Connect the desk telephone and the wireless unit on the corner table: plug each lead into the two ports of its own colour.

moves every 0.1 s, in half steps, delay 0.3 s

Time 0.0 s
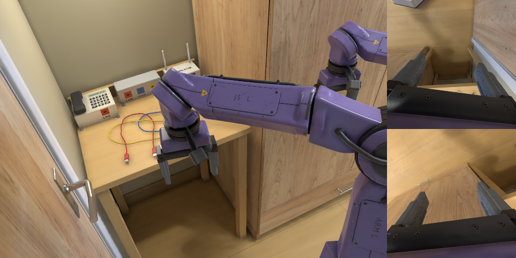C540 R587644430500600500401500485094e653602380 L484627363500600500401500485094e559575325

hold
R504498489 L505502507e506502509
R511494473 L514504522502502500500e516508521
R523488441 L532508549506508501500e526512530
R539482405 L550512580509512502500e534514530
R553476372 L567518607513516502500e538514527
R561470350 L578520624515518501500e530512521
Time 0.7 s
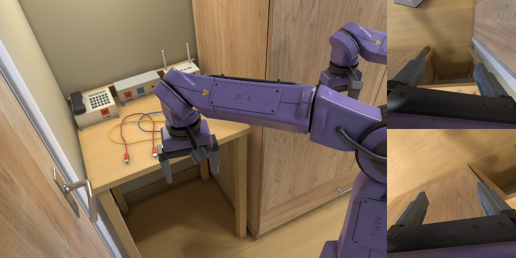C540 R588644428500600500401500485094e654601380 L485627364500600500401500485094e560576326

R565468339 L587524634516518501500e526512519
R566468335 L590524640516520499500e523514522
R566470333 L590526642516520499500e512512522
R566470333 L590526642516520499500e505512526
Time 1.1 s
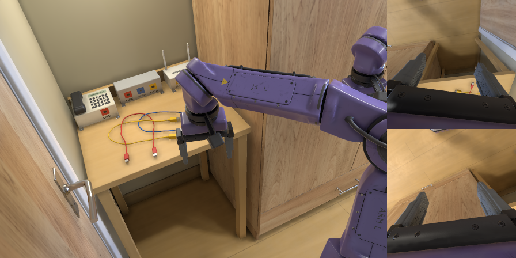C540 R595640409500600501401500485094e669593376 L495630381499600507400500494094e565578331

R566470333 L590526644516520499500e492508522
R566470333e579492456 L590524642518520499500e485510527
R563472341e569502468 L585522635518520499500e475508527
R560474354e557506479 L578520622516518497500e477510531
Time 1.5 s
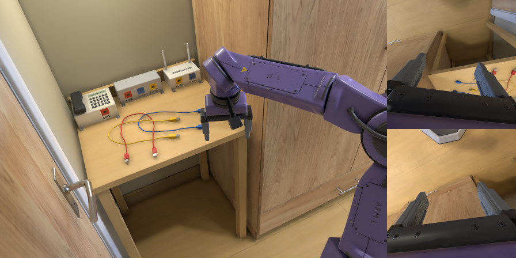C540 R605635383499600501401499485094e686587367 L509634403500599514400500504094e567580335

R549478383e539512493 L561516598512514498500
R537484414e525510501 L544512571510510498500
R522490447 L527506544
R511494471 L515502524
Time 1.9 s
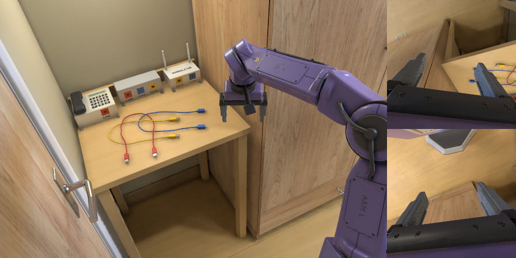C540 R615631359499600501401499485094e697586361 L522637423503598522401500515094e565581339

hold
hold
hold
hold
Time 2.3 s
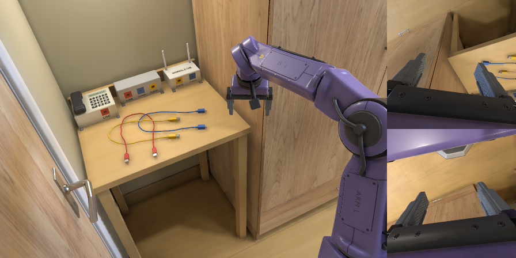C540 R618629350500600501401500485094e701587361 L526639430504597525402500518094e564583343

B501500501
B504500508
B510500520
L496502501 B516501534
B523501547
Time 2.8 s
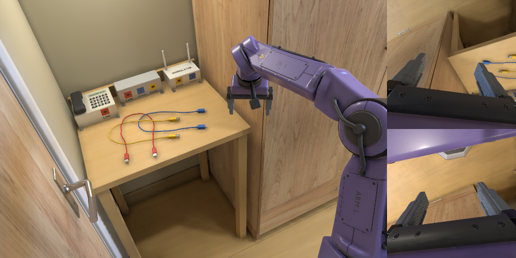C540 R618629350500600500401500485094e701587361 L526638431504597525402500518094e564583343

B528501557
L496502501 B532502564
R498500500 B535502572
B537503575
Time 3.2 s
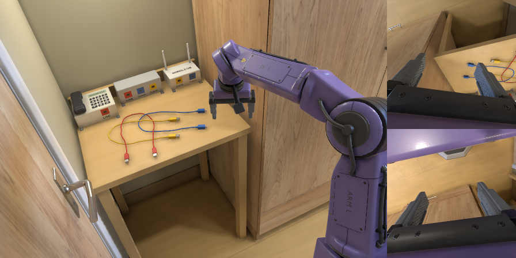C540 R611629358500600500403500474094e693587375 L510638427501597526400500507094e559583344

L498502498 B537503576
B536503573
B535502568
B532502563
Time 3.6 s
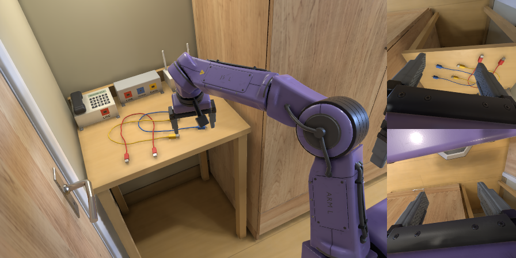C540 R594629370500600500412500453094e672587404 L481639416496597525401500485094e547583345

L502498500 B527502556
B522501545
B516501531
L504496501 B510501519
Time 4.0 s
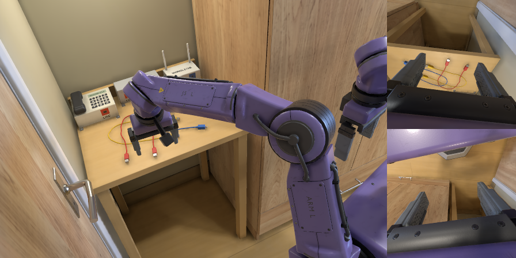C540 R576629378500600500423500436094e645587427 L456639400491597524406500465094e535583344

B504501506
R504500499 L505498503 B505500492
B512500477
R501500504 B521500462
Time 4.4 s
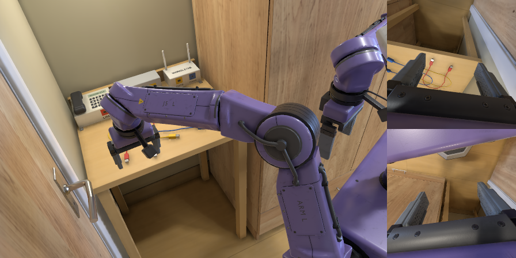C540 R569629381500600500428500430094e630587437 L447639392489597523410500457094e529583343

B528499449
L498504509 B534498437
B539498429
L503498504500502500500 B541498426
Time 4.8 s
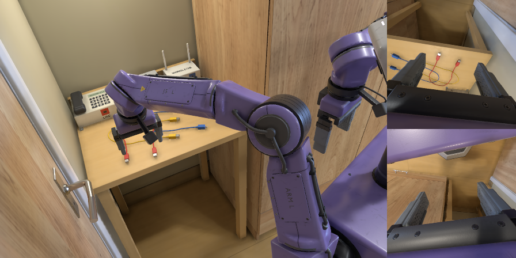C540 R568629387500600500423500436094e632587439 L448638408491597524407500464094e526583350

B542497424
B541497424
B538497429
B534498437
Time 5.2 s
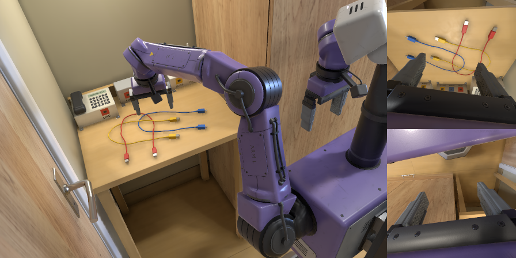C540 R568629405500600500412500453094e641587442 L455639451496597525401500484094e519583376

B529498448
L499498496 B523499460
B515499474
L499498494 B506499489
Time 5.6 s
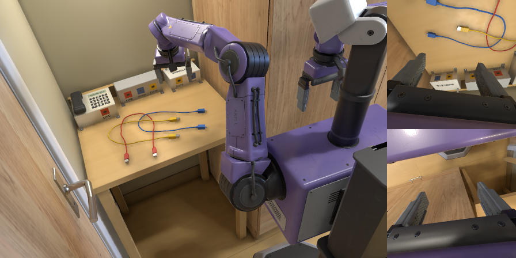C540 R572629422500600500404500471094e651587444 L470639489501597525400500505094e518583404

L497498493502498500500
hold
hold
hold
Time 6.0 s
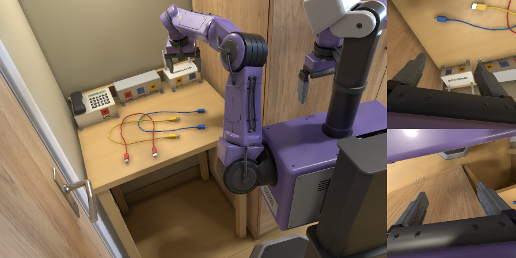C540 R575629428500600500402500478094e656587444 L477639502503597525401500512094e520583416

hold
hold
hold
L497506496502508500460 B500500500
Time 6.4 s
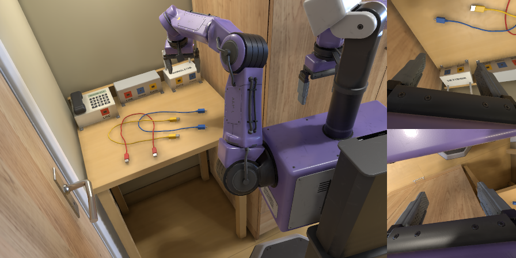C540 R574629427500600500403500478094e656587444 L476639501503597526401500511094e520583415

L493516493504518499460
L483530487506536499460
L476544480510554498473
L470558473511570496500
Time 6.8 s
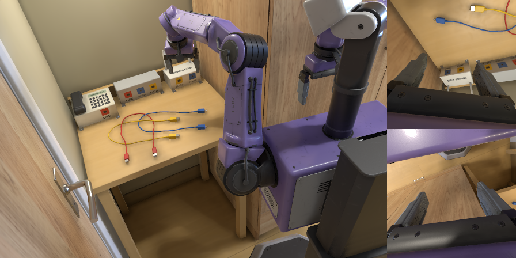C540 R574629427500600500403500478094e655587444 L476639500503596526401500512074e520583415

L466566472513580493500e418494487
L464570470513584491500e405502494
L463572468512588490500e398512499
L463572468512588490500e393524504
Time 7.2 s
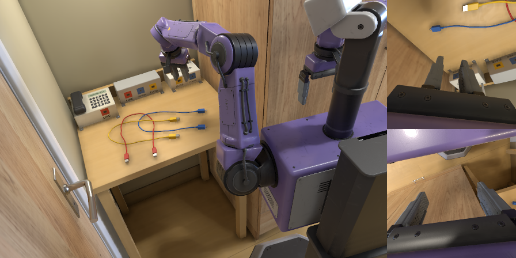C540 R574629427500600500403500478094e655587444 L472646497513595529408500540032e514581413

L463572468512588488500e392534510
L463570468510586486500e394546518
L463570468508584486500e401556523
L466564472506578487500e413560527
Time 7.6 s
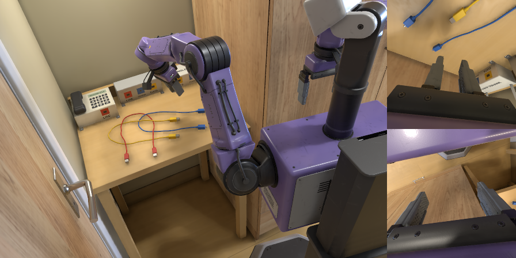C540 R574629427500600500403500478094e656587444 L467657492531592524437501577032e498582413

L469556475504568489500e432558527
L476542480502552491500
L483530485501534494500
L492516491501520496500
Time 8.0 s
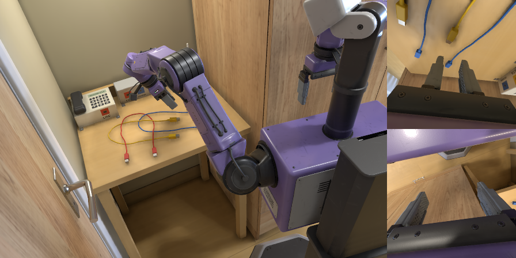C540 R574629427500600500403500478094e656587444 L461668488546588510477501597032e482590416

hold
hold
L500500500
hold
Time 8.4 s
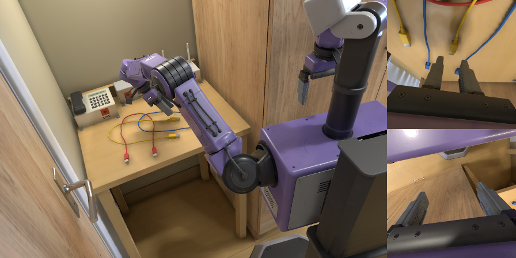C540 R574629427500600500403500478094e655587444 L459673486550587502496500600032e476597419

hold
L500524500500506502493
L500546502500510502500
L500558502
L498554502
L498540500
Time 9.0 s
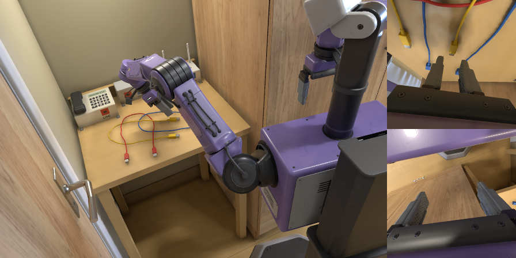C540 R574629427500600500403500478094e655587444 L458673485550587501498500600032e475597419

L500526500
hold
L500506500500500500475
hold
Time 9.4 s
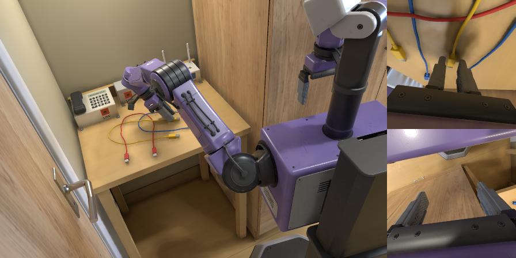C540 R574629427500600500403500478094e655587444 L458682486550587499502500600025e474601422

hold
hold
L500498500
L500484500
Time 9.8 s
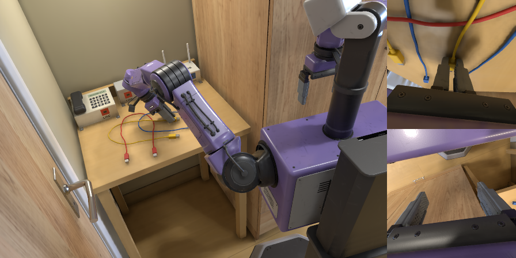C540 R574629427500600500403500478094e655587444 L458683486550587499502500600014e474601423

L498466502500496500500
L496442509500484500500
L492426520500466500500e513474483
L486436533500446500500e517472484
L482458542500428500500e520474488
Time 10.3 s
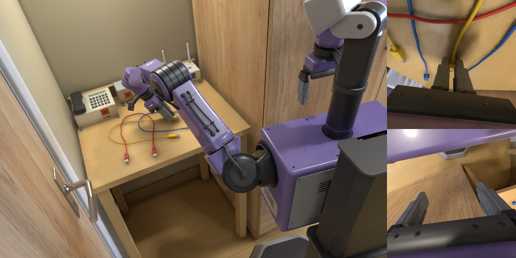C540 R574629427500600500403500478094e655587444 L458681486550587500501500600014e474601422

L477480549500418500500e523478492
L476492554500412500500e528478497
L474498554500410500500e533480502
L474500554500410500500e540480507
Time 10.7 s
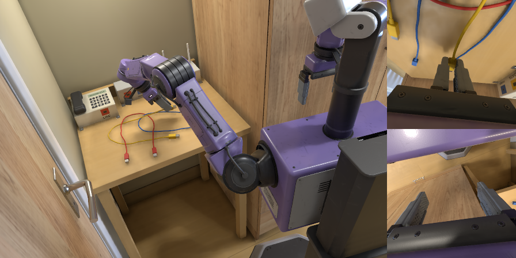C540 R574629427500600500403500478094e655587444 L456672491548587514472500596014e476597420

L474500556502410502500e547482511
L474500554502410502500e554484516
L474500554500410502500e561490523
L474500554500408500500e567496530
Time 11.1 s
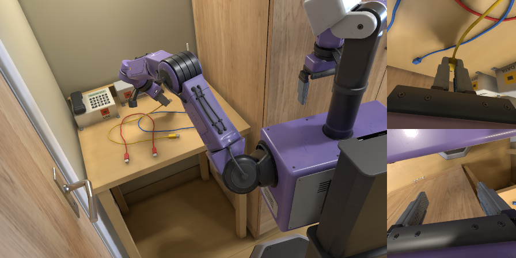C540 R574629427500600500403500478094e655587444 L452671500536587534430501572014e481594420

L474500554500408500500e573506539
L474500556502410502500
L474502558502410502500
L473504562502412502500
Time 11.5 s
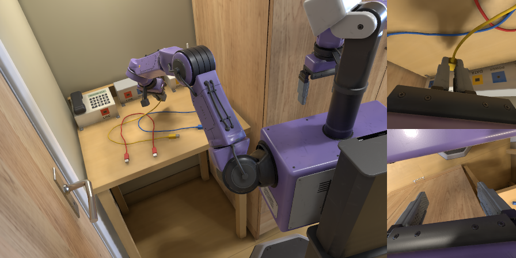C540 R574629427500600500403500478094e655587444 L448671508515587547405500530014e489592423

L469510571500422502500
L466516578500438502500
L471520571500460500500
L478520555502478500500
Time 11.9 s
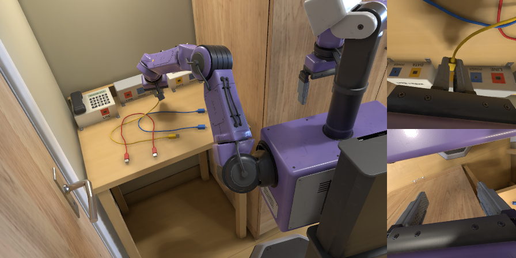C540 R574629427500600500403500478094e655587444 L444672517491587549402500482014e501595431

hold
L494506513
hold
hold
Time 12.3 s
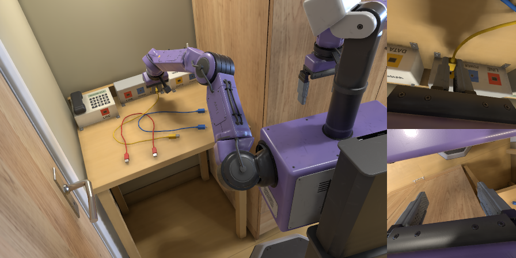C540 R574629427500600500403500478094e655587444 L439675528480587545408500460014e503606440

hold
L497500507502502502500
L496500511
L495500517
L493502518
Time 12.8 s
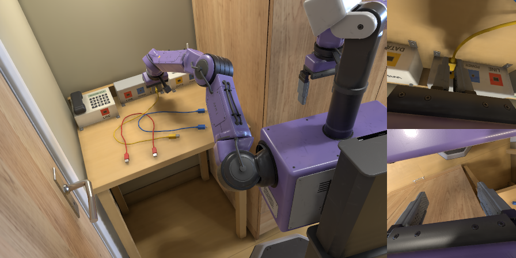C540 R574629427500600500403500478094e655587444 L439675529480587546409500460014e502608441

L492500520
L490502522
L489500529504500501500
L488502533
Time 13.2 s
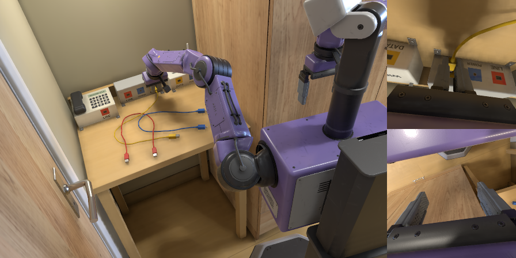C540 R574629427500600500403500478094e655587444 L438675531480586547408500460014e501609441

L488502533507500503500
L486502533
L489502529
L488502525
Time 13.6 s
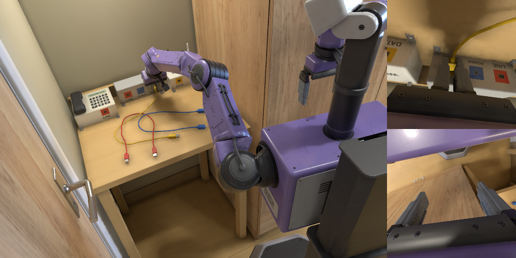C540 R575629426500600500403500478094e655587444 L437675533480586546408500460014e498613442

L495502515507500503500
L501502504504500501500
L500502502e518488499
L500500500e513494502
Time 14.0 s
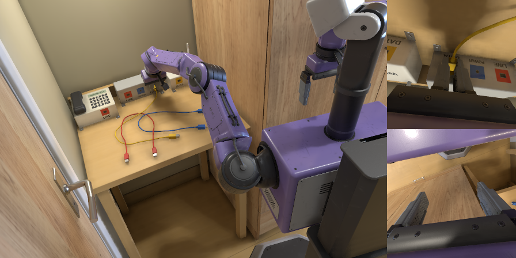C540 R575629426500600500403500478094e655587444 L437675534480587546408500460014e496615443

Le508498500
hold
hold
hold
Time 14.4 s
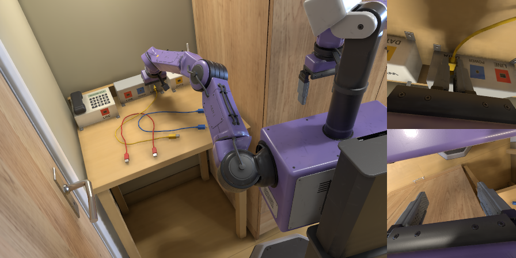C540 R574629427500600500403500478094e655587444 L437675534480586547408500460014e498613443

L501500504500500500513
hold
hold
hold
L503494493500502500505
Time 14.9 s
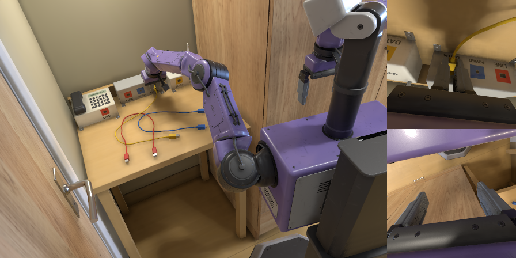C540 R574629427500600500403500478094e655587444 L437675534479586547408500460015e499613443

L506482487
L519470470500514500500
L535464447500532500500
L551468427500554500500
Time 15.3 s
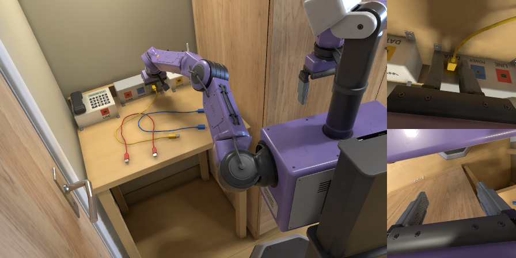C540 R574629427500600500403500478094e655587444 L437675534479586547408500460032e499613443

L563480415500572500500
L571494411498582498500
L575502412498588498500e466434427
L575506412498590498500e463448432
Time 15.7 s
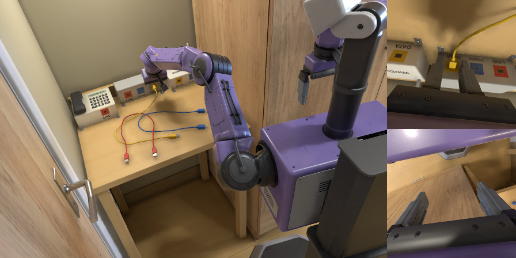C540 R574629427500600500403500478094e655587444 L441671528486586549404500473032e501604438

L575506412500592498500e460460438
L575506410500592498500
L573506411500592498500
L573506411498592500500
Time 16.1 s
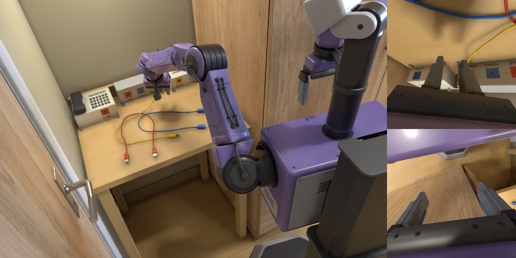C540 R574629427500600500403500478094e655587444 L451670514508586550401499517032e497592426

L573506411498592500500
L573506411498592500500e482488469
L571506411498592498500e487490474
L570506409498592498500e494490479
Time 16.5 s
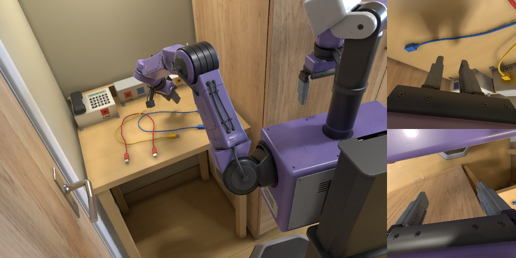C540 R574629427500600500403500478094e655587444 L463671500531586540421499561032e491587417

L568506410498590500500
L565506414498586500500
L559504424498578500500
L547504438498564498500
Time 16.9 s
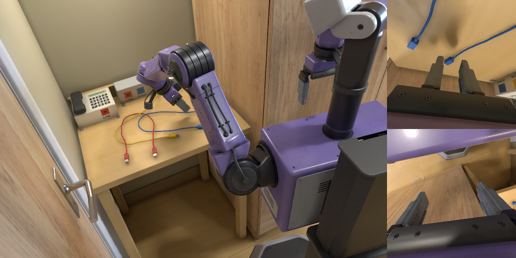C540 R574629427500600500403500478094e655587444 L474672487545587521459500591032e489585412

L534502455500546498500
L521502472500530498500
hold
hold
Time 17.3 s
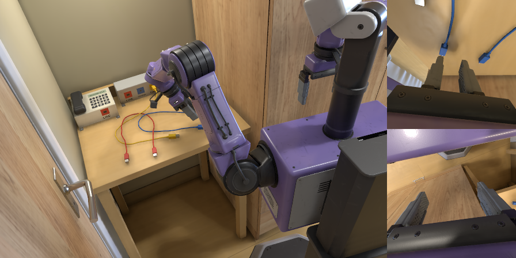C540 R574629427500600500403500478094e655587444 L484673474549587500501500600032e489583409

L504500497
hold
hold
L500500500
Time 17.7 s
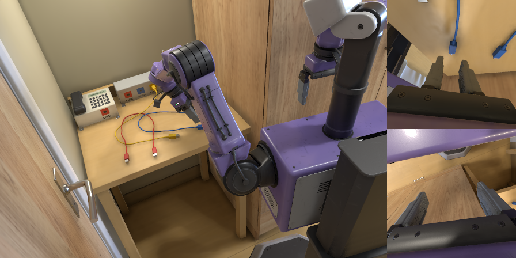C540 R574629427500600500403500478094e655587444 L486673471550587493514500599032e489583409

L500512500500498502493e507502507
L498536498500492502500e505506513
L499552496e500510520
L500556498500492500500
L500546500500496500500
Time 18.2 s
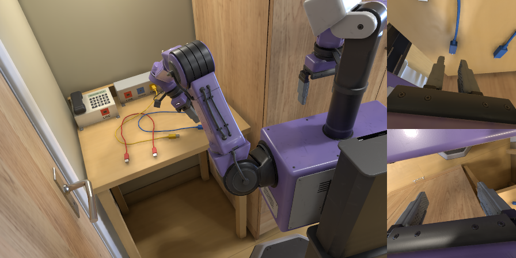C540 R574629427500600500403500478094e655587444 L486673471550587493514500599025e489583409

L500532500
L500518500
hold
L500504500500500500475
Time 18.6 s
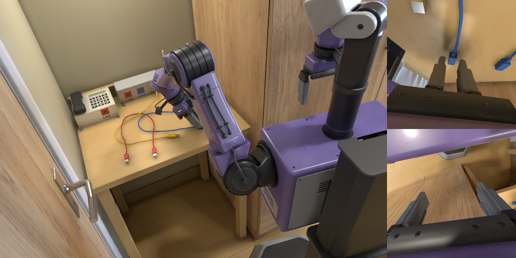C540 R574629427500600500403500478094e655587444 L486681470550587495510500599025e489585412

hold
hold
hold
L498492500
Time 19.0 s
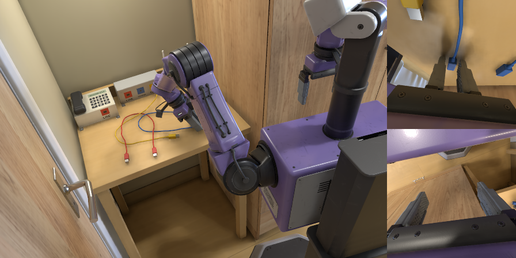C540 R574629427500600500403500478094e655587444 L486683470549587495510500600017e488585413

L498476500
L489452508500490500500
L475428519500474500500
L456428535500452500500e508486476
L436448551500432500500
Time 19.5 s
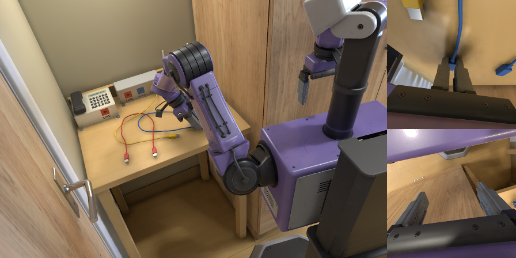C540 R574629427500600500403500478094e655587444 L486683471550587495510500600014e488585412

L422474562500418500500
L413490569500410500500
L410498570500408500500e501508518
L408500571500406502500e508508523
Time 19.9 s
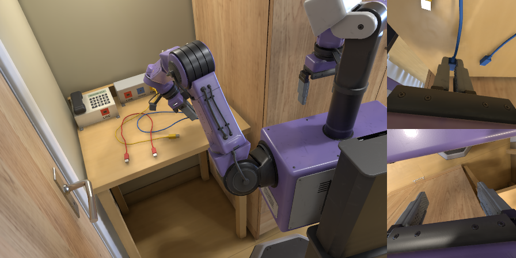C540 R574629427500600500403500478094e655587444 L481672475549587505489500599014e489583409

L408500571500406502500e514510530
L408500571500404502500e519512533
L408500572502404502500e522516539
L410502572502404502500e527520546
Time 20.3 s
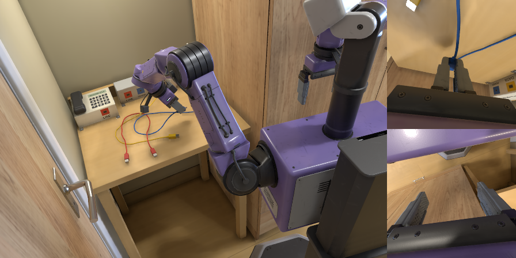C540 R574629427500600500403500478094e655587444 L467671486541587527444501583014e488584411

L410500572502406502500e530526553
L410500572500406502500
L408502572500406502500
L407504577500404502500
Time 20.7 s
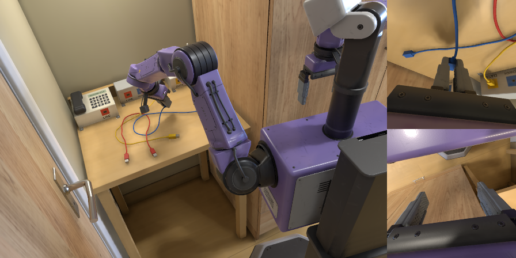C540 R574629427500600500403500478094e655587444 L453671497522587544410501544014e491587417

L410508582503412504500
L419514589503428504500
L434520584503448504500
L454520568
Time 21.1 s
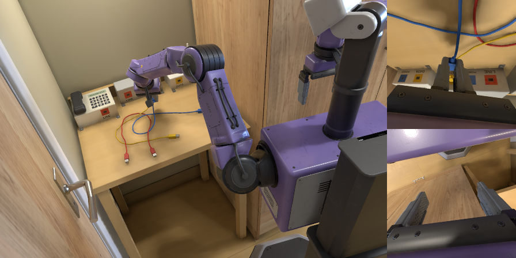C540 R574629427500600500403500478094e655587444 L438672508498587549400500495014e496593427

L472516546
L486510525500494500500
hold
hold
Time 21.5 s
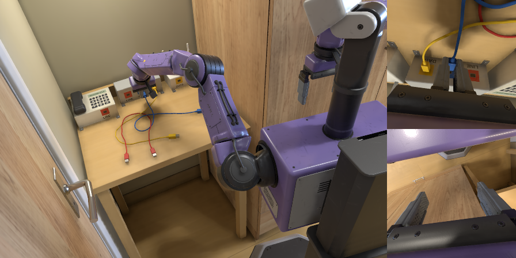C540 R574629427500600500403500478094e655587444 L427674521481587546407500462014e495606438

hold
hold
hold
L499500504504500501500
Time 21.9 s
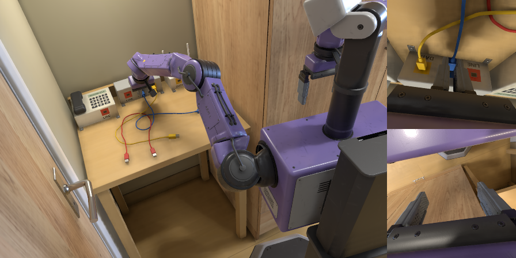C540 R574629427500600500403500478094e655587444 L425675524480587545408500460014e493610440

L496500509507500503500
L494500513
L493500516
L493500516
L493500516
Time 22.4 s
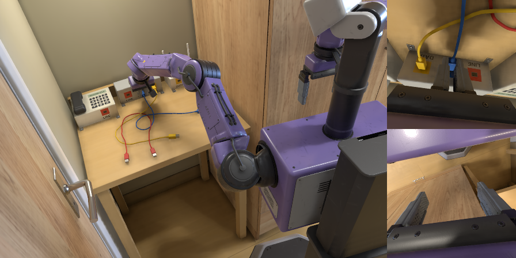C540 R574629427500600500403500478094e655587444 L425675525479586547408500460014e493610440

L492500520502502500500
L489500529504500501500
L488500531507500503500
L486500531
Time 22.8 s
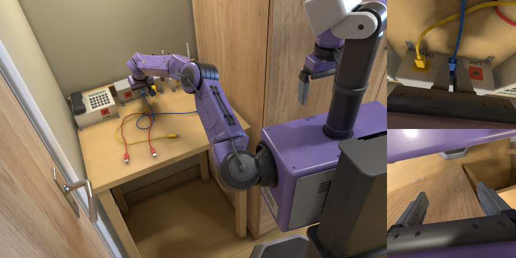C540 R574629427500600500403500478094e655587444 L424675527479586547408500460014e491612440

L488500525
hold
L494502511507500503500
L500500502504500501500e516488501
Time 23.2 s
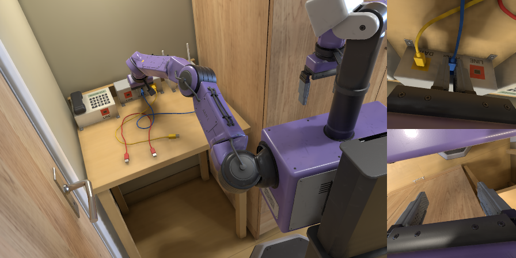C540 R575629426500600500403500478094e655587444 L423675528480586547408500460014e489615441

L502500500502500502500e518488501
L502500498
hold
hold
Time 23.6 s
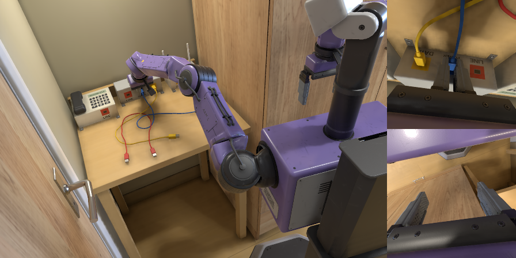C540 R574629427500600500403500478094e655587444 L423675528480586547408500460014e489614441

hold
hold
L502500500500500500513
hold
L500500500
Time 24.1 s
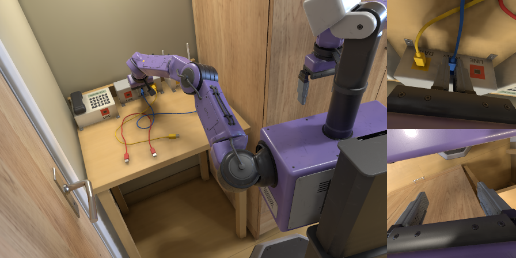C540 R574629427500600500403500478094e655587444 L423675528479585548408500460014e491613441

hold
Le491496494
Le477486486
Le465480476
Le458478471
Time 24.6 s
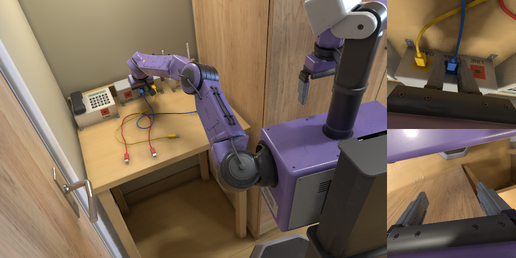C540 R574629427500600500403500478094e655587444 L424675528479585548408500460027e491613441

Le456482470
Le453486468
Le453490468
Le451494469
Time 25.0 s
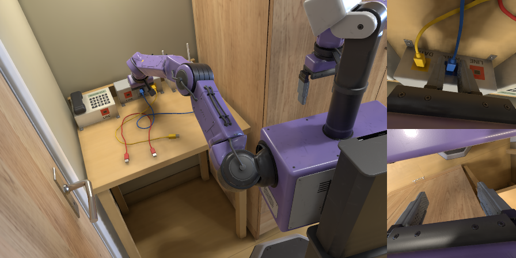C540 R574629427500600500403500478094e655587444 L423676528479585547408500460027e487611438

Le451500469
Le452504471
L500498500e452508471
L500496498500500500505e456508472
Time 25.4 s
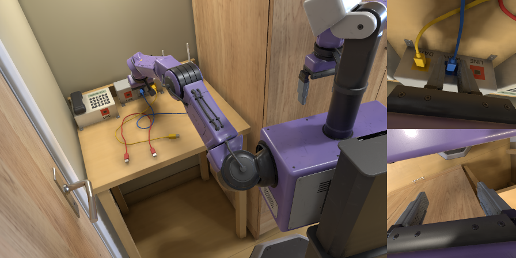C540 R574629427500600500403500478094e655587444 L423675528479585547408500460027e480609433

L504484489500498500500e470492469
L508470476500492500500e492468469
L518464454500470500500
L521466431500446500500
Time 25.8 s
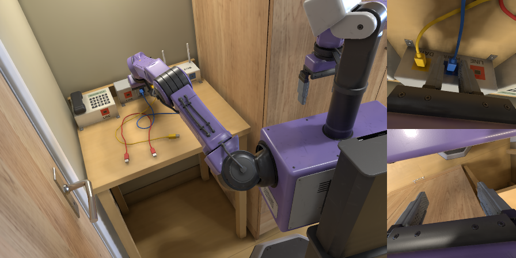C540 R574629427500600500403500478094e655588444 L424675528479586547408500460032e472610429

L523478416500426500500
L517488409500412500500
L515496408500406500500
L513500408500402500500
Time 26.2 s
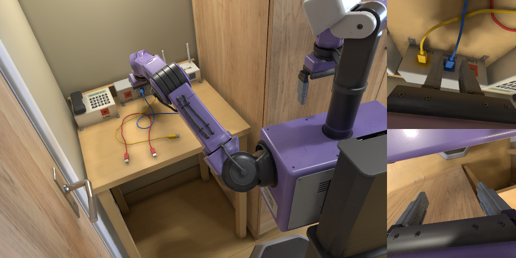C540 R574629427500600500403500478094e655587444 L426671523474585545414500449032e474602424

L515502408500402500500
L517502409498400500500
L518502411498402500500
L518504411498402500500
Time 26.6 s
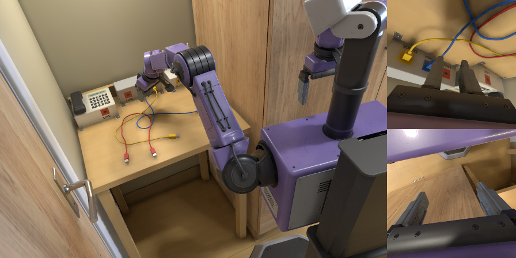C540 R574629427500600500403500478094e655587444 L429670509457586528447501415032e492593425

L520504413500402500500
L520504413500402500500
L520504413500402498500
L520504413500402498500
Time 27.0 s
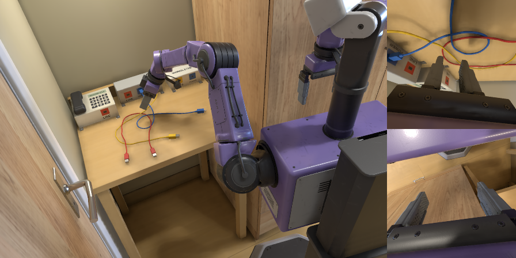C540 R574629427500600500403500478094e655587444 L431670495449586502497501400032e506594430

L520506413500402498500
L520506413500402498500
L522506412498402498500
L522504412498402498500
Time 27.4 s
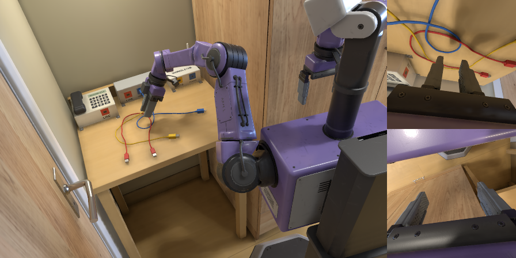C540 R574629427500600500403500478094e655587444 L434671481455586477547501412032e511597433

L520504411498402498500
L520506411500404498500
L520506413500404500500
L518504415500406500500
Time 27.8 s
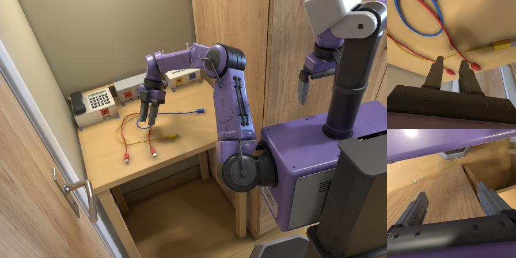C540 R574629427500600500403500478094e655587444 L437672467473587458585501448032e509598435

L517504419500412500500
L515504430500422498500e482496493
L512502447500440498500e497506505
L507500464500460500500e509516515
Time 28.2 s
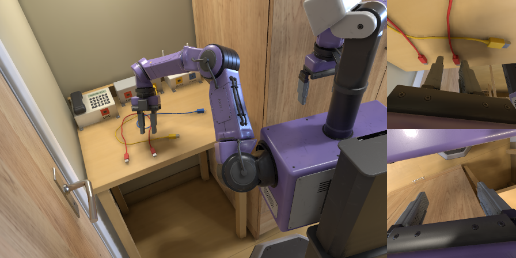C540 R574629427500600500403500478094e655587444 L440673453498587450600501498032e505598434

L504500481500478500500e511514514
hold
hold
hold
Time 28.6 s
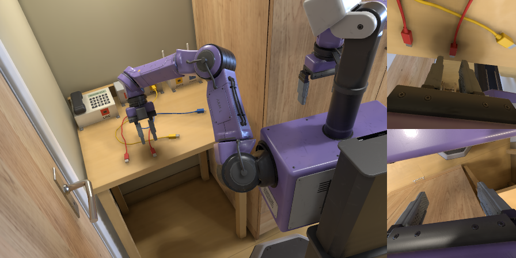C540 R574629427500600500403500478094e655587444 L442673444517587453594500534032e504598433

hold
L502504500500500500493
L500522502498502500500
L500542502498506500500
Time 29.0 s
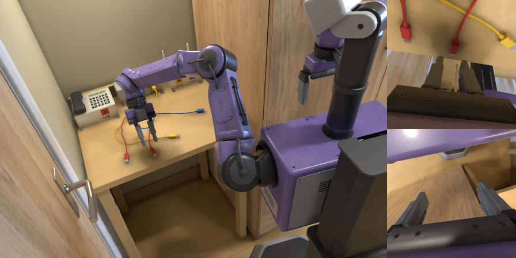C540 R574629427500600500403500478094e655587444 L442673442519587454593500538032e504599435

L498554502
L498552502
L500540500
L500524500
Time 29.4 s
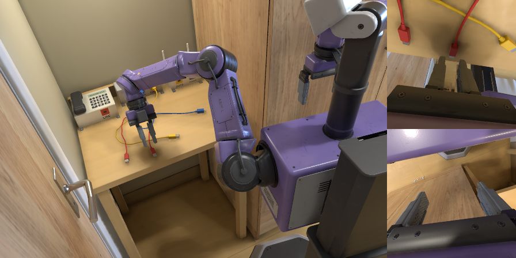C540 R574629427500600500403500478094e655587444 L442676443518587453593500537025e504600435

hold
L500506500500500500475
hold
hold
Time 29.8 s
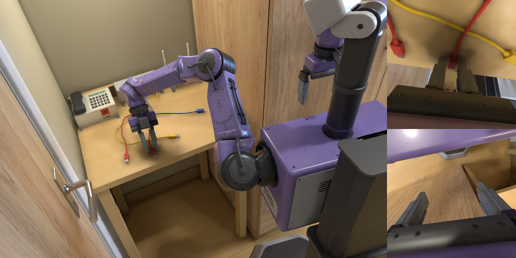C540 R574629427500600500403500478094e655587444 L442683443517586453594500535025e503603438

hold
L502498500
L500484500
L498466502502504500500
L491440508500518500500
L483426516500536500500
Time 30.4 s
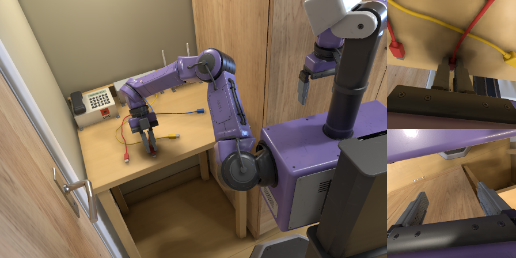C540 R574629427500600500403500478094e655587444 L442683443517586453594500535014e503603438

L470436526500558500500
L462460534500574500500
L456482537500586500500
L453494540500590500500
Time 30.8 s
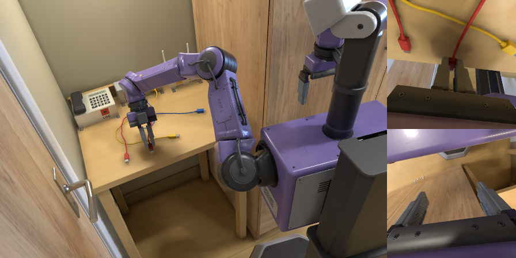C540 R574629427500600500403500478094e655587444 L441676444514587452596500528014e505600436

L453498540500592500500
L453500540498592500500
L453500540500594500500e511480482
L451500542500594500500e505472475
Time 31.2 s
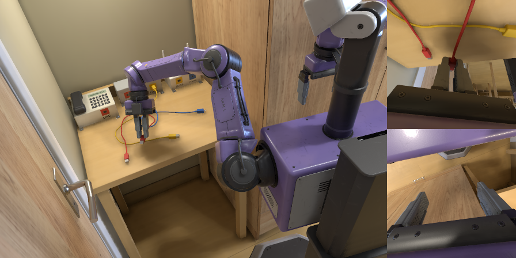C540 R574629427500600500403500478094e655587444 L435671449493587451599500486014e508599435

L451500542500594500500
L453500542500594500500
L453500542500594500500
L453500542500594500500
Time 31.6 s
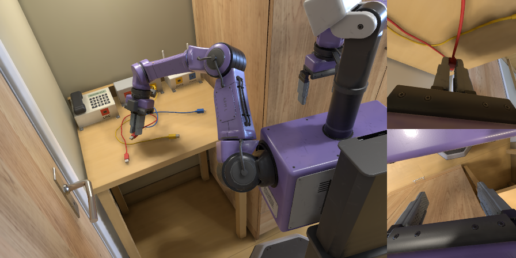C540 R574629427500600500403500478094e655587444 L427671455470587460580499440014e510597434

L453500540500594500500
L453500540502594500500
L453500540502594500500
L453500540502594500500
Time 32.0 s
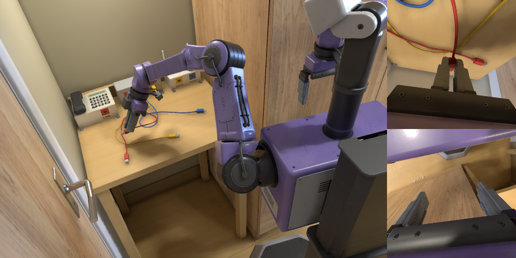C540 R574629427500600500403500478094e655587444 L420672462455587479541499409014e508592429

L453500540500594502500
L453500542500594502500
L453500542502594500500
L453500542502592500500
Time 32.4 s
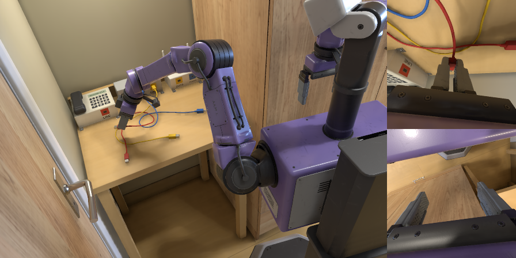C540 R574629427500600500403500478094e656587444 L412672468451587504491499400014e499587420

L451502544502594500500
L448504549502592500500
L446510559502582502500
L445516565502566502500
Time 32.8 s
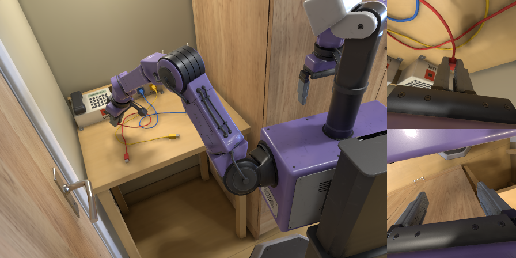C540 R574629427500600500403500478094e656587444 L405672475459587527444500417014e480586406

L454520558502542502500
L468518545
L483512528
L492506514500504500500
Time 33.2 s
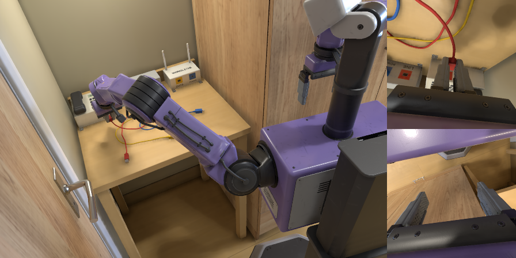C540 R574629427500600500403500478094e656587444 L397673484476587543413500451014e459598398

hold
hold
hold
hold
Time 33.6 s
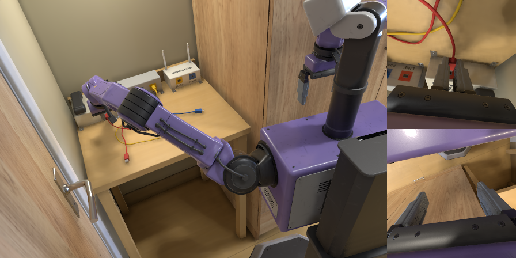C540 R574629427500600500403500478094e655587444 L393675489480587546409500459014e455606401

L499498506505500503500
L498498511507500505500
L495498515
L493498518
L492500520
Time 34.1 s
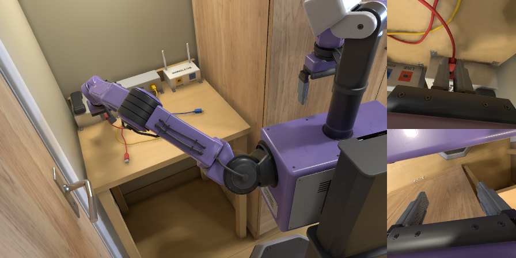C540 R574629427500600500403500478094e655587444 L392675490480587546408500460014e454607401

L490500522
L489502529502500502500
L488502533504500501500
L486502533507500503500
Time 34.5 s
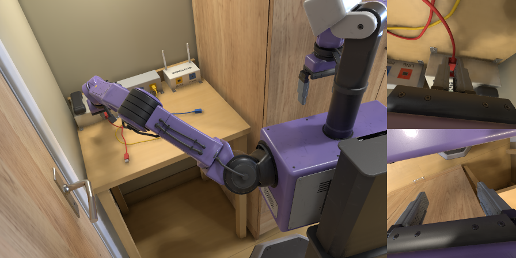C540 R574629427500600500403500478094e655587444 L391675492479585548408500460014e454608402

L486502531
L490502530
L489502529
L495502517505498503500
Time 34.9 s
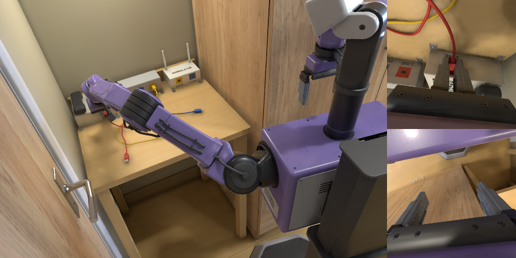C540 R575629426500600500403500477094e655587444 L390675494479585548408500460014e454610406

R496502509 L501502504504500501500
L502502502502500502500
hold
L503502504
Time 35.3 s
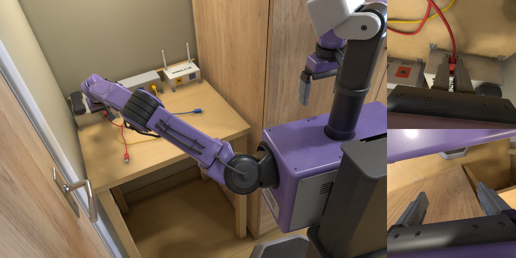C540 R575629426500600500403500477094e655587444 L390675494479585548408500460014e454611406

R500500502 L501502504502500500500
hold
hold
L503502506502500500513
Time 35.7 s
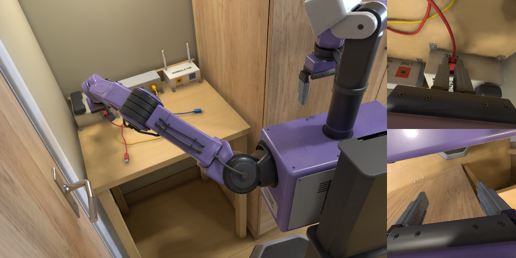C540 R574629427500600500403500478094e656587444 L390675494478585548408499460014e454609405

hold
hold
R500500500 L500500498
L503490493500500500505
L508478486500502500500
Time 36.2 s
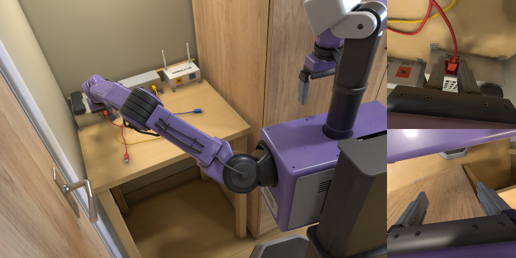C540 R574629427500600500403500478094e656587444 L390675495478585548408499460027e454609405

L532468484500516500500
L570466483500538498500
L606472488498560498500
L629484496498578498500
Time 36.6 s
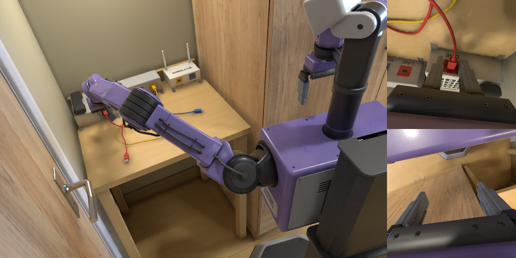C540 R574629427500600500403500478094e655587444 L391674494478585549408499460032e454608404

L643496503498588500500
L650504508498594500500
L652506508498596500500
L652506508498596498500
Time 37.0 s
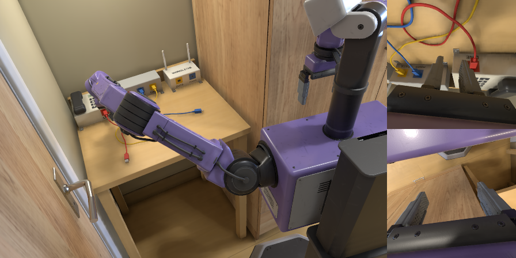C540 R574629427500600500403500478094e655587444 L406670492494585552400500490032e453605395

L652504508498596498500
L652506508498596498500
L652506508498596500500
L654508507500596500500
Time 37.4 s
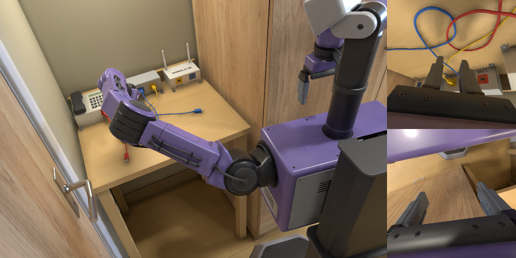C540 R574629427500600500403500478094e655587444 L430671493520586547408499540032e451607391

L654508507500596500500
L652508508500596500500
L644506509498592500500
L632506508498584500500
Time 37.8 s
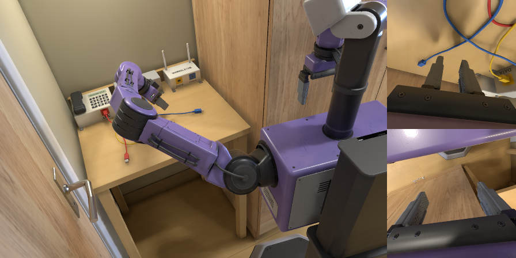C540 R574629427500600500403500478094e655587444 L453672495540587531440499580032e451609396

L609506506498568498500
L580504503500550498500
L551502500500532498500
hold
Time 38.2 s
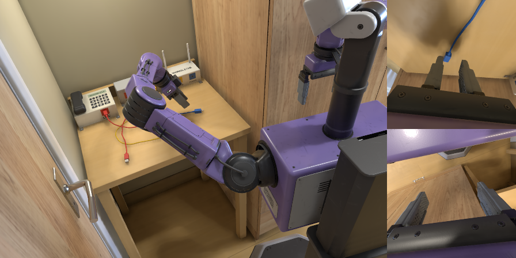C540 R574629427500600500403500478094e655587444 L475673496548587508484500599032e455610408

hold
hold
hold
hold
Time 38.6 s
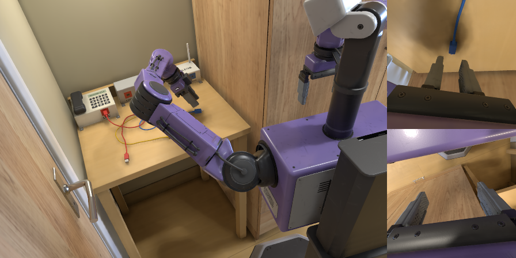C540 R574629427500600500403500478094e655587444 L484673496550587499502500600032e459610414

L498522500500494500493
L496544499502488500500
L496556499502488500500
L498554498e485520497
L498538498e490516500
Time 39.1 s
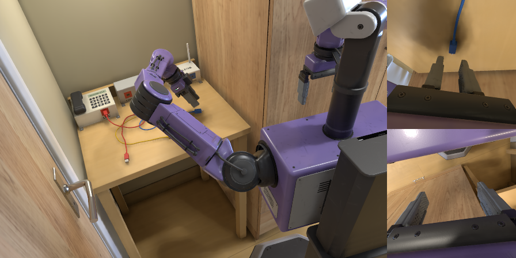C540 R574629427500600500403500478094e655587444 L484674496550587499502500600025e459610415

L500526500e494512501
Le498506500
L500506500500498500475
hold
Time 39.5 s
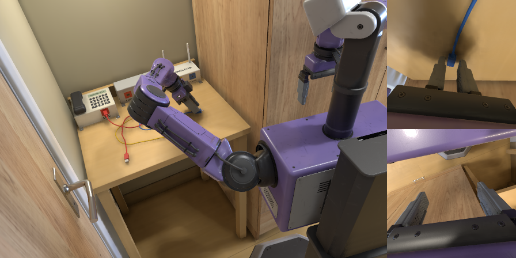C540 R574629427500600500403500478094e655587444 L483682496550587502497500600025e457613414

hold
hold
L500496500
L500482500
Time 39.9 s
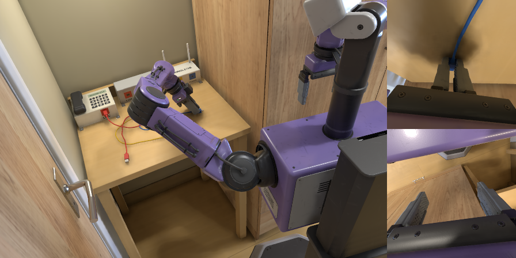C540 R574629427500600500403500478094e655588444 L483684496550587502496499600014e456614414

L501462504500496502500
L503438514500480500500
L503426528500460500500
L504438544500436500500
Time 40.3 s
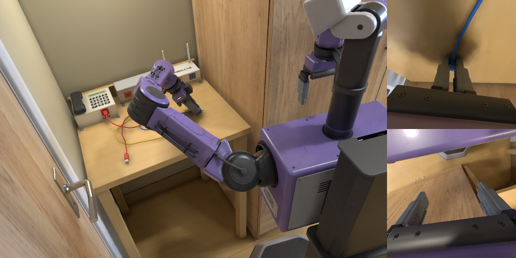C540 R574629427500600500403500478094e655588444 L483682496550587502496500600014e457613414

L505462558500420500500
L506484564500410500500
L505494568500406500500
L505498568502402500500
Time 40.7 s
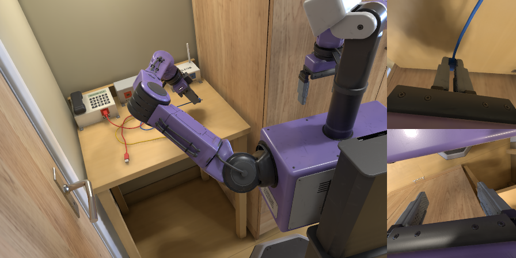C540 R574629427500600500403500478094e655588444 L484672501548587513474500596014e458609412

L505498568502402500500
L505500568502402500500
L505500568502402502500
L505502568502402502500
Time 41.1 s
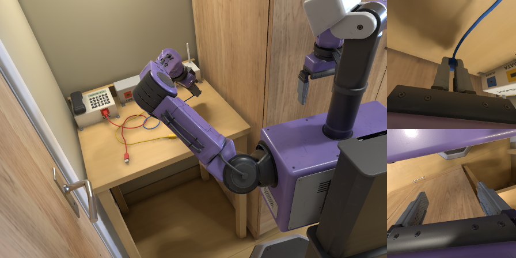C540 R574629427500600500403500478094e655588444 L485671511535587535430500571014e464601411

L505500570502402502500
L503500571502402502500
L500502575502404502500
L496508584502414502500
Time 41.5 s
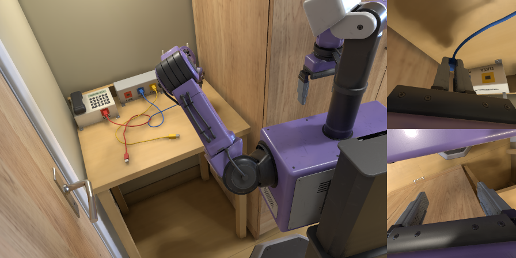C540 R574629427500600500403500478094e655588444 L485672522513587548403500526014e479593417

L491516591502428502500
L489520581502450500500
L490520563
L493514538
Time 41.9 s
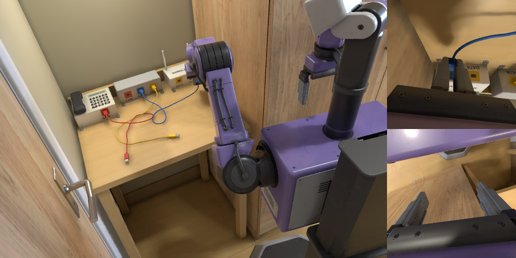C540 R574629427500600500403500478094e655587444 L485672534488587548403500476014e502593428

hold
L499502506
hold
hold
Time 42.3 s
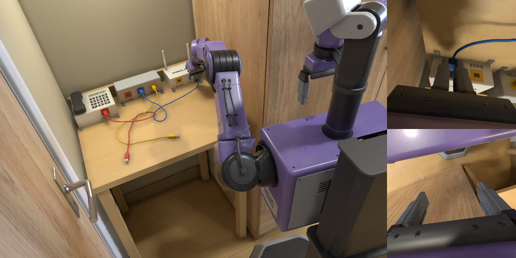C540 R574629427500600500403500478094e655588444 L483675543480587546408500460014e508604438

hold
L498502502502500502500
L497502507505500503500
L496502511
L495502515
L493502516
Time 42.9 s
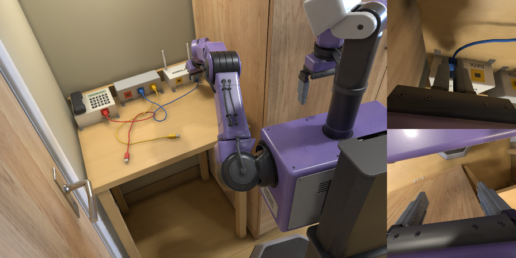C540 R574629427500600500403500478094e655588444 L483675544480586546408500460014e508605439

L493500516
L490500520502498502500
L487500529504498501500
L488502531506500501500
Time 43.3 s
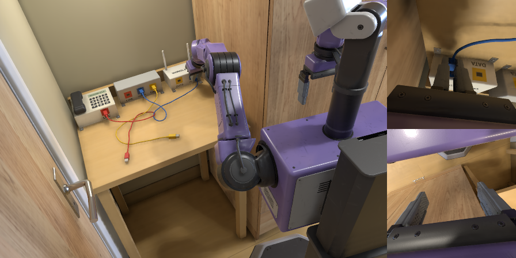C540 R574629427500600500403500478094e655588444 L482676546479585548408500460014e508606440

L488502531
L489502527507500503500
L490502522507500503500
L494502511504500501500
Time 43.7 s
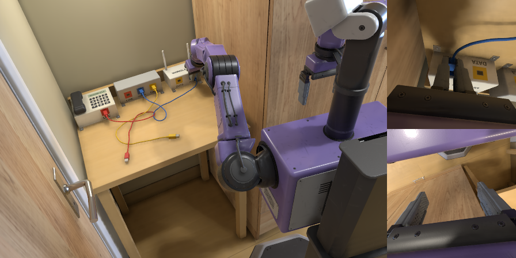C540 R575629426500600500403500478094e655588444 L481675547479585547409499460014e507609442

L500502500
L502502498502500500500
hold
hold
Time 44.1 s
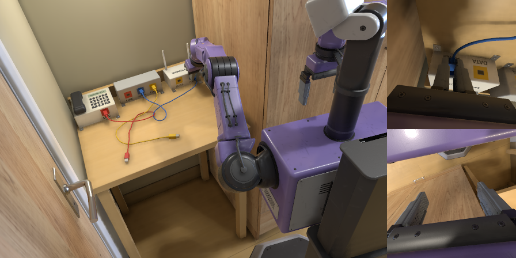C540 R575629426500600500403500478094e655588444 L481675548479586547408499460014e507610442

hold
hold
L502500500500500500513
hold
hold
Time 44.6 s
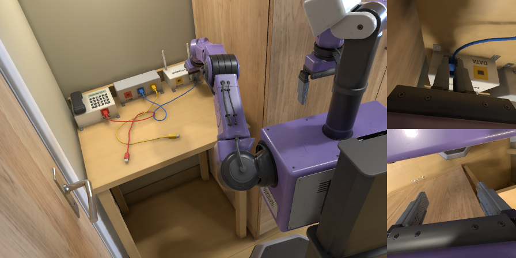C540 R574629427500600500403500478094e655588444 L481675548479585548408500460014e508608441

hold
L501492494500502500505
L503480485
L500468459500516500500
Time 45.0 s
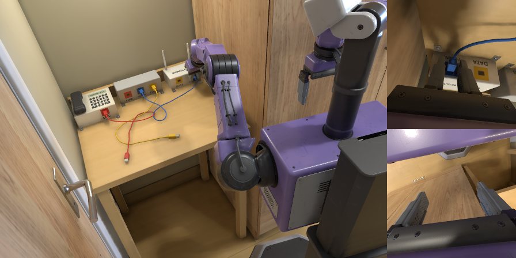C540 R574629427500600500403500478094e655588444 L481676548479585548408500460027e508608441

L492464424500538500500
L481470392498562500500
L474484373498580498500
L471496367498592498500
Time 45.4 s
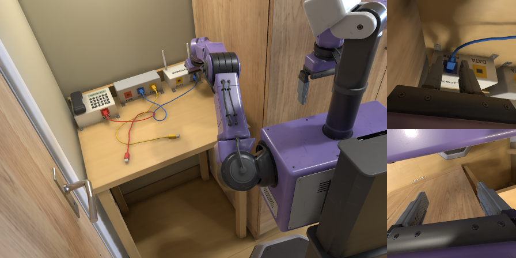C540 R574629427500600500403500478094e655588444 L482673546480585548408499462032e508605439

L471504367498598498500
L473506367500600498500
L470506365500600498500
L468506364500600498500
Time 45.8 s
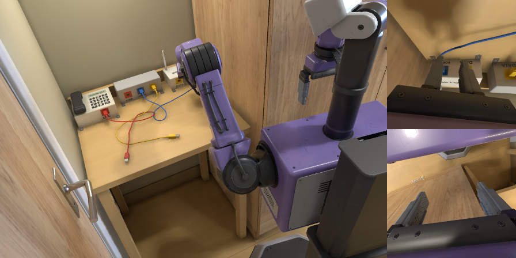C540 R574629427500600500403500478094e655588444 L477670528498586551400499497032e491591423

L464506364498600500500
L462508363498600500500
L462508363498598500500
L462508363498598500500
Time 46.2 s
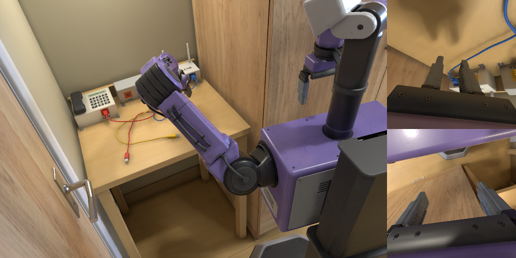C540 R574629427500600500403500478094e656588444 L472671507524586545412499548032e465595403

L462508363498598500500
L461508369496594501500e461554455
L463508379496588501500e471544463
L469506400498572500500
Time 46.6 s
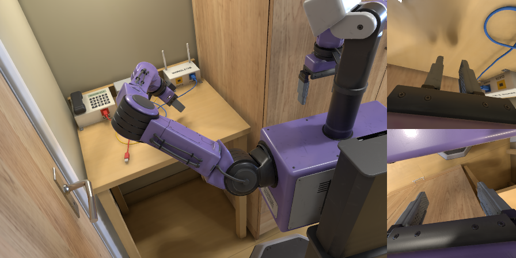C540 R574629427500600500403500478094e655588444 L467671486543586527448499586032e452605390

L476506425498554500500
L484504450498536500500
hold
hold
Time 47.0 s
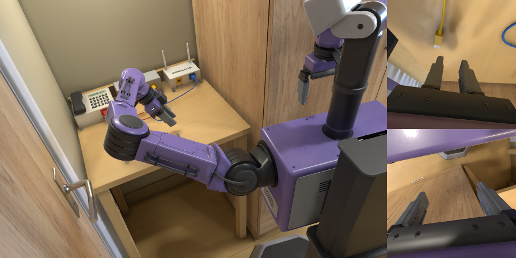C540 R574629427500600500403500478094e655587444 L461672467550586504493499600032e447613383

hold
hold
hold
L498524498500492500493
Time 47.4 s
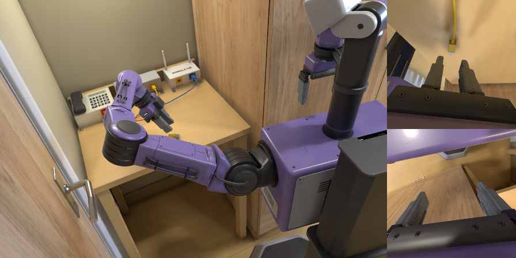C540 R574629427500600500403500478094e655587444 L459673461550587496509500600032e446614381

L495546497498484500500
L495558495
L495554497500490500500
L498540498
L500526500
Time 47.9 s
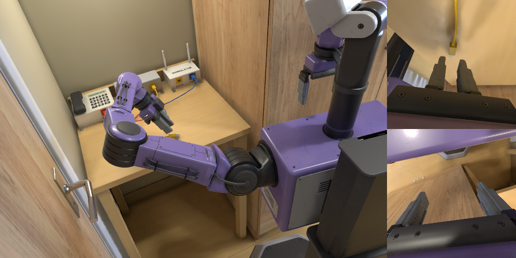C540 R574629427500600500403500478094e655587444 L459676461550587497506500600025e445616380

hold
L500506500500500500475
hold
hold
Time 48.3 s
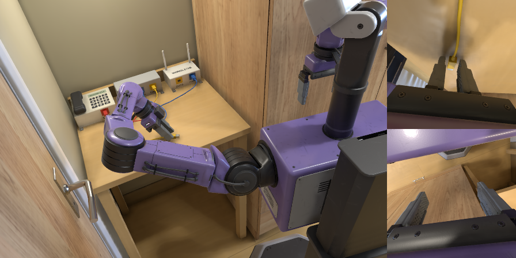C540 R574629427500600500403500478094e655587444 L458683460550587499502500600025e444619380

hold
L500498500
L500484500
L501466504500496502500
L504442520500484502500
L509426539500468500500
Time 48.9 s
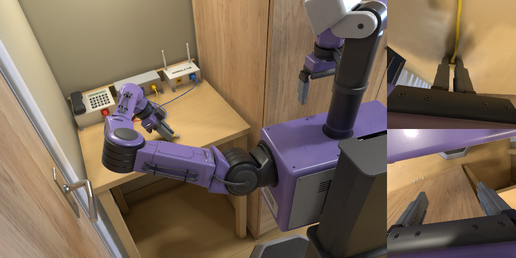C540 R574629427500600500403500478094e655587444 L458683460550586499502500600014e444619380

L514436564500446500500
L518458584500428500500
L519482598500416500500e520464521
L520494604502412500500
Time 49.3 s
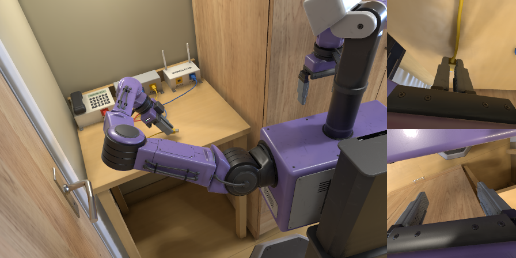C540 R574629427500600500403500478094e655587444 L459676463550587502495500600014e445615380

L521500608502410500500
L523500608502408500500
L521500608502408502500
L523502608502408502500
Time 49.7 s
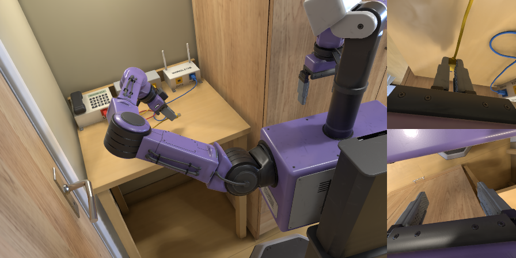C540 R574629427500600500403500478094e655587444 L462671477544587521455501589014e449609383

L521502608502408502500
L523502608502408502500
L521502608502408502500
L521502610502408502500
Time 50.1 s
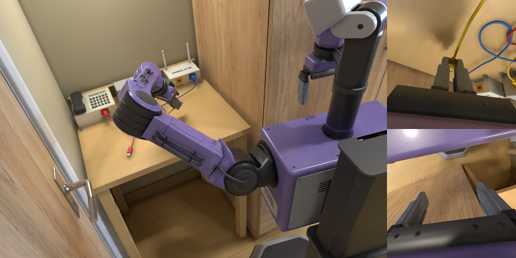C540 R574629427500600500403500478094e655587444 L465671493529587540418501558014e457599392

L519504612502408502500
L518506615502410502500
L512512616502424502500
L503518611504440501500
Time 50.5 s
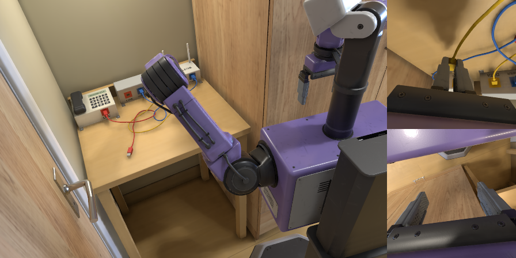C540 R574629427500600500403500478094e655587444 L468672510506587548401500512014e475589408

L497520590504462501500
L492518565
L493512536
L495506517
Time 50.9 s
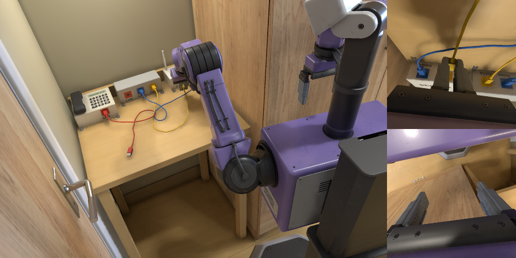C540 R574629427500600500403500478094e655587444 L469673528484587546405499469014e496593427

hold
hold
hold
hold
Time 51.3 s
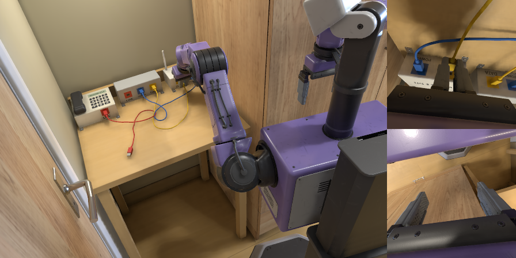C540 R574629427500600500403500478094e655587444 L468675536480587546408500461014e499599434

L497500505502500500500
L494498509504498501500
L492498514
L491500516
L489500518
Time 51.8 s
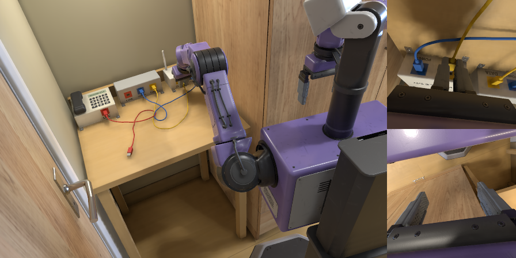C540 R574629427500600500403500478094e655587444 L468676536480586546408500460014e499600434

L490500522
L487502527502500502500
L486502531504500501500
L486502531
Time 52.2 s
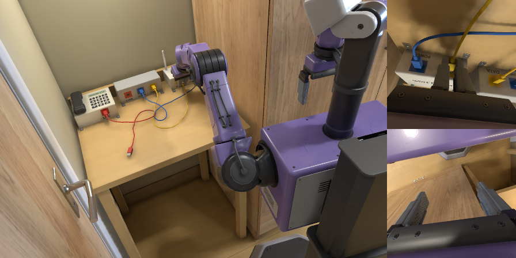C540 R574629427500600500403500478094e655587444 L467675539479586547408500460014e499601436

L486502531507500503500
hold
hold
L492502514506500501500
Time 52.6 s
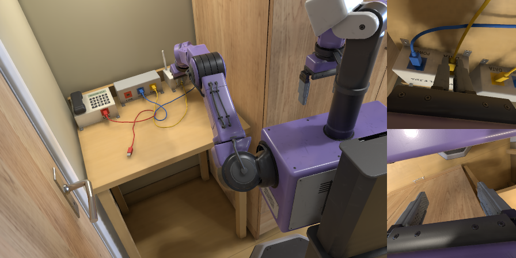C540 R575629426500600500403500478094e655587444 L466675541479586547408500460014e497605438

L498502502504500501500
L500502500502500502500
L500502500
hold
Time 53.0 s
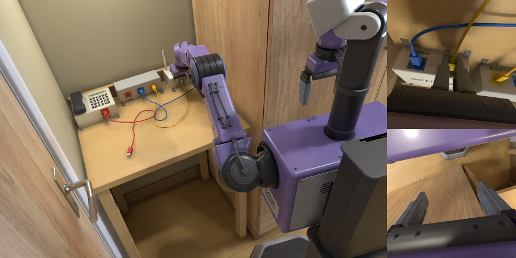C540 R575629426500600500403500478094e655587444 L466675541479586547408500460014e497606438

hold
hold
L500502502500500500513
hold
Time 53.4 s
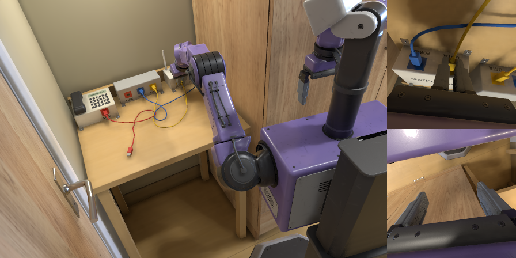C540 R574629427500600500403500478094e655587444 L466675541479585547408500460014e498604437

hold
hold
L500498498500500500505
L502486491
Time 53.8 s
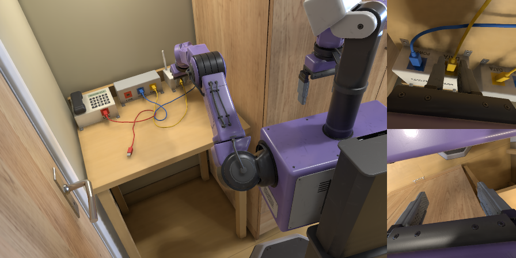C540 R574629427500600500403500478094e655587444 L466676541479585547408499460027e498604437

L502474479500494500500
L495466452500476500500
L483466424500454500500
L468474404500434500500
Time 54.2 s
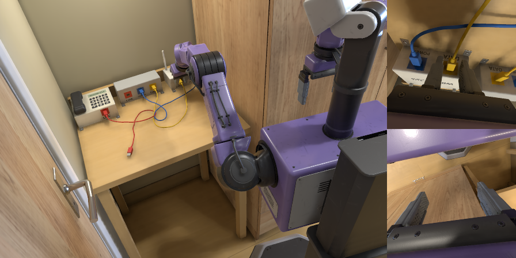C540 R574629427500600500403500478094e655587444 L466675541479585547408500460032e498604437

L456486394500420500500
L447496390500412498500
L445500390500408498500e555490490
L442502389498406500500e529494490
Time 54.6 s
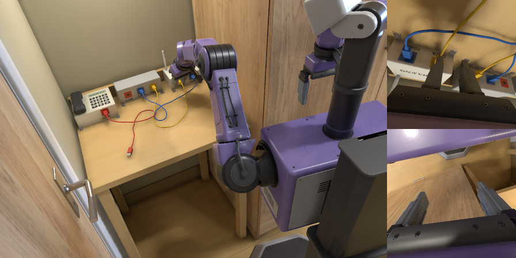C540 R574629427500600500403500478094e655587444 L463670529468585541421500439032e505596432

L444502388498406500500e507494493
L444504388498406500500e500498498
L445504390498406500500e488500500
L445506390498406500500e485504505
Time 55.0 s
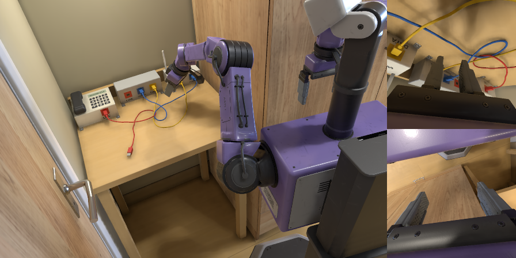C540 R574629427500600500403500478094e655587444 L455670513454586522458500409032e514593430

L445506390498406500500
L445506390498406500500
L445504390498408500500
L445504390500408500500
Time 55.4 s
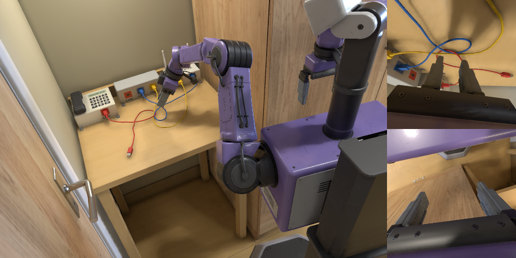C540 R574629427500600500403500478094e655587444 L446671496449586497507500400032e514593429

L445504390500408500500
L445504390500408500500
L447504390500408500500
L447504390500410500500
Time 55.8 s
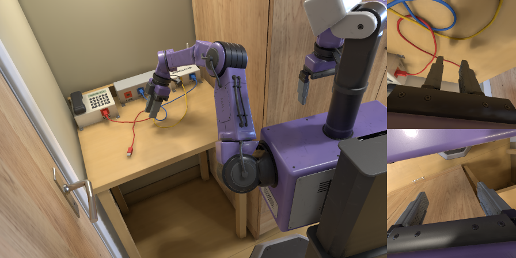C540 R574629427500600500403500478094e655587444 L437671478458586473554500416032e510595431

L447504392500410500500
L451504401498418500500
L457504414498428500500
L467504435498446500500
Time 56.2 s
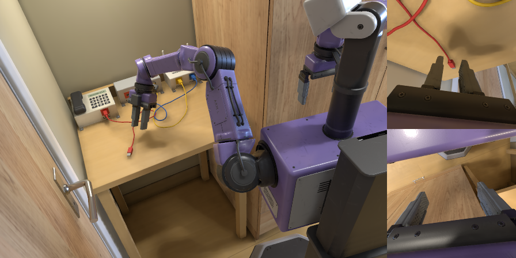C540 R574629427500600500403500478094e655587444 L429672461476587456588500452032e502597433

L477502455500462500500
L487500474500478500500
hold
hold
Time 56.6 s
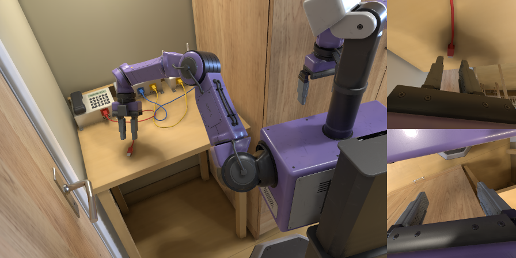C540 R574629427500600500403500478094e655587444 L422673448494586450599500488032e493599432

hold
hold
L500524502500504500493
L500546502500506500500
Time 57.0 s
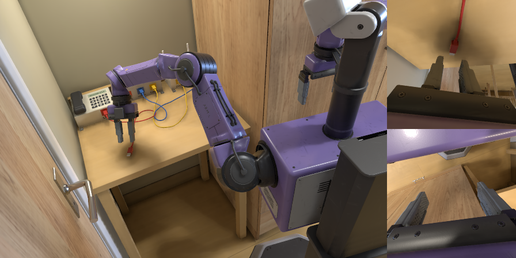C540 R574629427500600500403500478094e655587444 L421673446498586450600500495032e490600431

L500558502
L498554502
L500540500
L500526500
hold
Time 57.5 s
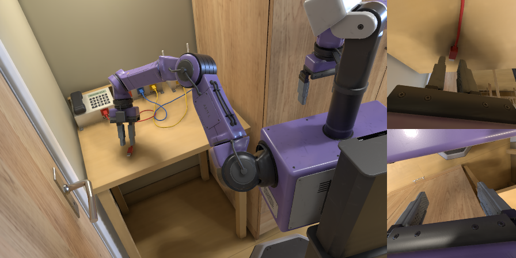C540 R574629427500600500403500478094e655587444 L421678446497586450600500493025e490601433

L500506500502500500475
hold
hold
hold
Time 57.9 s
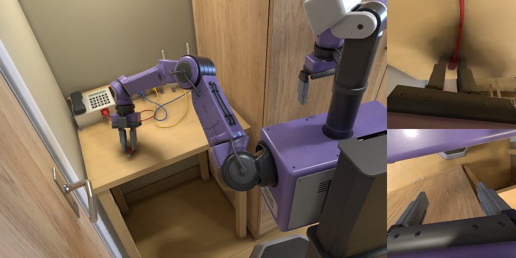C540 R574629427500600500403500478094e655587444 L421683446496586450600500493025e489603434

L500498500
L500484502
L501464504500504500500
L499440516500520502500
L498424531500538502500
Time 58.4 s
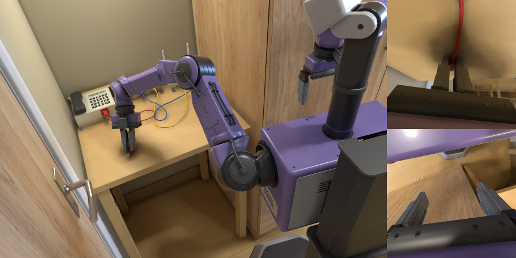C540 R574629427500600500403500478094e655587444 L421683446497587450600500493014e489603434

L497436549498560500500
L496460564498578500500
L495484572498588500500
L494494576500594500500
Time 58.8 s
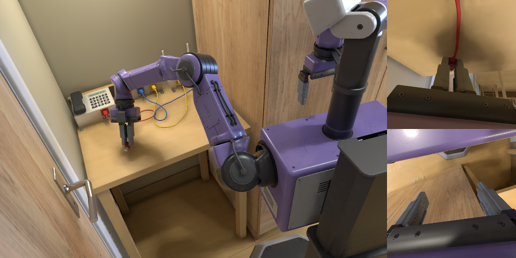C540 R574629427500600500403500478094e655587444 L421676449492587451599500484014e491600432

L495498578500594500500
L495498578500596500500
L495500578500596500500
L495500578500596500500
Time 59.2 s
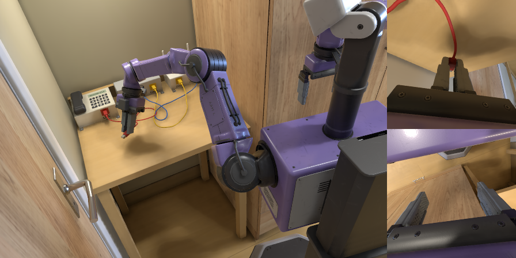C540 R574629427500600500403500478094e655587444 L420671459472586458583500444014e497597432

L495500578502596500500
L495500578502596500500
L495500578502596500500
L495500578500596500500
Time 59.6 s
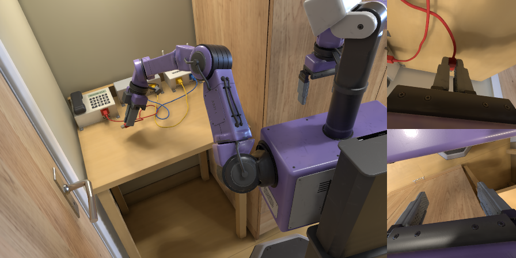C540 R574629427500600500403500478094e655587444 L419671471455586477544499410014e500594429

L495500578500596500500
L495500578500596500500e415494451
L495500578502596500500e400504448
L493500579502596500500e388520448
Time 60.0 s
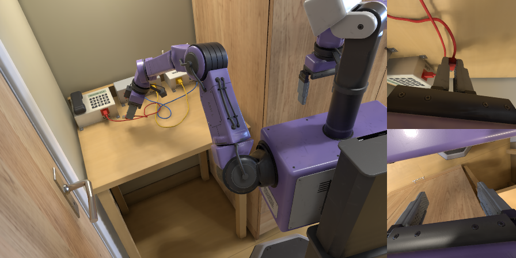C540 R574629427500600500403500478094e655587444 L418672483450587503494500400014e496590424

L493502581502596500500e383540453
L490502585502594500500e381562466
L483508591502582500500e395584494
L475514592502566500500e417600522
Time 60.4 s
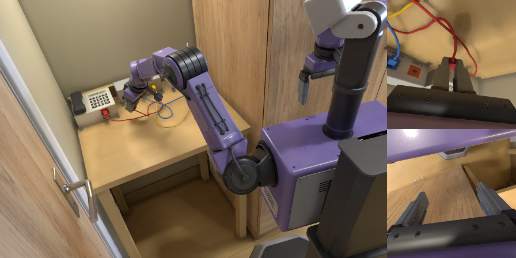C540 R574629427500600500403500478094e655587444 L417672496459587527445499417014e482590417

L472520577502544500500
L474520556
L484514532
L493506516
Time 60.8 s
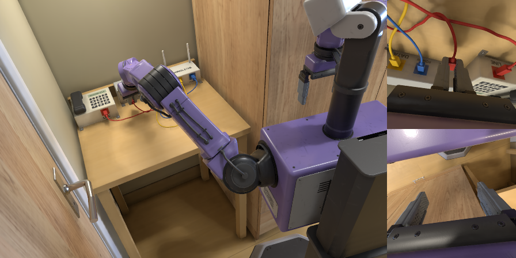C540 R574629427500600500403500478094e656587444 L416673510475587543413500450014e466602415

hold
hold
hold
hold
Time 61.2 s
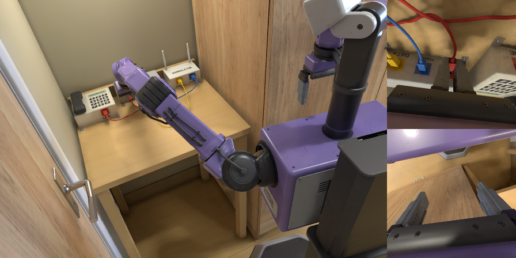C540 R574629427500600500403500478094e655587444 L412675517480587546409500460014e462611419

L497500505503502504500
L496500509507502505500
L494500513
L493500516
L492500520
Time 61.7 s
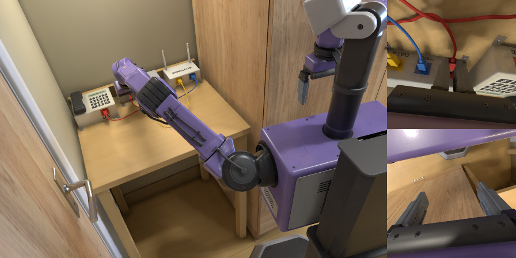C540 R574629427500600500403500478094e655587444 L412675518480586546408500460014e462611420

L490500522
L489500527502500500500
L486502533504500501500
L486502533
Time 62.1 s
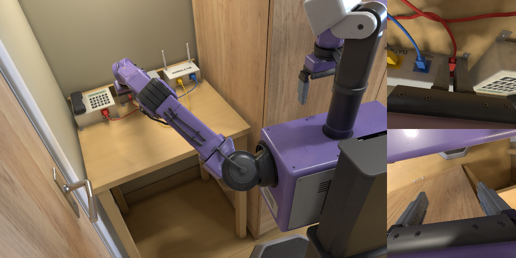C540 R574629427500600500403500478094e655587444 L411675520479585548408500460014e462612421

L486502533507500503500
L489502527
L491502526
L494502513507500503500
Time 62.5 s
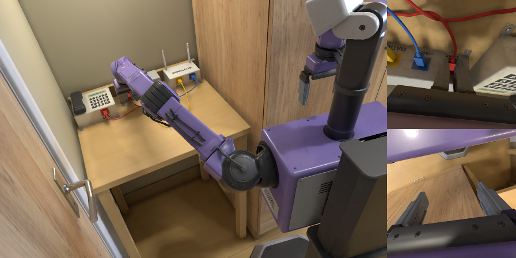C540 R575629426500600500403500477094e655587444 L410675522480586547408500461014e463617425

L500502502504500501500
L502502500
L502502502502500502500
L502502502
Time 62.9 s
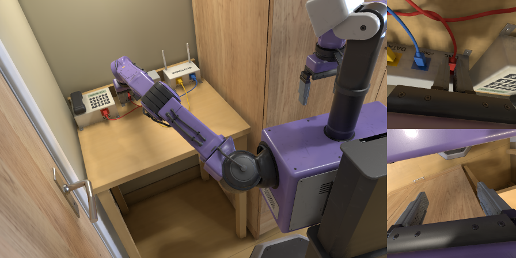C540 R575629426500600500403500477094e655587444 L410675522480586547408500461014e463618425

hold
hold
hold
L502502502500500500513
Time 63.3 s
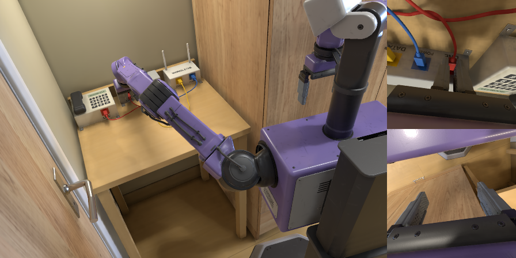C540 R574629427500600500403500478094e655587444 L410675522479585548408499460014e463616424

hold
hold
hold
L500496498502500500513
L503488493
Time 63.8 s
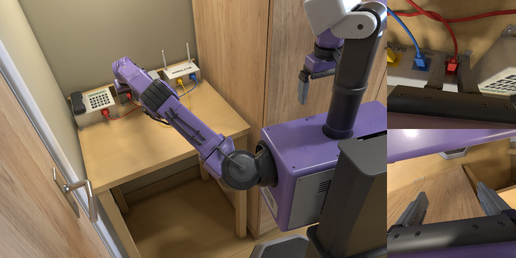C540 R574629427500600500403500478094e655587444 L410676523479585548408499460027e463615424

L507474484
L518452466
L531428447500500500540
L543412427498500500540
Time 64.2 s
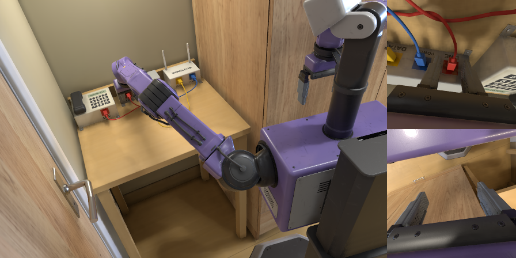C540 R574629427500600500403500478094e655587444 L410675522479585549408500460040e463615423

L553404413498500500525
L557402404
L559404403
L554412410e525436396
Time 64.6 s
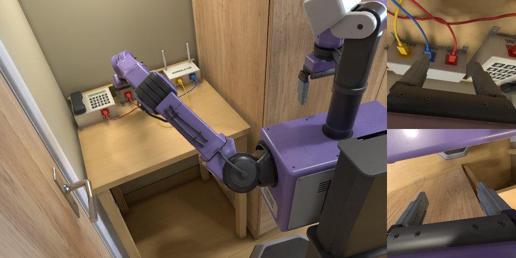C540 R574629427500600500403500478094e655587444 L415664514478585549408500460080e463605415

L546426422e522454410
L536444442e516470434
L523462459e514480457
L514478477e510488476
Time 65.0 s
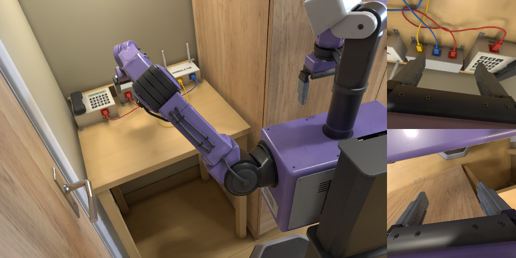C540 R574629427500600500403500478094e655587444 L424649499478585549408499460094e468591398

L506490489500500498500e504494489
hold
hold
L500500500
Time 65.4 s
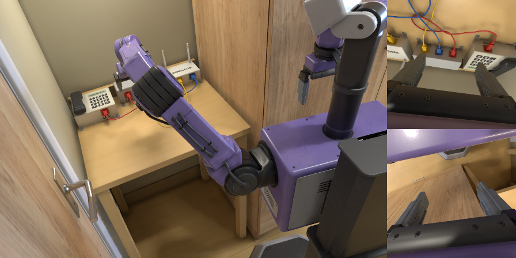C540 R574629427500600500403500478094e655587444 L427643493478585548408499460094e470587389

hold
hold
hold
hold
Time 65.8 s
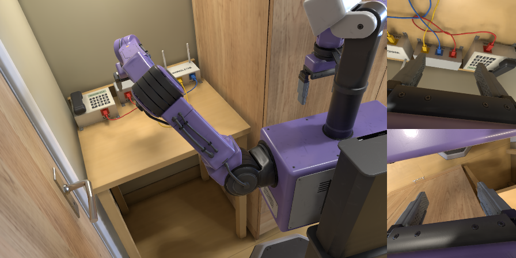C540 R574629427500600500403500478094e655587444 L427643493479585548408500460094e470586389

hold
hold
hold
hold
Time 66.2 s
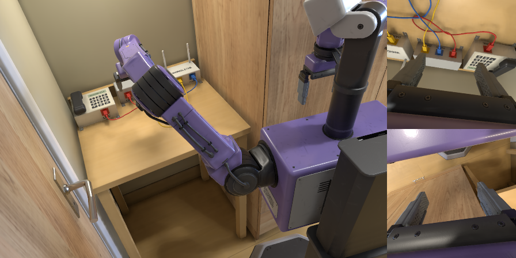C540 R574629427500600500403500478094e655587444 L428643493479585548408500460094e470586389

hold
hold
hold
hold
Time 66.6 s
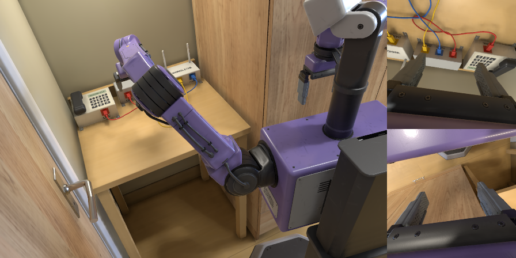C540 R574629427500600500403500478094e655587444 L428643493479585548408500460094e470586389

done
